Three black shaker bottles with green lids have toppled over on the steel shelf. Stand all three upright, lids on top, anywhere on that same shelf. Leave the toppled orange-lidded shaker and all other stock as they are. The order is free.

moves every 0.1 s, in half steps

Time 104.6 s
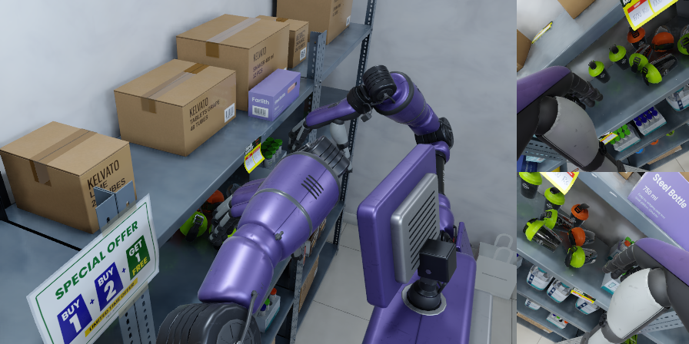C532 R560702594500600500410500544168t526482716i537682718m507683719r478684713l451681680e677698633 L507699484500600500590500457168t526519716i537318718m507317719r478316713l451319680e491640358

R503500498 L503500498
R503498498
Ri501500500m501500500r500482502l500496502
Ri503500500m502500500r501428488l503461511
Ri504500500m503500500r503398448l510407492
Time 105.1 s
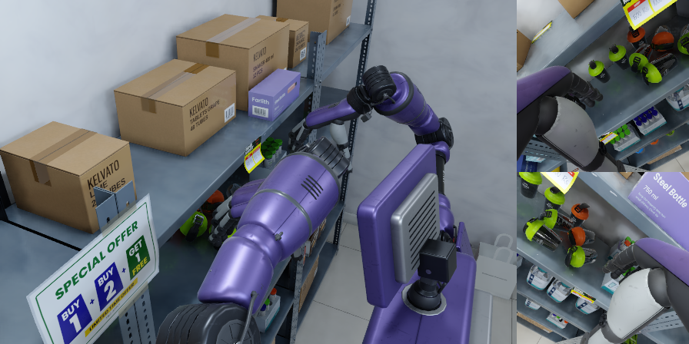C532 R560702594500600500410500544168t526482716i538682718m508683719r478670714l451676682e677698633 L507699484500600500590500457168t526519716i537318718m507317719r478316713l451319680e491640358

Rm503500500r504417408l513397443
Rr503465422l508438421
Rr501495461l502485441
Rl500501479
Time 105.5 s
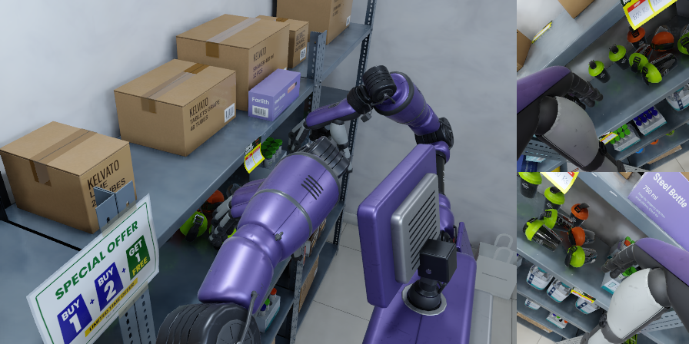C532 R560702594500600500410500544168t526481716i541682718m511683719r482570621l463566620e677698633 L507699484500600500590500457168t526519716i537318718m507317719r478316713l451319680e491640358

Rt500501500i501498501m500499500r501500497l501502492
R490504490501500502500t500509502i500488501m500491500l501502495 L505496484
R469512479504500502500t500514502i500486501m500488500r500500499 L508496461
R443524465510500503500t500514501i500489500m500488500 L509496433
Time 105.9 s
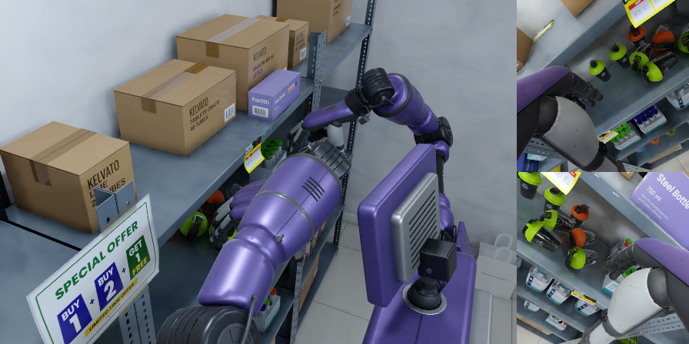C532 R557704593499600501410499544157t526489718i541670720m511675719r483570615l463569605e675696633 L508698480500600500590500457168t526519716i537318718m507317719r478316713l451319680e490641354

R424536450512500503500t500508500i500490499m500488500 L510498412
R416546443516500505500i500489500m500488500e428444492 L512496403e480526425
R418552445518502507500i500489500m500488500e423442488 L514496403e485528424
R428558445520502510500t500503498i500488500m500488500e417448488 L517496404e484530429
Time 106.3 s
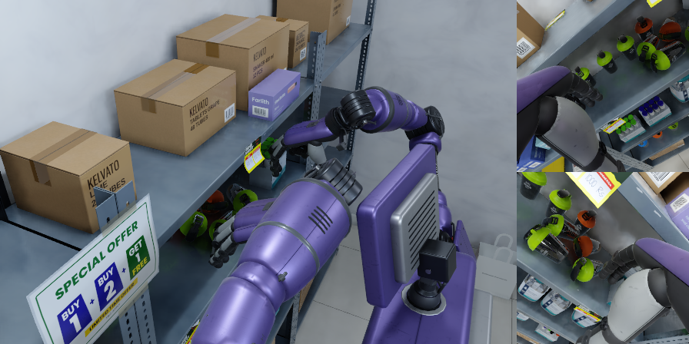C532 R539713583498599513411493544134t526498718i541657720m511659719r483570615l463569605e662685631 L510699461499600502590501457168t526519716i537318718m507317719r478316713l451319680e490644336

R434566443523500510500t500510500i500489500m500488500e411452485 L516496405e485534434
R441574439527500512500t500512500i500496500m500488500e404452480 L513496415e486532443
R454582437531500514500t500511500i500495500m500495500e395448472 L511498429
R457574440530500513500t500510500m500496500 L508498448
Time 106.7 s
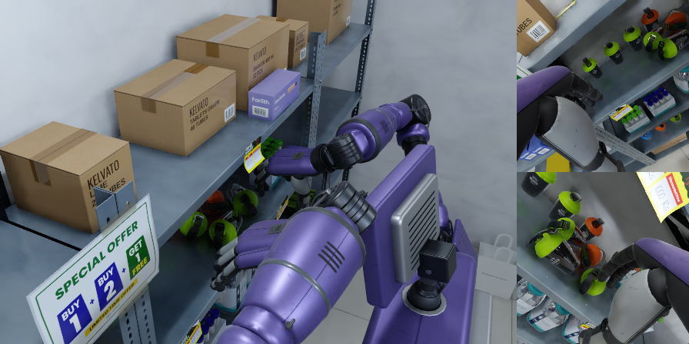C532 R525729572492594534413477543110t526510718i541647720m511645719r483570616l463569605e644671624 L512699442499600502590502457168t526519716i537318718m507317719r478316713l451319680e491649319

R448554449526500511500t500503500i501500500m500499500 L507496467
R434536453520498507500t500508500i500496500m500494499r500501498l501500498 L504496479
R416518456515498503500t500503500i500499500m500499500r500501500l501500500e372468444 L504498489
R404502460511500504500t500504500r500500501e381476443
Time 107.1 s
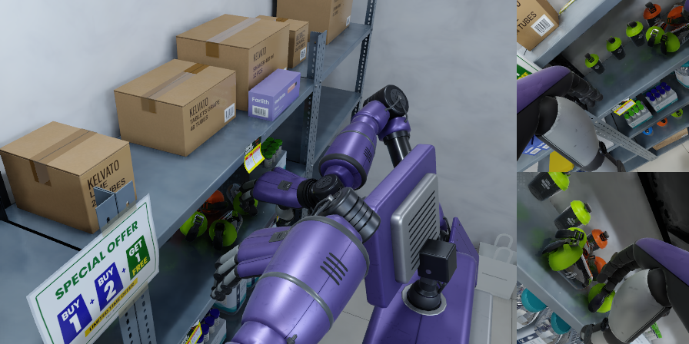C532 R510738563487585550415465538097t526518718i541642719m511641719r483571614l463569604e617658611 L512699437500600501590501457168t526519716i537318718m507317719r478316713l451319680e491651315

R399488464508500504500t500509500i500496500m500498500r500500499l500500499e392488447
R404486470508498504500t500502500i500501500m500501500r500500501l500499500
R423494481506496505500r500500501
R447500493503496508500r500500501
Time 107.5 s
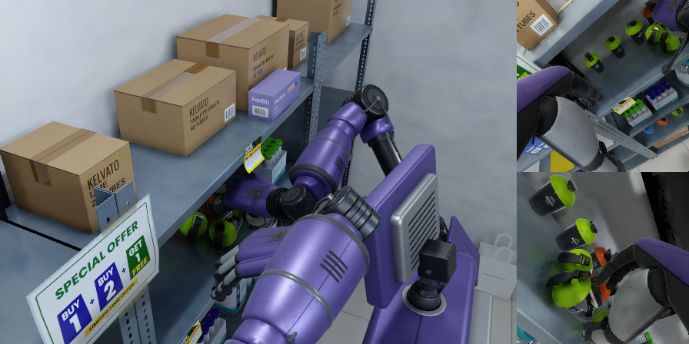C532 R489736557489582556415463537095t526522718i541643719m511643719r483570616l463568604e597654598 L512699437500600499590500457168t526519716i537318718m507317719r478316713l451319680e491650316

R477500500
hold
R506496501
hold
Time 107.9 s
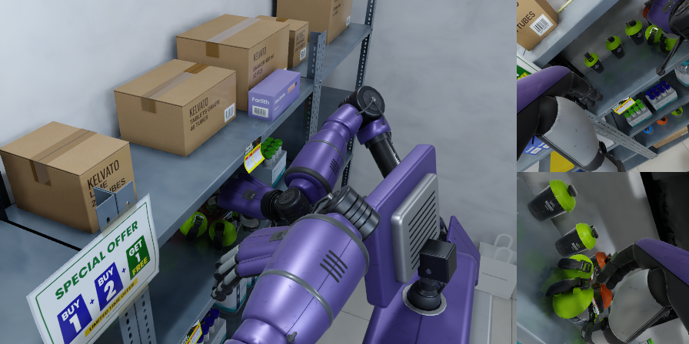C532 R485736557486581557416460536097t526521718i541644719m511643719r483570616l463568604e596655598 L512698437500600500590500457168t526519716i537318718m507317719r478316713l451319680e491650316

hold
hold
R504496499500500500500 L506498498
R506496498
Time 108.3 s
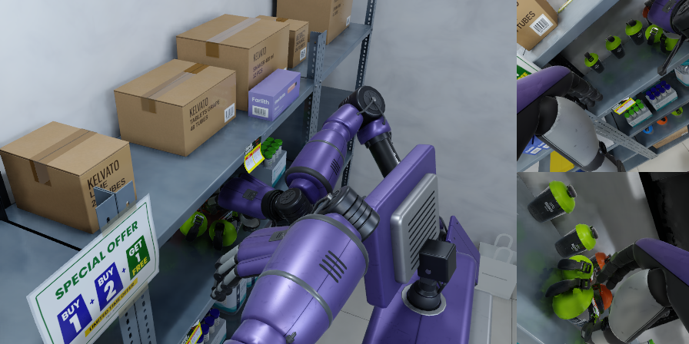C532 R485736558485581557416460536097t526521718i541644719m511643719r483570616l463568604e596655598 L512699437500600500590500457168t526519716i537318718m507317719r478316713l451319680e491650316

R505496496 L506496498
hold
hold
R503502500
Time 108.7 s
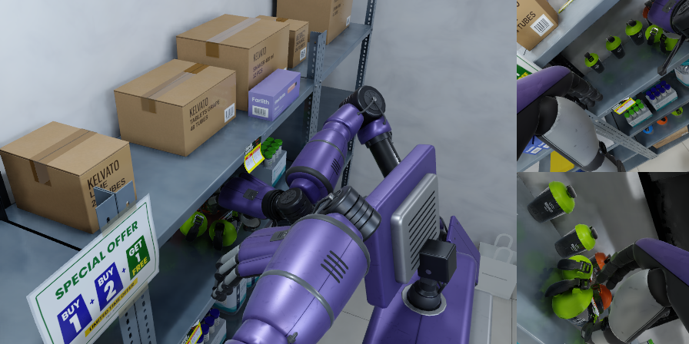C532 R485736557485581557416459536097t526521718i541644719m511643719r483570616l463568604e596655598 L513698437500600500590500457168t526519716i537318718m507317719r478316713l451319680e491650316

R500518507
R498534517
R495542526500502500500
R496542528
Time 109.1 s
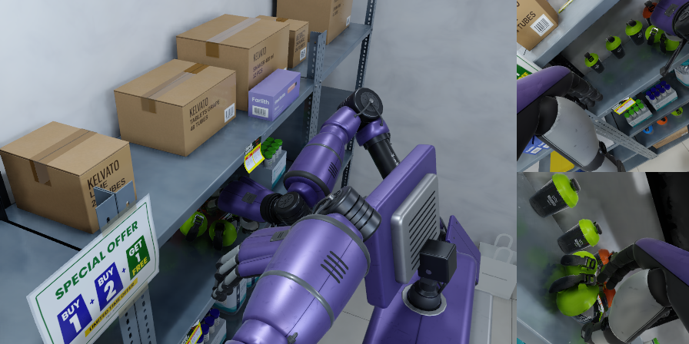C532 R484742561485581557416460536097t526521718i541644719m511643719r483570616l463568604e595658600 L513698437500600500590500457168t526519716i537318718m507317719r478316713l451319680e491650316

R497538522
R498528517
R500520513
R502514509
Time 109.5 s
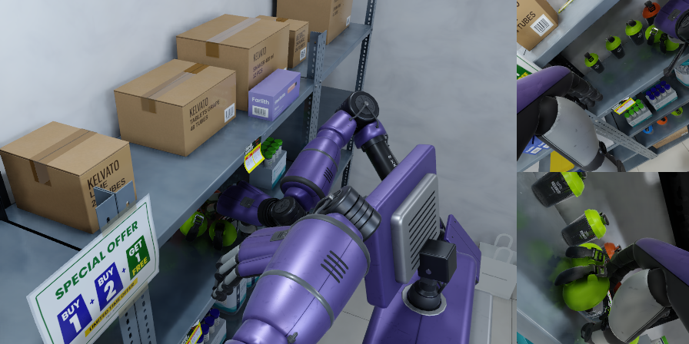C532 R483750566486581557416460536097t526521718i541644719m511643719r483570616l463568604e593662604 L513698437500600500590500457168t526519716i537318718m507317719r478316713l451319680e491650316

R501504504500500500500
R503498500
hold
R503498498
Rt500505500i500496500m500496500
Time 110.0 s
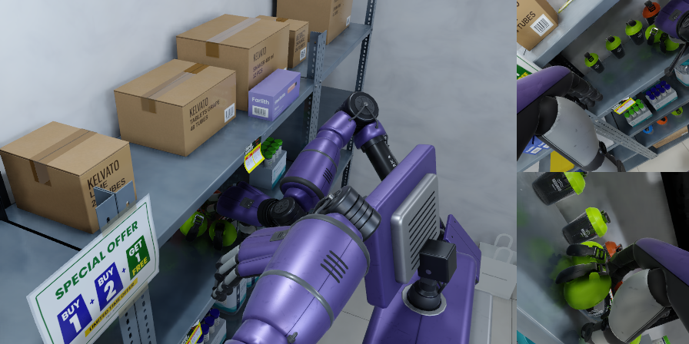C532 R483751567486581557416460536096t526521718i541644719m511643719r483570616l463568604e594663604 L513698437500600500590500457168t526519716i537318718m507317719r478316713l451319680e491650316

Ri500495500m500495500
Rt500505500i500495500m500495500
Rt500504500i500495500m500495500
Rt500504500i500495500m500495500
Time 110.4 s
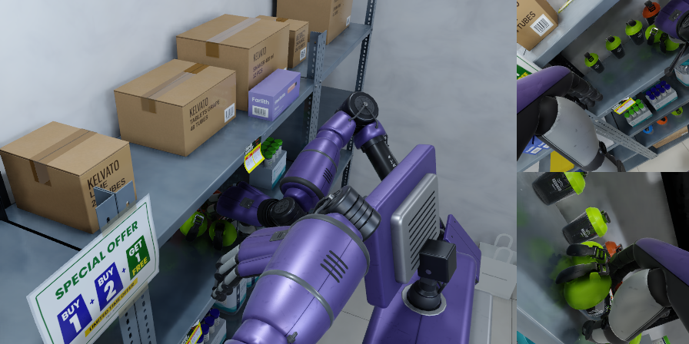C532 R483751567486581557416460536085t527526718i541638719m511637719r483570616l463568604e594663604 L513698437500600500590500457168t526519716i537318718m507317719r478316713l451319680e491650316

Rt500504500i500495500m500495500
Rt500504500i500495500m500495500
Rt500504500i500495500m500495500
Rt500504500i500495500m500495500
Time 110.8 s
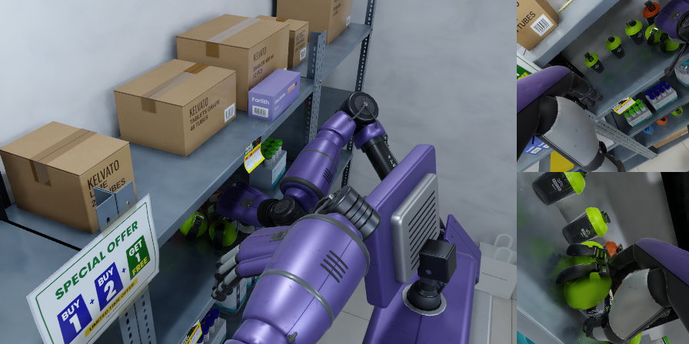C532 R483751567486581557416460536074t527531718i541632720m511630719r483570616l463568604e594663604 L513698437500600500590500457168t526519716i537318718m507317719r478316713l451319680e491650316

Rt500499500i501500500m500495500
Rt500503500i500498500m500499500
Rt500510498i499495499m500497499r500501496l501501497
Rt501517497i499492498m500495498r500500495l501501495
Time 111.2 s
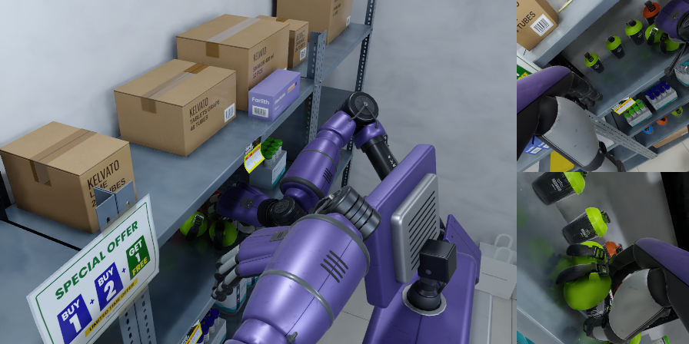C532 R483751567486581557416460536071t526532718i541630719m511628719r483571613l463569602e594663604 L513698437500600500590500457168t526519716i537318718m507317719r478316713l451319680e491650316

Rt501518497i499491498m500493498r500500495
R503496498i499490499m500492498r500500495l501501496
R508488497494500502500r500501495l501501496
R511478494486500505500r500501495l501501496e519512521
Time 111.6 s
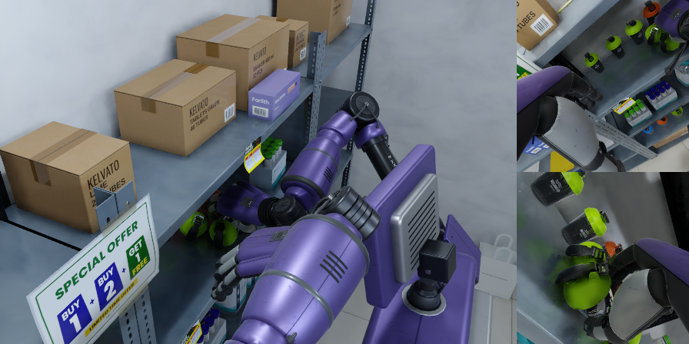C532 R484750566485583554416460538070t526533717i541630720m511628719r483571607l463570597e595663605 L512698437500600500590500457168t526519716i537318718m507317719r478316713l451319680e491650316

R512468489479500509500r499501495l500501496
R507462477473500511500r499501495l500501496
R496460462468500511500
R487458450466500511500r500501496l500501496
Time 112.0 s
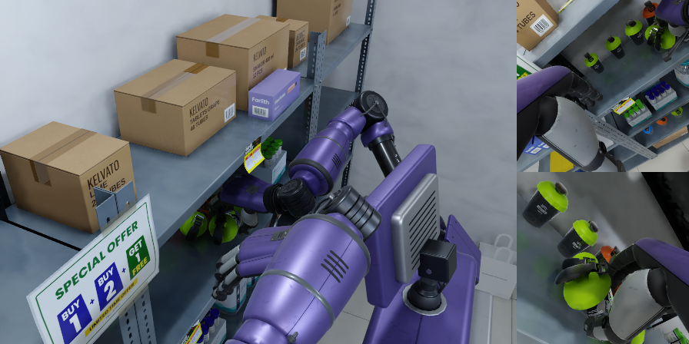C532 R483742559478591536420462546070t526533717i541630720m511628719r483571602l462571592e603664611 L513698437500600500590500457168t526519716i537318718m507317719r478316713l451319680e491650316

R477460437464500512500
R472462431464500512500r500502497l500502498
R469468426465500514500e470520503
R463474422465498514500r499503499e466522501
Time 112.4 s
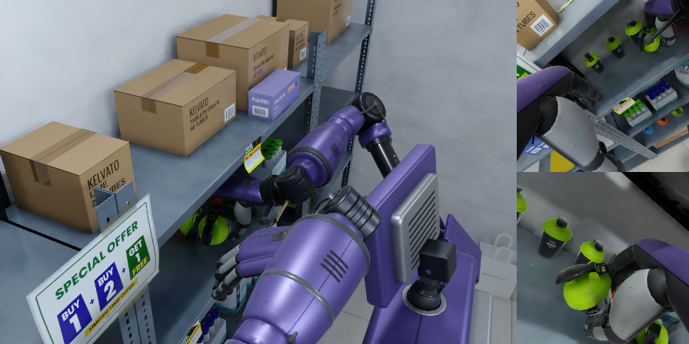C532 R476735542470595511423469556070t526533717i541630720m511628719r483573598l461573589e601666611 L513698437500600500590500457168t526519716i537318718m507317719r478316713l451319680e491650316

R459482420464498515500e458530502
R458490422464498515500e452538504
R456500423464498515500e449544506
R453508422464498515500e445552507
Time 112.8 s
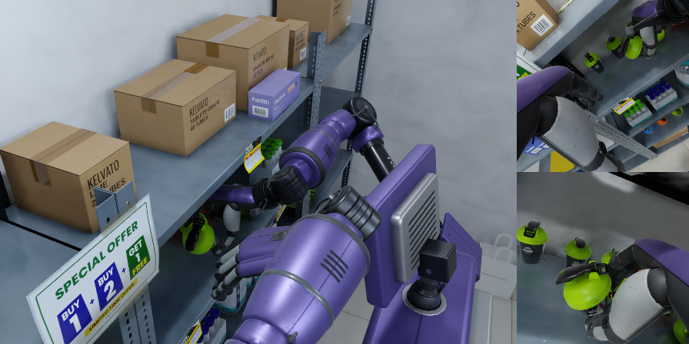C532 R465734524461591487425477563070t526533717i541630720m511628719r482575598l461573589e594670610 L513698437500600500590500457168t526519716i537318718m507317719r478316713l451319680e491650316

R451516422462500516500e439558506
R449522420462500516500e438562505
R448528422462498516500
R448532422462498516500
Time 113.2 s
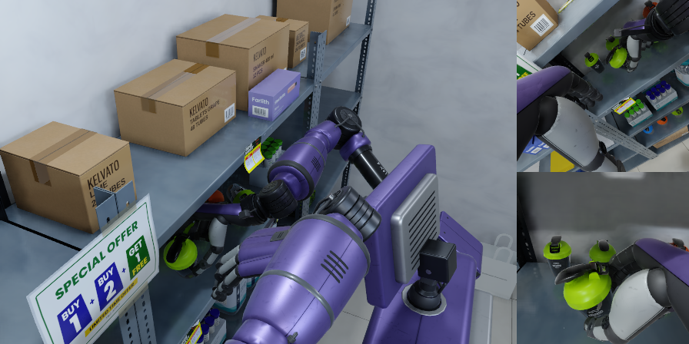C532 R453738506453580463427488568070t526533717i541630720m511628719r482575598l461573589e582679610 L513698437500600500590500457168t526519716i537318718m507317719r478316713l451319680e491650316

R447536424462500516500
R450538428464500515500
R460536438470498513500e444582500
R472530453477500513500
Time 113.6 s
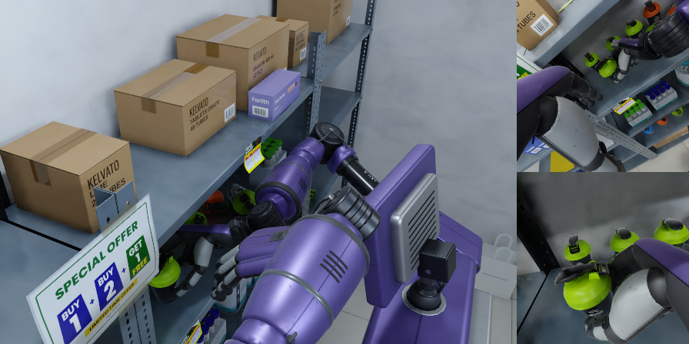C532 R442744492447567448428497569070t526533717i541630720m511628719r482575598l461573589e570693608 L512698437500600500590500457168t526519716i537318718m507317719r478316713l451319680e491650316

R487522470483500511500
R497520482489500506500
R500510493494500502500t503517498
hold
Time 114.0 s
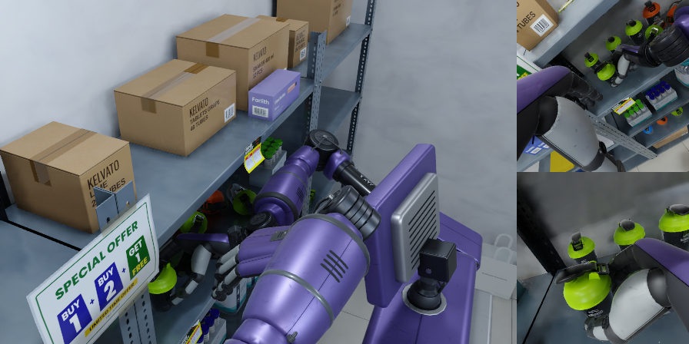C532 R439748487444559442428500570070t527533718i541630720m511628719r482575598l461573589e566700608 L513698437500600500590500457168t526519716i537318718m507317719r478316713l451319680e491650316

hold
hold
R503500498
R502506499
R502508499
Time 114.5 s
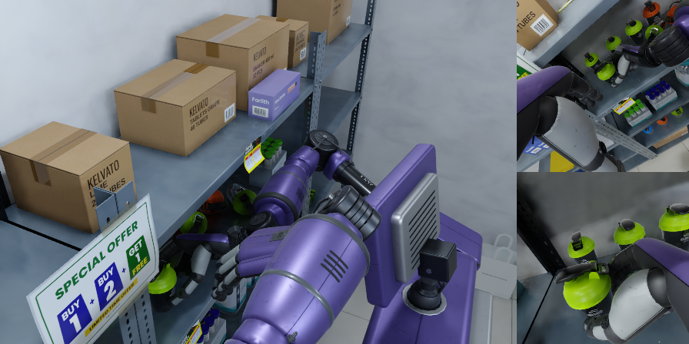C532 R439749487444559442428500570070t527533718i541630720m511628719r482575598l461573589e566701609 L513698437500600500590500457168t526519716i537318718m507317719r478316713l451319680e491650316

R503506498
R503504498
R503504498
R503504498
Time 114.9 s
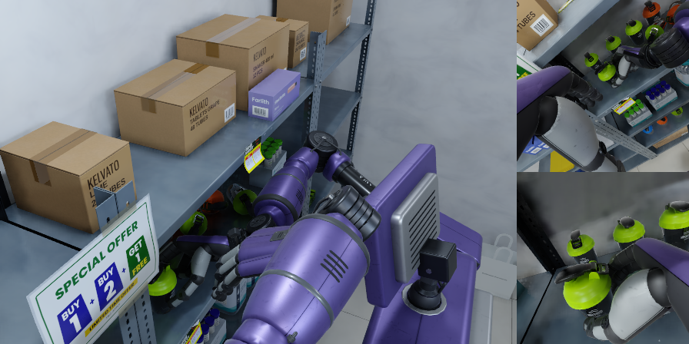C532 R439750487444559442428500570070t527533718i541630720m511628719r482575598l461573589e565702609 L513698437500600500590500457168t526519716i537318718m507317719r478316713l451319680e491650316

R503504498
R503504498
R503504498
R503504498
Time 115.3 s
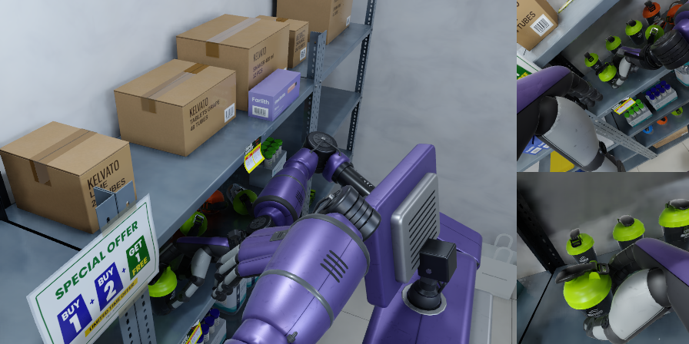C532 R439751487444559442428500570070t527533718i541630720m511628719r482575598l461573589e565703609 L513698437500600500590500457168t526519716i537318718m507317719r478316713l451319680e491650316

R502504499
R503498500500500500500 L502500499
R502498499t500517497
hold
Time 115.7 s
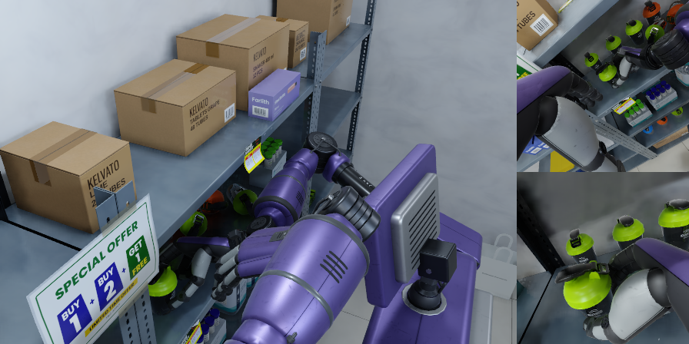C532 R439751487444559442428500570070t528533718i541630720m511627719r482575598l461573589e565703609 L512699437500600500590500457168t526519716i537318718m507317719r478316713l451319680e491650316

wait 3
Rt501515498i499491498m500493498
Rt500507499i500496499m500497499
Rt500499500i500501500m500501500l500500501
Rt500498500i500502500m500502500l500500501
Rt500497500i500503500m500503500l501500500
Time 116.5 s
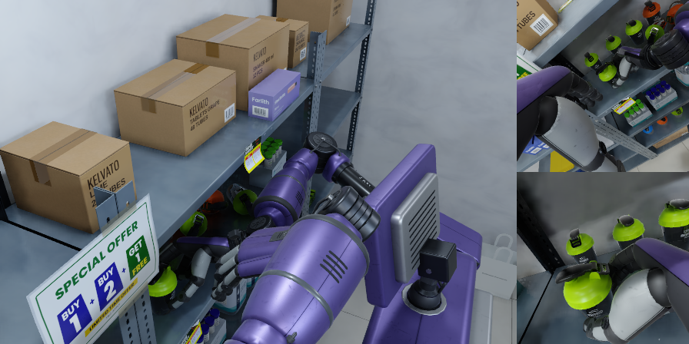C532 R439751487444559442428500570073t527531718i542632719m511629719r482575598l461573590e565703609 L512699437500600500590500457168t526519716i537318718m507317719r478316713l451319680e491650316

Rt500497500i500504500m500504500l501500500
R503498498t500491500i500509500m500510500r500497504l500499503
Rt500491500i500510500m500512500r500498507l501496508
Rr501495508l501498505
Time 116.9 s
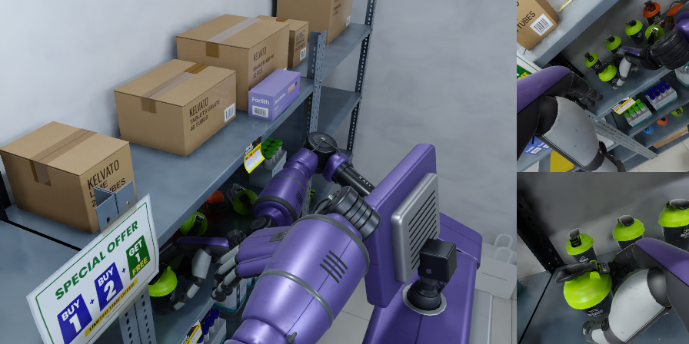C532 R439751487444559442428500570091t527523718i542641719m511640719r482573603l461571594e565703609 L512699437500600500590500457168t526519716i537318718m507317719r478316713l451319680e491650316

Rr500498510l502497508
Rt499499500r500499508l502498507
Rr500501506l502498505
Rr500500503l501500503
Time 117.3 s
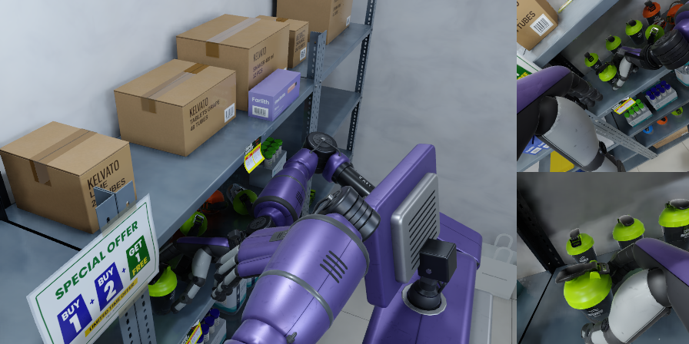C532 R439751487444559442428500570097t526520717i542643719m511643719r483570613l463568602e565703609 L512699437500600500590500457168t526519716i537318718m507317719r478316713l451319680e491650316

Rr500500502l500500502
hold
R504498499
R504496499
R504496499
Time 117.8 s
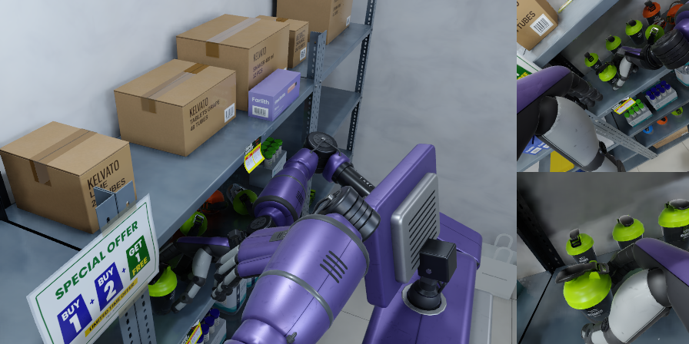C532 R439751487444559442428500570097t526520717i542643719m511643719r483570615l463568604e565703609 L512699437500600500590500457168t526519716i537318718m507317719r478316713l451319680e491650316

R506496501
R510490510503498500500
R520480523508496501500
R529472541517494502500
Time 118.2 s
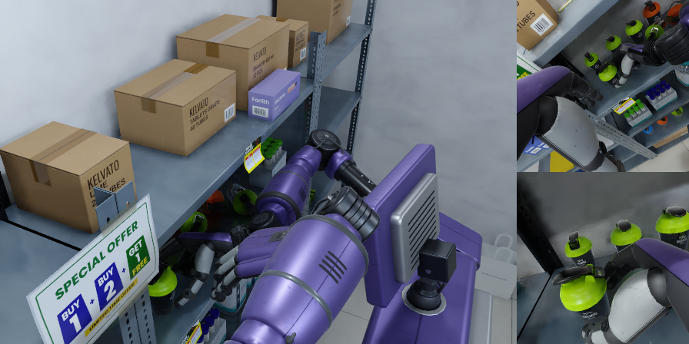C532 R442749491444561444427496568097t526520717i542643719m511643719r483570615l463568604e568702611 L512699437500600500590500457168t526519716i537318718m507317719r478316713l451319680e491650316

R534470557524492502500
R535470572530492503500e563470533
R534470577534490502500e567470532 L504498499
R532472579534490502500e567478532
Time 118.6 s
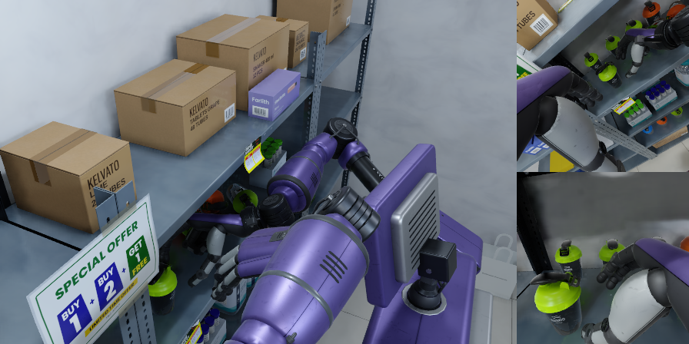C532 R449743508446571455423479560097t526520717i542643719m511643719r483570615l463568604e583694618 L512699437500600500590500457168t526519716i537318718m507317719r478316713l451319680e491650316

R531476580534492502500e565482529
R531478580534492502500e561488527
R529480578534492502500e559492525
R528482577534492502500e555496523
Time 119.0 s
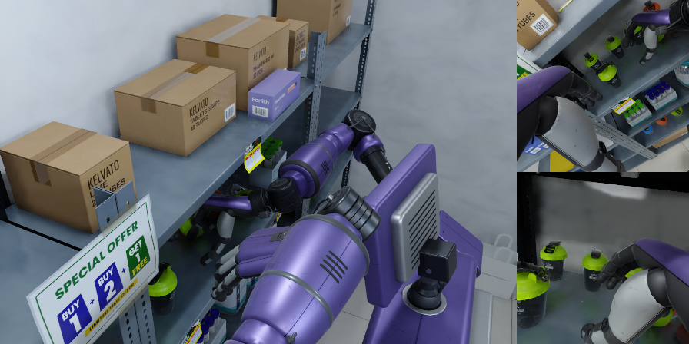C532 R455740527447580471419463546097t526520717i542644719m511643719r483570615l463568604e600689625 L513699437500600500590500457168t526519716i537318718m507317719r478316713l451319680e491650316

R528482577534492502500e554500522
R528482577534492505500e553502520
R527484578534492505500e551504517
R524484575532492503500
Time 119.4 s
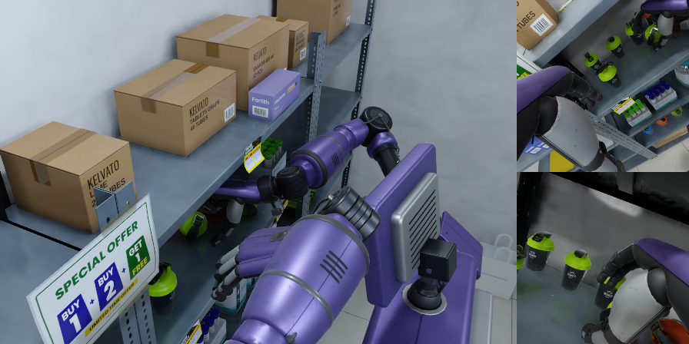C532 R460737543446583487418451530097t526520717i542644719m511643719r483570615l463568604e616688630 L513698437500600500590500457168t526519716i537318718m507317719r478316713l451319680e491650316

R523486573534492502500
R522486571534492502500
R519488568532492503500
R513492563532492503500e523508507
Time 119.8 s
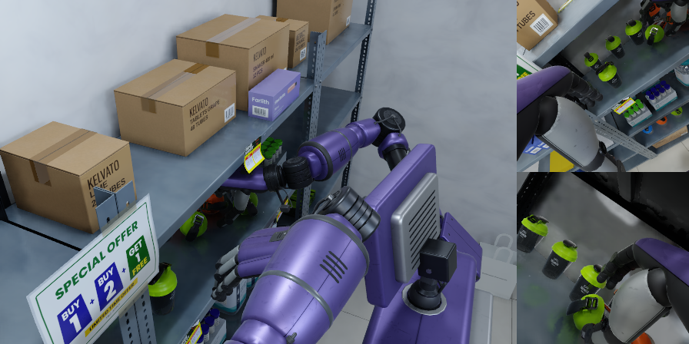C532 R464734562444583506418444508097t526520717i542644719m511643719r483570615l463568604e629690634 L513698437500600500590500457168t526519716i537318718m507317719r478316713l451319680e491650316

R505496556532492503500e512504503
R497500545528494504500
R491506532520496503500
R493506518511500502500
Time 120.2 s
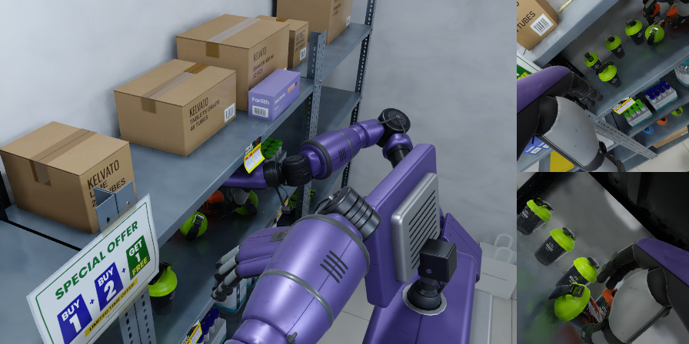C532 R463735573442579519419442492097t526520717i542644719m511643719r483570615l463568604e634692635 L512699437500600500590500457168t526519716i537318718m507317719r478316713l451319680e491650316

hold
hold
hold
hold
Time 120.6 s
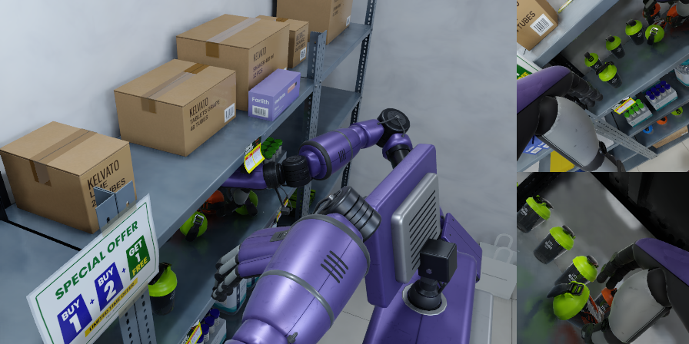C532 R463735573442579520419442493097t526520717i542644719m511643719r483570615l463568604e634692635 L513698437500600500590500457168t526519716i537318718m507317719r478316713l451319680e491650316

R491512502
R481528505500498500500
R475538507
R475536507
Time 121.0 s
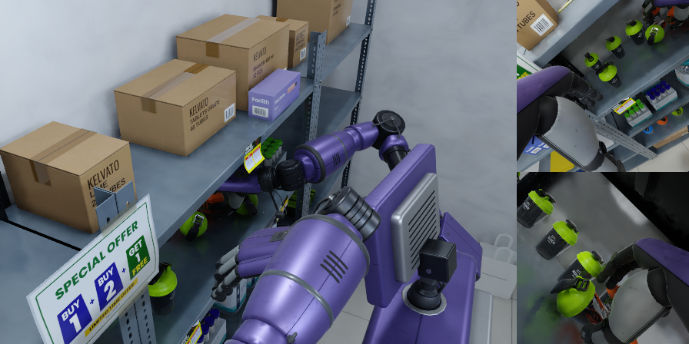C532 R458742574442579520419443492097t526520717i542644719m511643719r483570615l463568604e631694635 L512699437500600500590500457168t526519716i537318718m507317719r478316713l451319680e491650316

R479530506
R485522504e464514500
R490516503e469510499
R493510500e473508501
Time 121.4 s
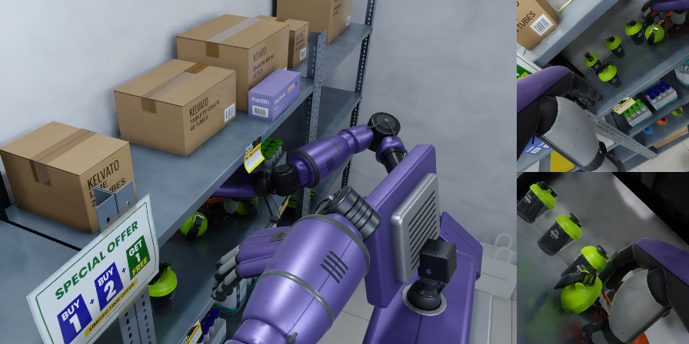C532 R454747575442579519419442492097t526520717i542644719m511643719r483570615l463568604e627696636 L513698437500600500590500457168t526519716i537318718m507317719r478316713l451319680e491650316

R497504500498500501500
hold
hold
hold
Rt500506500i500495500m500495500
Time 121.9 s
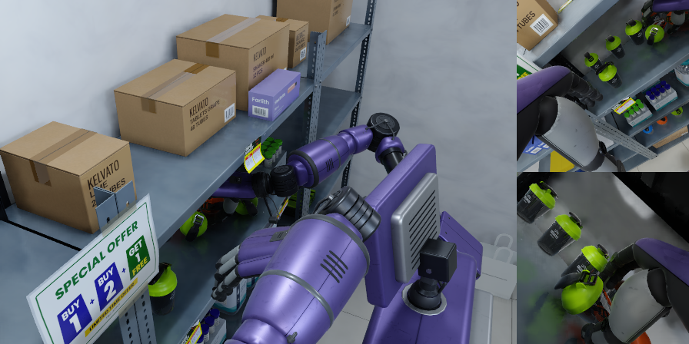C532 R454747575441579519419442492097t526520717i542643719m511643719r483570615l463568604e626697636 L513699437500600500590500457168t526519716i537318718m507317719r478316713l451319680e491650316

hold
Ri500495500m500495500
Rt500504500i500495500m500495500
Rt500504500i500495500m500495500
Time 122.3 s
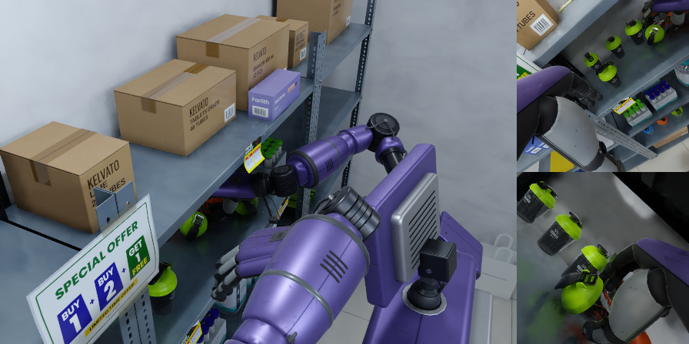C532 R454747575442579519419442492083t526527718i542636719m511636719r483570615l463568604e626697636 L513698437500600500590500457168t526519716i537318718m507317719r478316713l451319680e491650316

Ri500495500m500495500
Rt500504500i500495500m500495500
Rt500504500i500495500m500495500
Rt500504500i499500500m500495500
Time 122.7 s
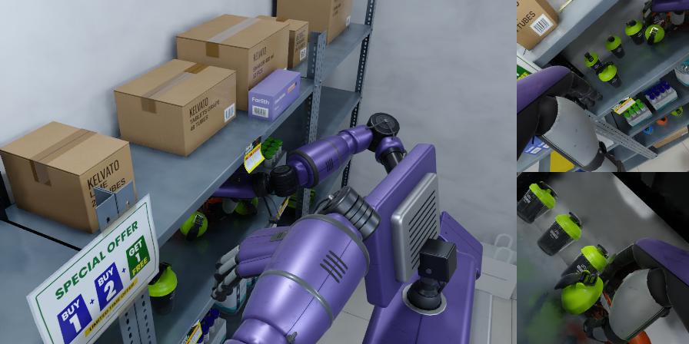C532 R454747575441579519419442492074t526531718i542631720m511630719r483570615l463568604e626697636 L512699437500600500590500457168t526519716i537318718m507317719r478316713l451319680e491650316

Rt500504500i500501500m500495500
Rt500504500m500495500
Rt500499500m500495500
Rt500501500i500499500m501500500
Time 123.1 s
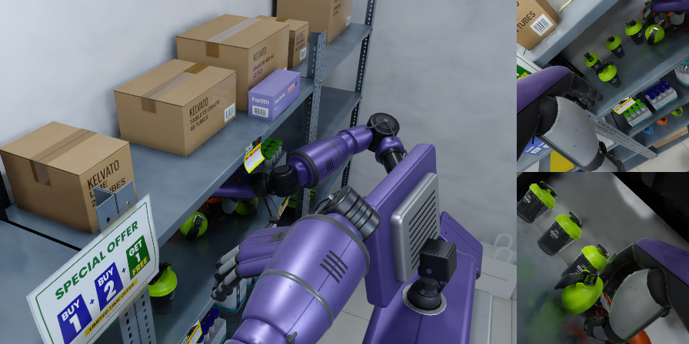C532 R454747575441579519419442492070t526533718i542633720m511625719r483570615l463568604e626697636 L512699437500600500590500457168t526519716i537318718m507317719r478316713l451319680e491650316

Rt500507499i499496499m500498499r500500498l501501498
Rt501514498i499493499m500495498r500500495l501501495
Rt501517497i499492499m499492498r500500495
R503496498497500500500r500500495l501501496
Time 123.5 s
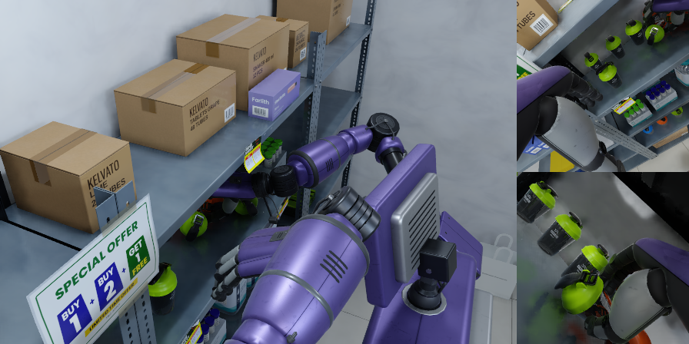C532 R454747575442579519419442492066t526536717i541631719m511624719r483570610l463569600e626697636 L512699437500600500590500457168t526519716i537318718m507317719r478316713l451319680e491650316

R505492496491502502500t501516498i500491499m500492498r500501495l501501496
R506488495484506502500r500501495l501501496
R508486491478508504500r500501495l500501496
R509482488472510503500r499501495l500501496
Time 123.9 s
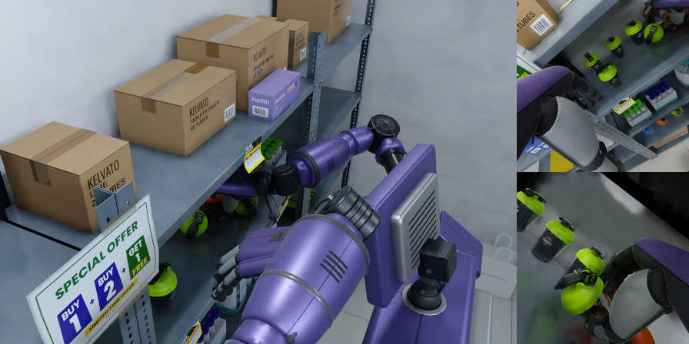C532 R455745574441580510420440505065t526535718i542631719m511624719r483571604l463571594e627699637 L512698437500600500590500457168t526519716i537318718m507317719r478316713l451319680e491650316

R512480486470512503500
R513480485468512504500t502517497r499501496l500501496
R515482483466512505500
R515484483466512505500r500502497l500501497e487514503
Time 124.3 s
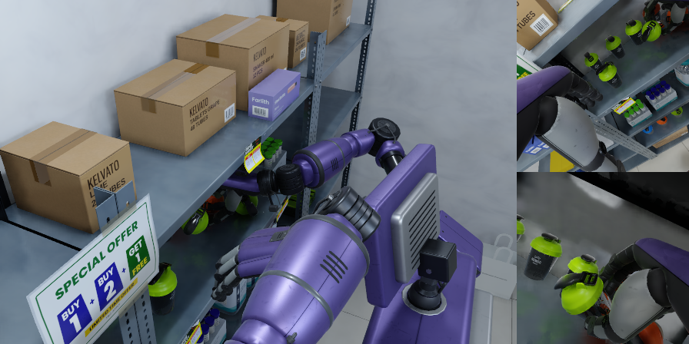C532 R457742570439579497423441525065t526536718i542631719m511624719r483572600l462572590e628703638 L512698437500600500590500457168t526519716i537318718m507317719r478316713l451319680e491650316

R517486482467510503500
R519484478467510503500r499503499l500501499
R520484477467512503500
R521490474470512503500
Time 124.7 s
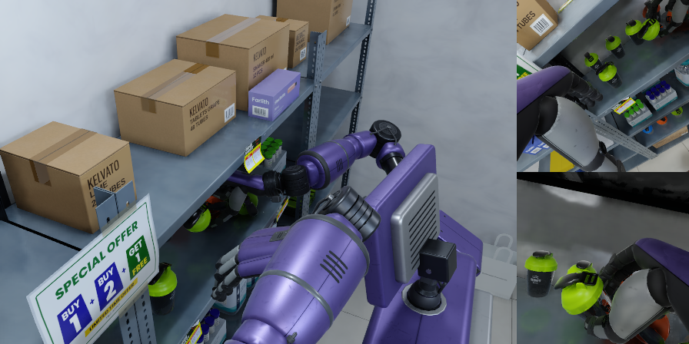C532 R461738565435573481429450549065t526536718i542631719m511624719r482575598l461573589e630706639 L513698437500600500590500457168t526519716i537318718m507317719r478316713l451319680e491650316

R518492471470510503500
R515492466467510503500
R510494460467510503500
R501496452467510503500e447504493
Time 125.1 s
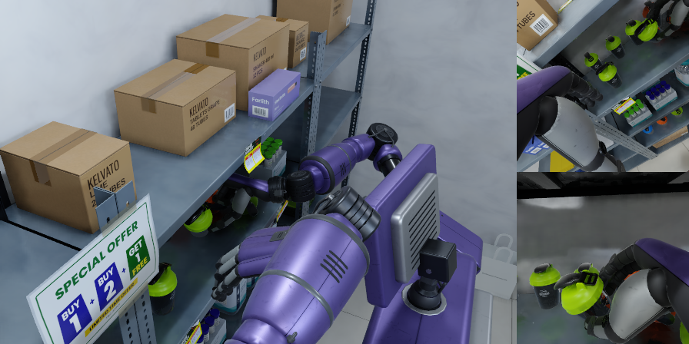C532 R463737557430564469436463567065t526536718i542631719m511624719r482575598l461573589e627709640 L513698437500600500590500457168t526519716i537318718m507317719r478316713l451319680e491650316

R493500442467510503500e429504486
R482504431468510501500e411506482
R472512421468510501500e392508474
R466514415468510504500e386512469
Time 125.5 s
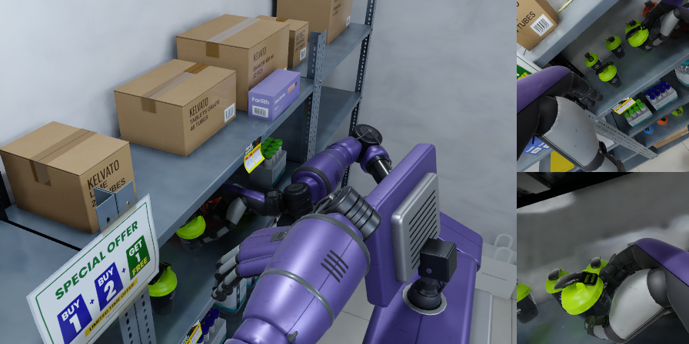C532 R458737542425553460444481580065t526536718i542631719m511624719r482575598l461573589e612709636 L513698437500600500590500457168t526519716i537318718m507317719r478316713l451319680e491650316

R467520417468510504500
R475524434471510502500
R483524458477508503500
R493520478482502503500
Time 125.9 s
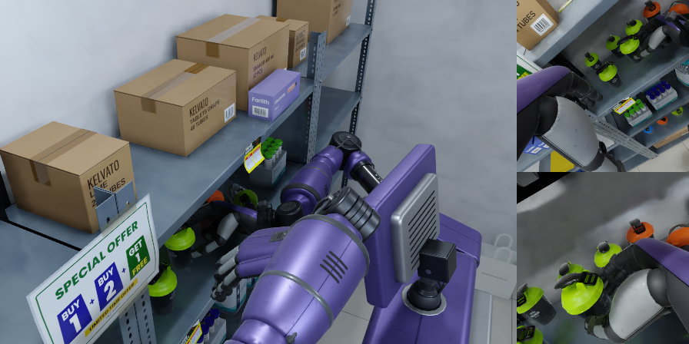C532 R452742529421543457450497587065t526536718i542631719m511624719r482575598l461573589e592713630 L512699436500600500590500457168t526519716i537318718m507317719r478316713l451319680e491650316

R500518490488500501500
R502510496494500502500
R503502498
R503500498
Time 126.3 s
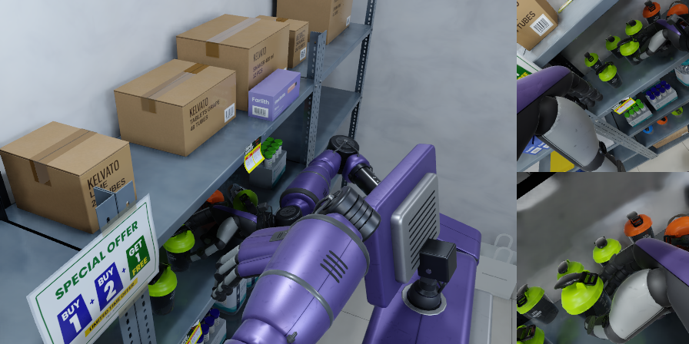C532 R452744528420540455451499587065t526536718i542631719m511624719r482575598l461573589e591717630 L512699437500600500590500457168t526519716i537318718m507317719r478316713l451319680e491650316

hold
R503498498499500498500
hold
hold
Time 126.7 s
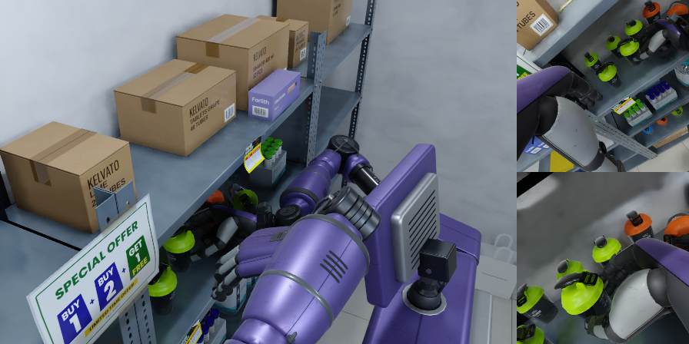C532 R452744528420540455451500587065t526536718i542631719m511624719r482575598l461573589e591717630 L512699437500600500590500457168t526519716i537318718m507317719r478316713l451319680e491650316

R503498498
R503504500
R503506500
R503506498
R503504498
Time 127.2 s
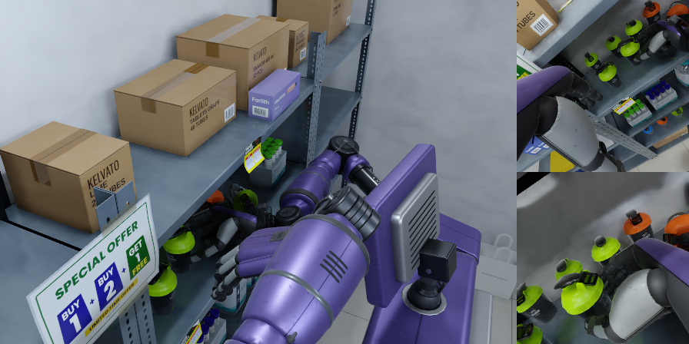C532 R452745528420540455451500587065t526536718i542631719m511624719r482575598l461573589e591718630 L512699437500600500590500457168t526519716i537318718m507317719r478316713l451319680e491650316

R503504498
R503502498
R503502498
R503504498
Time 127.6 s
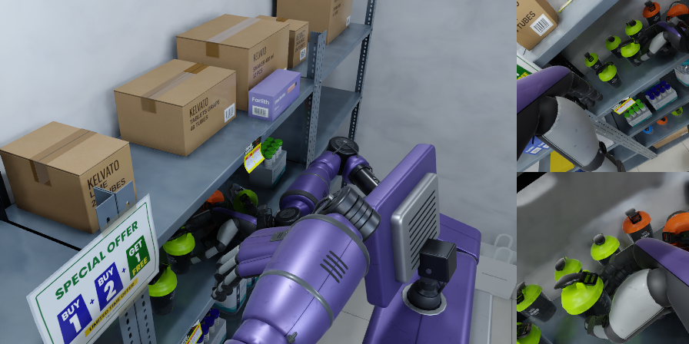C532 R452747528420540455451500587065t526536718i542631719m511624719r482575598l461573589e591719630 L512698437500600500590500457168t526519716i537318718m507317719r478316713l451319680e491650316

R503504498
R502504499
R502504499e492508496
R504498499e496508498 L503500498
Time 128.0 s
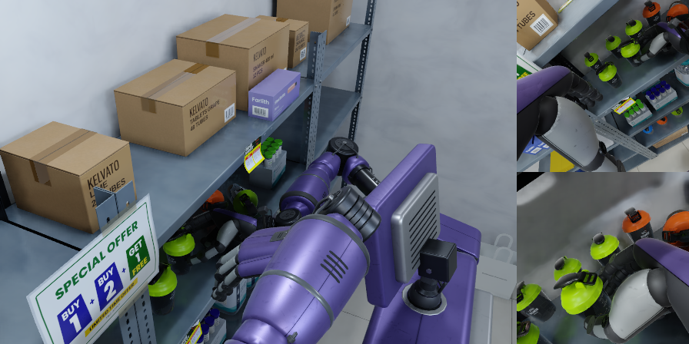C532 R452748528420540455451500587065t527536718i542631719m511623719r482575598l461573589e590719630 L513698437500600500590500457168t526519716i537318718m507317719r478316713l451319680e491650316

R503496498e493514498
Re494514499
R502498499 L503496500
hold
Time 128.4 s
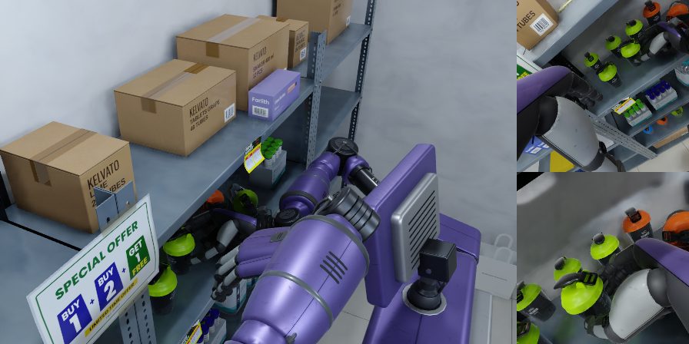C532 R452747528420540455451500587065t527536718i542631719m511624719r482575598l461573589e590719630 L512699436500600500590500457168t526519716i537318718m507317719r478316713l451319680e491650316

hold
Rt501511498i499494499m500496499
Rt500503500i500499500m500499500
Rt500499500i500501500m500501500l500500501
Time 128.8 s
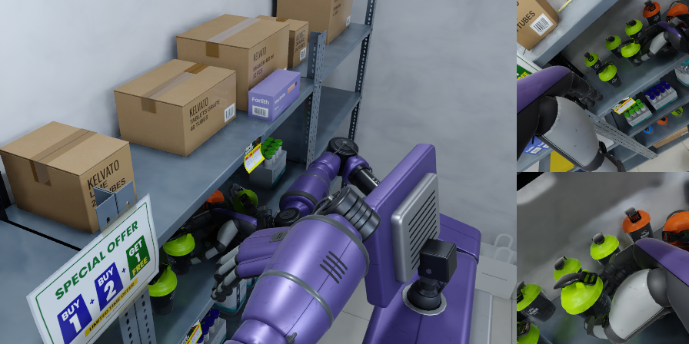C532 R452747528420540455451500587067t527535718i542632719m511624719r482575598l461573589e591719631 L512699437500600500590500457168t526519716i537318718m507317719r478316713l451319680e491650316

Rt500498500i500502500m500503500l500500501
Rt500497500i500504500m500504500l501500500
Rt500495500i500505500m500507500r500499501l501499501
Rt500488500i500512500m500516500r500499503l502497505
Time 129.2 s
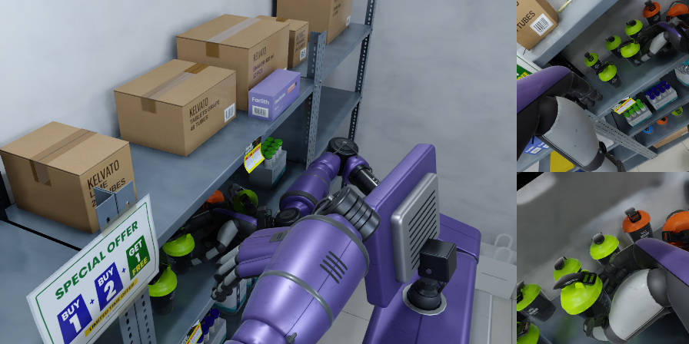C532 R452748528420540455451500587075t527531718i542636719m511629719r482575599l461573589e591720631 L512699437500600500590500457168t526519716i537318718m507317719r478316713l451319680e491650316

Rt500481500i499519500m500522500r501497511l502495507
Rt500481500i499517500m500520500r501499508l500499507
Ri499508500m500512500r501499504l500499504
Ri500501500r500500504l500500503
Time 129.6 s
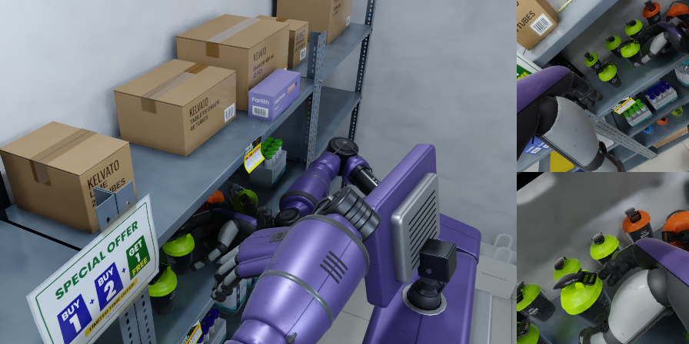C532 R452747528420540455451500587119t527510718i541655720m511654719r483572608l461569598e591720631 L512699437500600500590500457168t526519716i537318718m507317719r478316713l451319680e491650316

Rl501500503
Rr499500504l501500503
R503496498r499500503l501500503
R504496499r500499503l501500503
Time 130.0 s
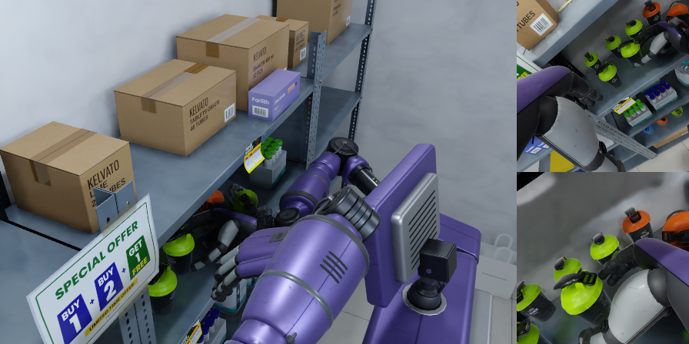C532 R452747528420540455451500587120t527509718i542655720m511654719r482572613l462569602e591719631 L512699437500600500590500457168t526519716i537318718m507317719r478316713l451319680e491650316

Rl501500502
R510494503503500500500r500499502l501499502
R524488512507498500500
R540480522514494499500
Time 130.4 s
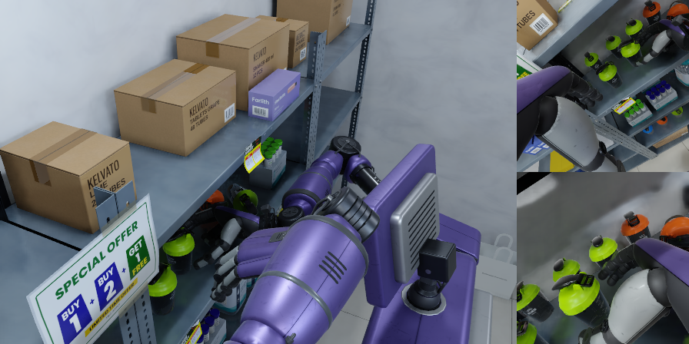C532 R454747530421541456450498587120t527509718i542654720m511654719r483571616l463568604e593719632 L512699436500600500590500457168t526519716i537318718m507317719r478316713l451319680e491650316

R554472537522490499500
R562468551528488497500e597482532
R565468559530486497500e614480531
R566470560532486496500
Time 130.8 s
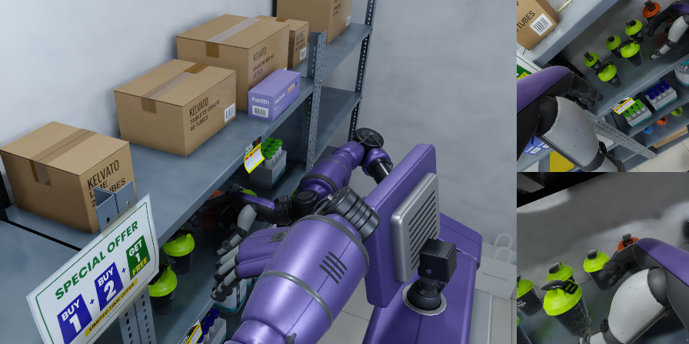C532 R468741542426552459442480579119t527509718i542654720m511654719r483571616l463568604e615714638 L512699437500600500590500457168t526519716i537318718m507317719r478316713l451319680e491650316

R564472564533486497500
R561472564533486497500
R559474563533486497500
R559476563533486497500e598512503
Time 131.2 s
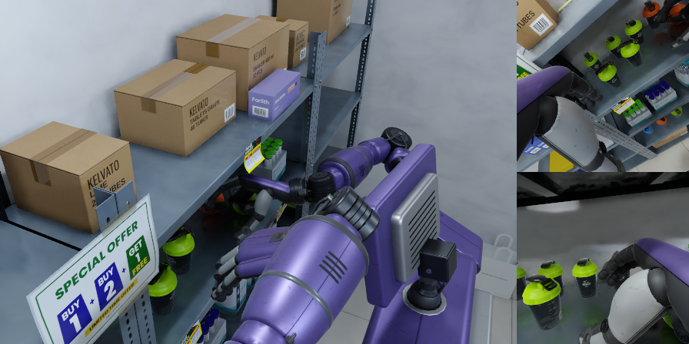C532 R480737555431563465434464566119t527509718i542654720m511654719r483571616l463568604e642715642 L512699437500600500590500457168t526519716i537318718m507317719r478316713l451319680e491651316

R557478562533486497500e593514500
R557478562533488497500
R556480560533488497500
R552480558532488499500
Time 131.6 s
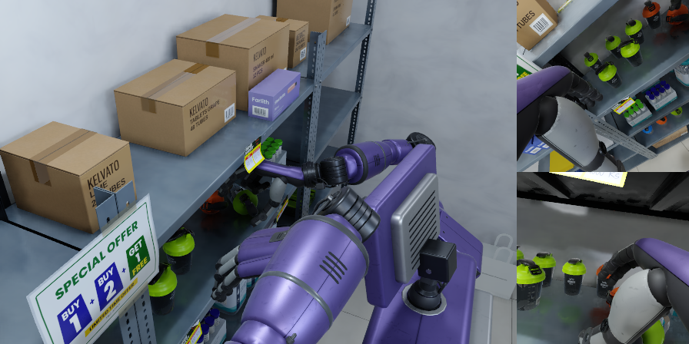C532 R492733569435572475427450547119t527509718i542654720m511654719r483571616l463568604e666720641 L512699437500600500590500457168t526519716i537318718m507317719r478316713l451319680e491651316

R549484558532488496500
R548486554532486496500
R545488549533486497500
R541490547533488497500
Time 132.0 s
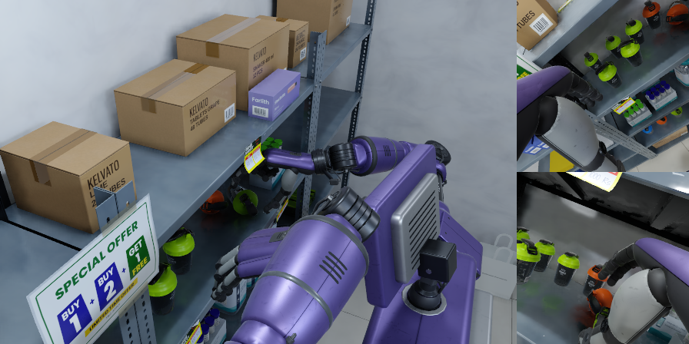C532 R504731584439579490421442521119t527509718i542654720m511654719r483571616l463568604e681727638 L512699437500600500590500457168t526519716i537318718m507317719r478316713l451319680e491651316

R536494540533488497500
R528498534533486497500
R519504525533486497500
R512508519532488496500
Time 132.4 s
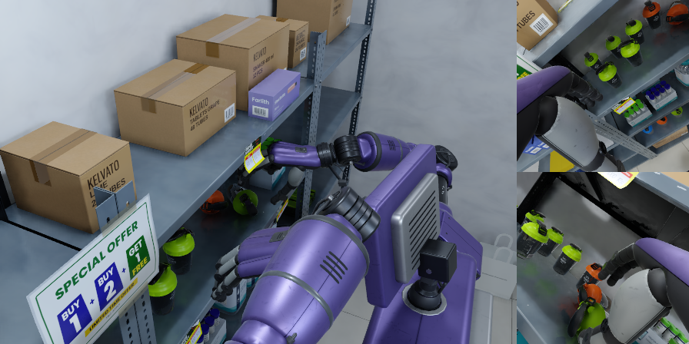C532 R509731592441581504419441497119t527509718i542654720m511654719r483571616l463568604e688732637 L512699437500600500590500457168t526519716i537318718m507317719r478316713l451319680e491651316

R508510511532488496500
R505508506533488497500
R504508505532486499500
R501506502529488498500
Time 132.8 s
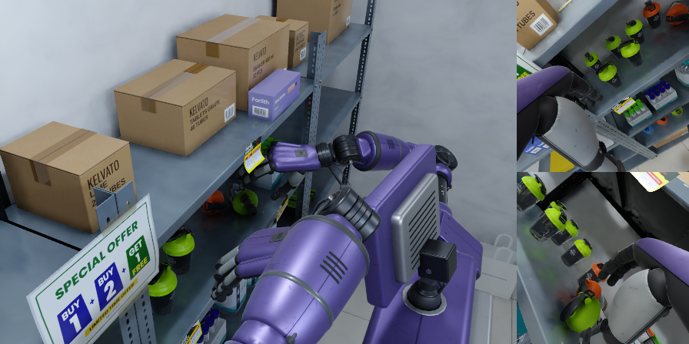C532 R509734595441579518420447474119t527509718i542654720m511654719r483571616l463568604e688731637 L512699437500600500590500457168t526519716i537318718m507317719r478316713l451319680e491650316

R500504500523490497500
R502502499516494498500
R503500498507496500500
hold
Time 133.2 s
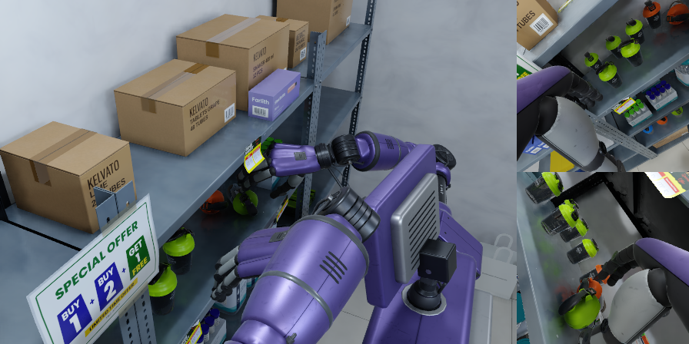C532 R509735595441577524420451465119t527509718i542654720m511654719r483571616l463568604e686731637 L512699437500600500590500457168t526519716i537318718m507317719r478316713l451319680e491650316

R504496499
hold
hold
R490512503
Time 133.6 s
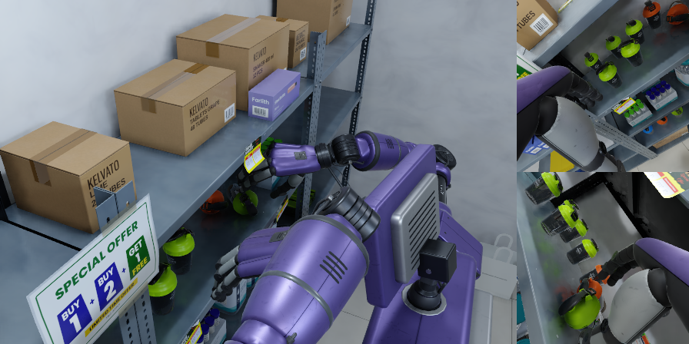C532 R509734595441577524421451465119t527509718i542654720m511654719r483571616l463568604e686731637 L512699437500600500590500457168t526519716i537318718m507317719r478316713l451319680e491650316

R476526508e462478509
R468538511
R471536512498500501500
R479532509
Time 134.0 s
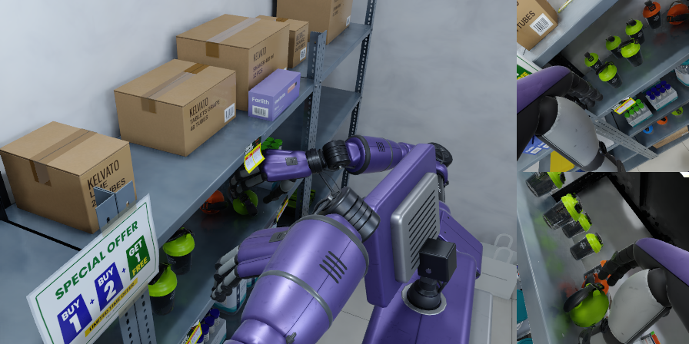C532 R502743598442578523420451465119t527509718i542654720m511654719r483571616l463568604e683729638 L512699437500600500590500457168t526519716i537318718m507317719r478316713l451319680e491650316

R483524508
R488518504
R492514503
hold
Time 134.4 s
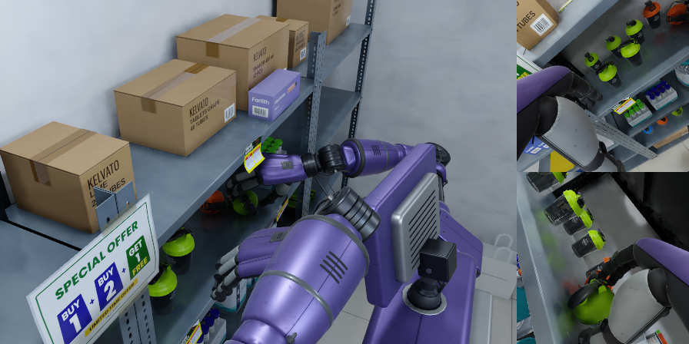C532 R499747599442578523420451465119t527509718i542654720m511654719r483571616l463568604e681729639 L512699437500600500590500457168t526519716i537318718m507317719r478316713l451319680e491650316

R502498499
hold
hold
Rt500504500i500497500m500496500
Rt500505500i500496500m500495500
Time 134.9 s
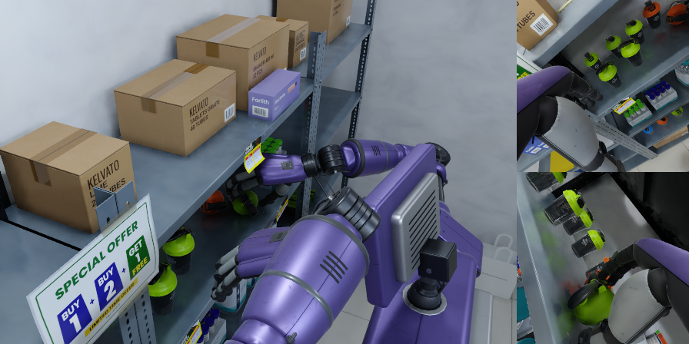C532 R499747599441578523420450465118t527509718i542654720m511654719r483571616l463568604e681729639 L512699437500600500590500457168t526519716i537318718m507317719r478316713l451319680e491650316

Ri500496500m500495500
Rt499504500i500496500m500495500
Rt499504500i500496500m500495500
Rt500504500i500495500m500495500
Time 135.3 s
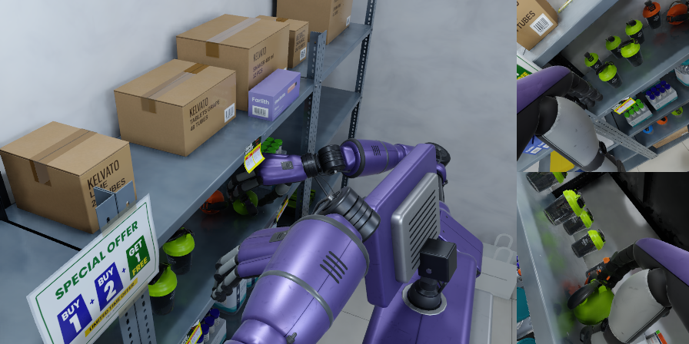C532 R499747599441578523420450465106t526515718i541648720m511647719r483571616l463568604e681729639 L512699437500600500590500457168t526519716i537318718m507317719r478316713l451319680e491650316

Rt500504500i500495500m500495500
Rt500504500i500495500m500495500
Rt500504500i500495500m500495500
Rt500504500i500495500m500495500
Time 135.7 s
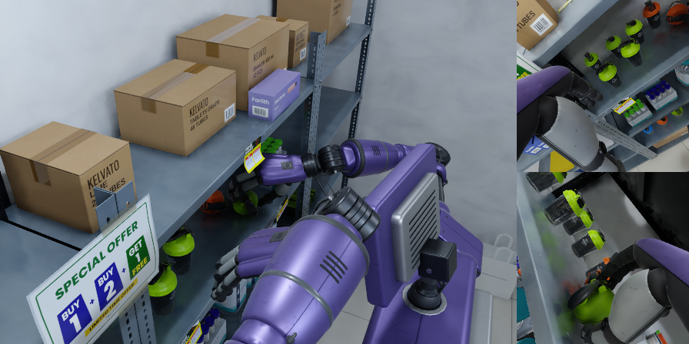C532 R499747599441578523420450465095t526520718i541642720m511640719r483571616l463568604e681729639 L512699437500600500590500457168t526519716i537318718m507317719r478316713l451319680e491650316

Rt500504500i500495500m500495500
Rt500504500i500495500m500495500
Rt500499500i500500499m500495500
Rt500503500i500499500m500499500
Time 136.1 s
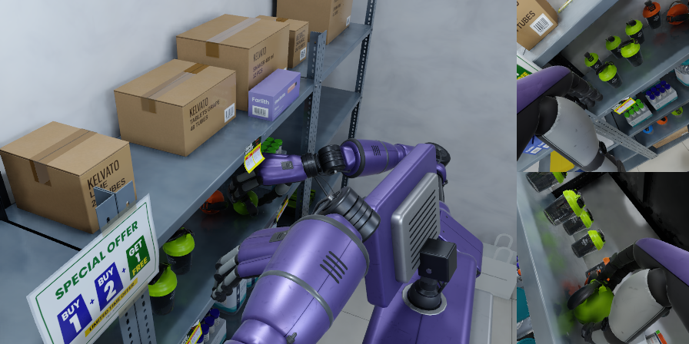C532 R499747599441578523421450465089t526521718i542638719m511635719r483571616l463568604e681729639 L512699437500600500590500457168t526519716i537318718m507317719r478316713l451319680e491650316

Rt500510499i500496499m500497499r500500496l500501497
Rt501517499i499492500m500495499r500500495l501501495
Rt501517498i499491499m500493498r500500495
R502486496494502499500t501518498i499490499m500491498r500500495l501501496
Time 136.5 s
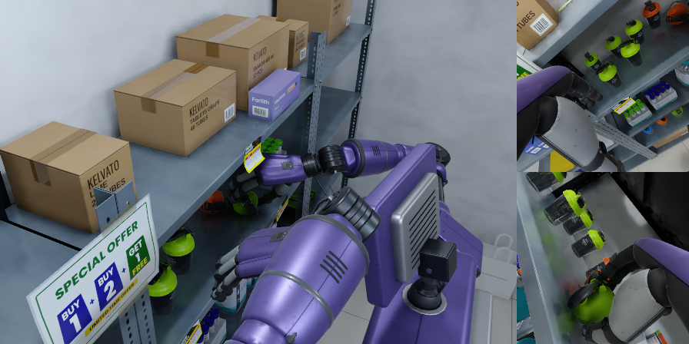C532 R499747599441578523420450465085t526524718i542637719m511635719r483570611l463569600e681729639 L512699437500600500590500457168t526519716i537318718m507317719r478316713l451319680e491650316

R500474493487506500500r500501495l501501496
R500464490480510497500r500501495l501501496
R502460486475512497500r500501495l500501496
R503458485472514499500r500501495l500501496
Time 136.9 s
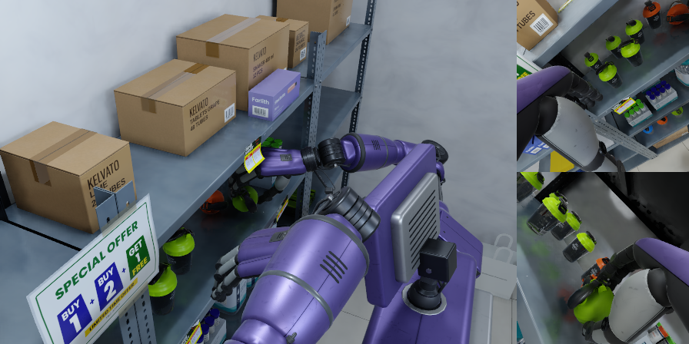C532 R498741597444582515418448479085t526525718i542637719m511634719r483571605l463571595e679727639 L512699437500600500590500457168t526519716i537318718m507317719r478316713l451319680e491650316

R505460484469516499500
R505462484468516497500r499501496l500501496
R505464484468516497500e468470504
R505468484468516497500r499502497l500502498
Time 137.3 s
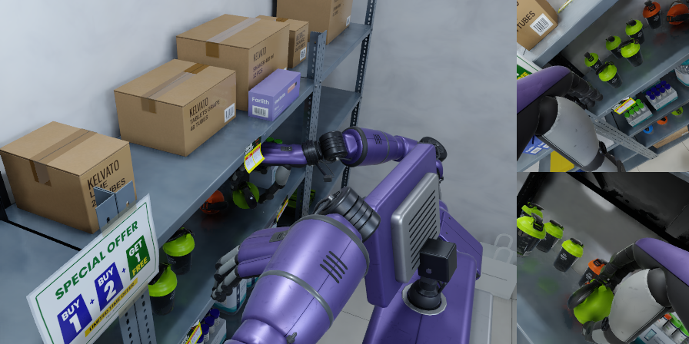C532 R499733592447585498415447506085t526525718i542637719m511634719r482572599l462572590e677724639 L512699437500600500590500457168t526519716i537318718m507317719r478316713l451319680e491650316

R508468484469516499500
R508470484469516499500r500503499
R505472481468516497500
R503476478468514497500
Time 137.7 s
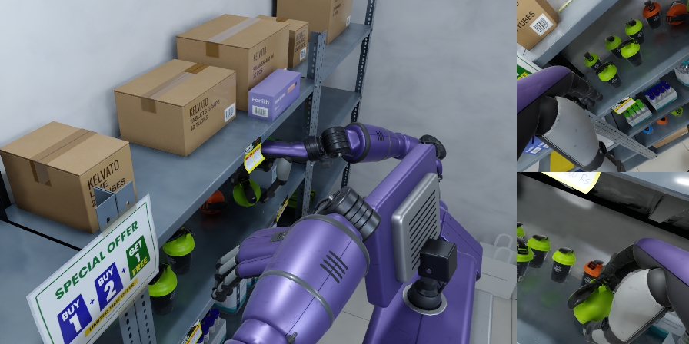C532 R500727587447583482417454530085t526525718i542637719m511634719r483575598l462574589e675721639 L512699437500600500590500457168t526519716i537318718m507317719r478316713l451319680e491650316

R499478476468514497500
R495482474468514497500
R491486469468516497500
R484492462468516497500
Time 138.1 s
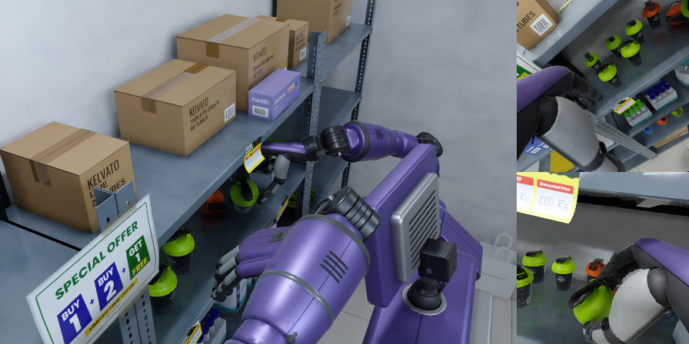C532 R499724581446578469420465549085t526525718i542637719m511634719r483575598l462574589e672719640 L512699437500600500590500457168t526519716i537318718m507317719r478316713l451319680e491650316

R477496457468516497500e441466505
R464506447468514497500e428462505
R457516440468514497500e415464504
R450526435468514497500e407466503
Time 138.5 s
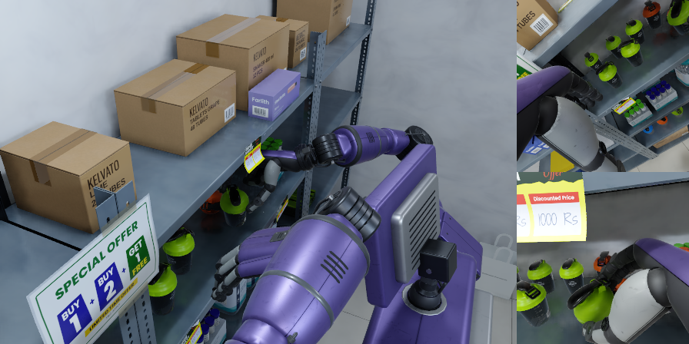C532 R491725570444570456427482565085t526525718i542637719m511634719r483575598l462574589e661712640 L513699437500600500590500457168t526519716i537318718m507317719r478316713l451319680e491650316

R449530436469516499500
R462530451474512499500
R477528467482508499500
R492522483487506500500
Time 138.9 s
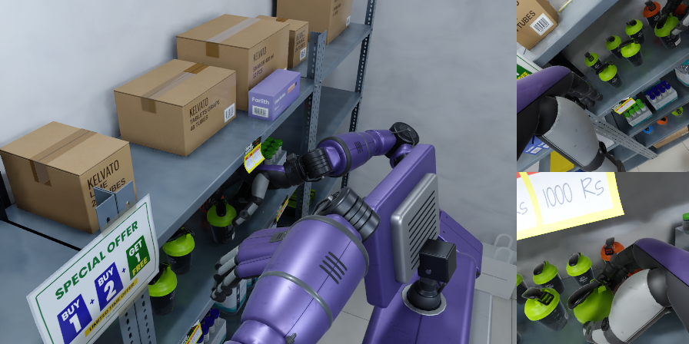C532 R481731558440561449433497574085t526525718i542637719m511634719r483575598l462574589e648709641 L512699436500600500590500457168t526519716i537318718m507317719r478316713l451319680e491650316

R500516493490504500500
R503506498494502499500
R503500498
hold
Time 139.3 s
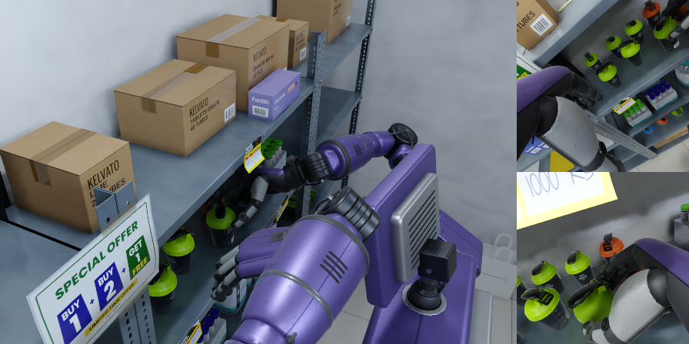C532 R480734557439559447435501576085t526525718i542637719m511634719r483575598l462574589e646710641 L512699437500600500590500457168t526519716i537318718m507317719r478316713l451319680e491650316

hold
hold
hold
R503500500
R502504499
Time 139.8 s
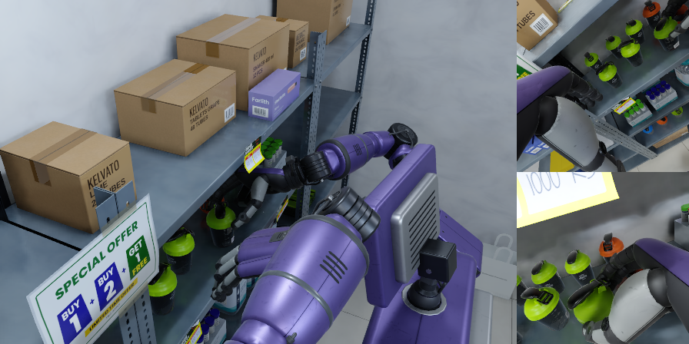C532 R480734557439559447435501576085t526525718i542637719m511634719r483575598l462574589e646710641 L512699437500600500590500457168t526519716i537318718m507317719r478316713l451319680e491650316

R503506498
R503506498
R504504499
R503502498
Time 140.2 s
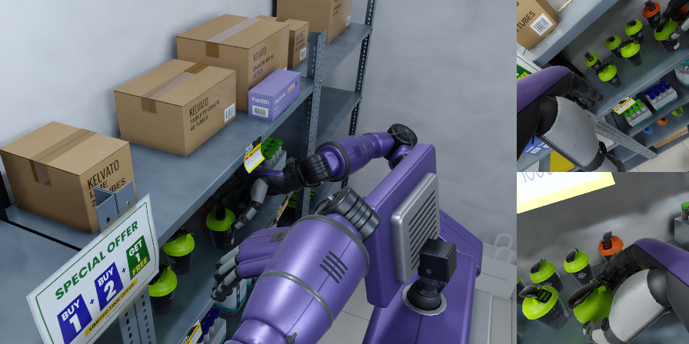C532 R480736557439559447435501576085t526525718i542637719m511634719r483575598l462574589e646711641 L512699437500600500590500457168t526519716i537318718m507317719r478316713l451319680e491650316

R503502498
R503504498
R503504498
R502506499
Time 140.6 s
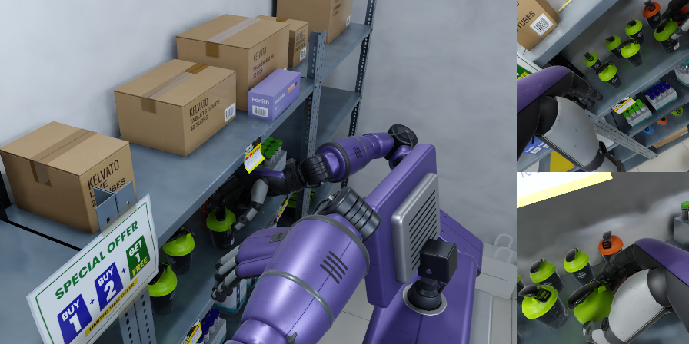C532 R480736557439559447435501576085t527525718i542637719m511634719r483575598l462574589e647711641 L513699437500600500590500457168t526519716i537318718m507317719r478316713l451319680e491650316

R502498499 L502500499
hold
hold
hold
hold
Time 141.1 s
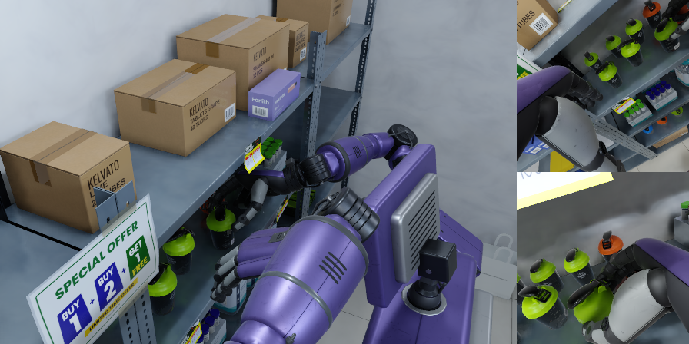C532 R480736557439559447435501576085t527524718i542637719m511634719r483575598l462574589e646711641 L512699437500600500590500457168t526519716i537318718m507317719r478316713l451319680e491651316

hold
Rt500512499i499494499m500495499
Rt500503500i500499500m500499500
Rt500499500i500501500m500501500l500500501
Rt500498500i500502500m500502500l500500501
Rt500497500i500504500m500503500l501500500
Rt500495500i500505500m500507500r500499502l501499501
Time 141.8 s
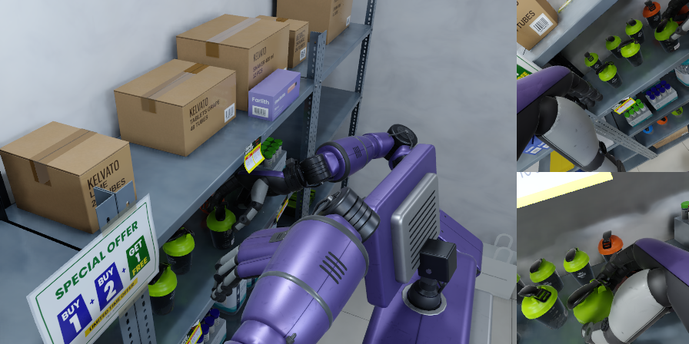C532 R480736557439559447435501576092t527521718i542641719m511637719r483575598l461574590e646711641 L512699437500600500590500457168t526519716i537318718m507317719r478316713l451319680e491650316

Rt500490500i500511500m500513500r500496505l501497505
Rt500492500m500511500r500495507l502494507
Rt500497500i499505500r500498510l501499506
Rr500499508l501500506
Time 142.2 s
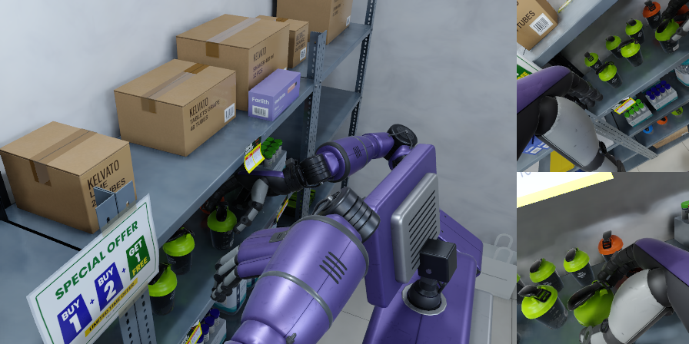C532 R480736557439559447435501576110t527513718i542650719m511650719r483570609l462570597e646711641 L512699437500600500590500457168t526519716i537318718m507317719r478316713l451319680e491650316

Rr500500507l501500506
Rl501498505
R504496499r500500503l500500503
R506496501l500500502
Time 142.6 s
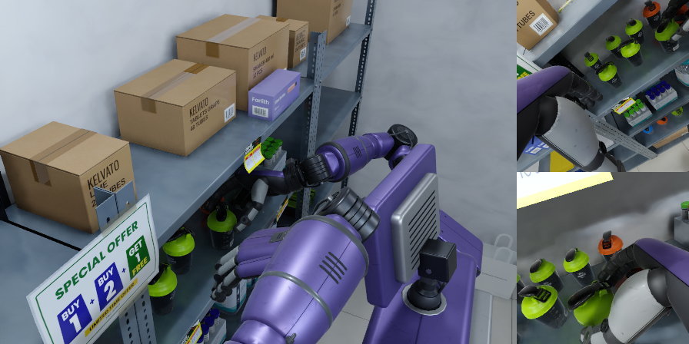C532 R480736558439559447435501576110t527514718i541650719m511650719r483570614l462569603e646711641 L512699437500600500590500457168t526519716i537318718m507317719r478316713l451319680e491650316

R510492503r500500502
R517484509
R529474521
R544462532
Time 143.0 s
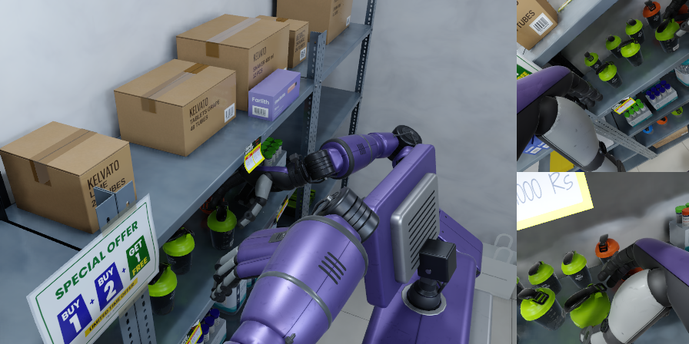C532 R485733561439559447435501576110t527514718i541650719m511650719r483570616l462569604e651712641 L512699436500600500590500457168t526519716i537318718m507317719r478316713l451319680e491651316

R556458538
R571464537
R580472532
R588480523
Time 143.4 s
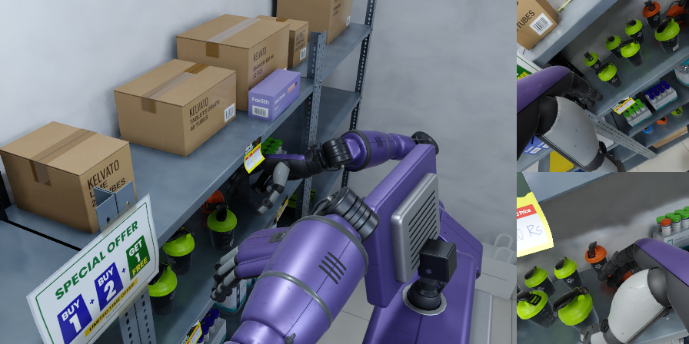C532 R498726568438559448435501576110t527514718i541650719m511650719r483570616l462569604e668718641 L512699437500600500590500457168t526519716i537318718m507317719r478316713l451319680e491651316

R588486513
R576488507
R559490505
R541492504
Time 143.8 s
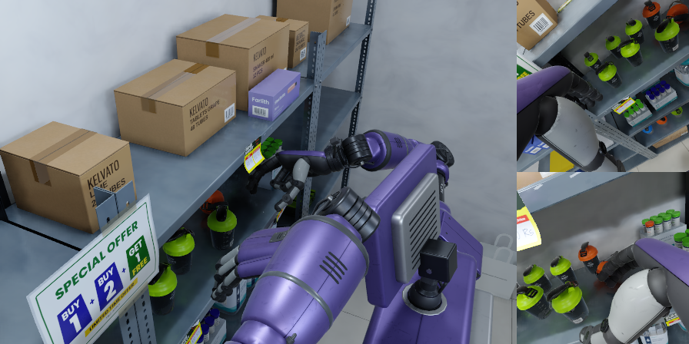C532 R515724571438558448436500577110t527514718i541650719m511650719r483570616l462569604e684727638 L512699437500600500590500457168t526519716i537318718m507317719r478316713l451319680e491651316

R527492502
R514494502
hold
hold
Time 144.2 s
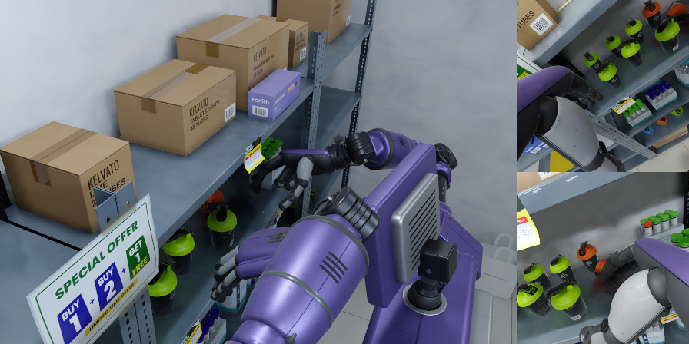C532 R517723572439559447435501576110t527514718i541650719m511650719r483570616l462569604e687729637 L512699437500600500590500457168t526519716i537318718m507317719r478316713l451319680e491651316

hold
R503498498
hold
hold
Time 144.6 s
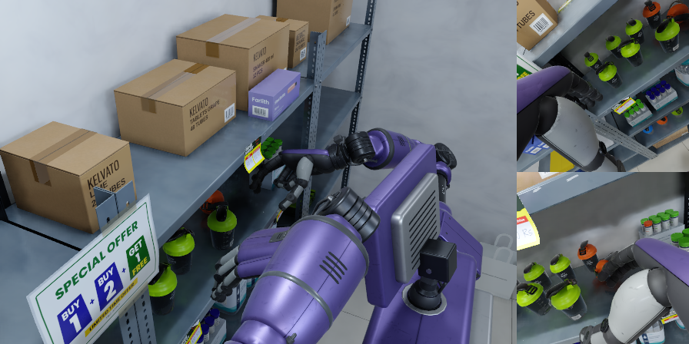C532 R517723572439559447435501576110t527514718i541650719m511650719r483570616l462569604e686729637 L512699437500600500590500457168t526519716i537318718m507317719r478316713l451319680e491651316

hold
hold
hold
hold
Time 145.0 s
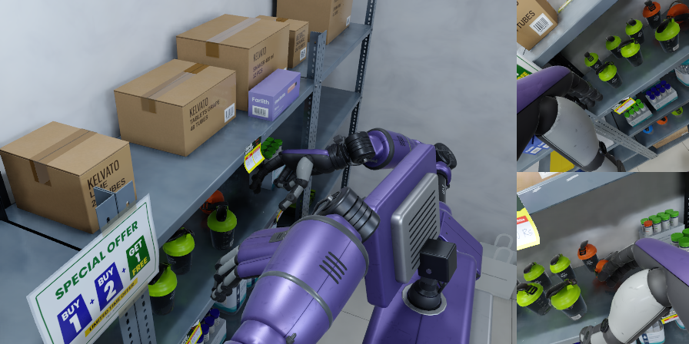C532 R517723572439559447435501576110t527514718i541650719m511650719r483570616l462569604e686729637 L512699437500600500590500457168t526519716i537318718m507317719r478316713l451319680e491651316

done
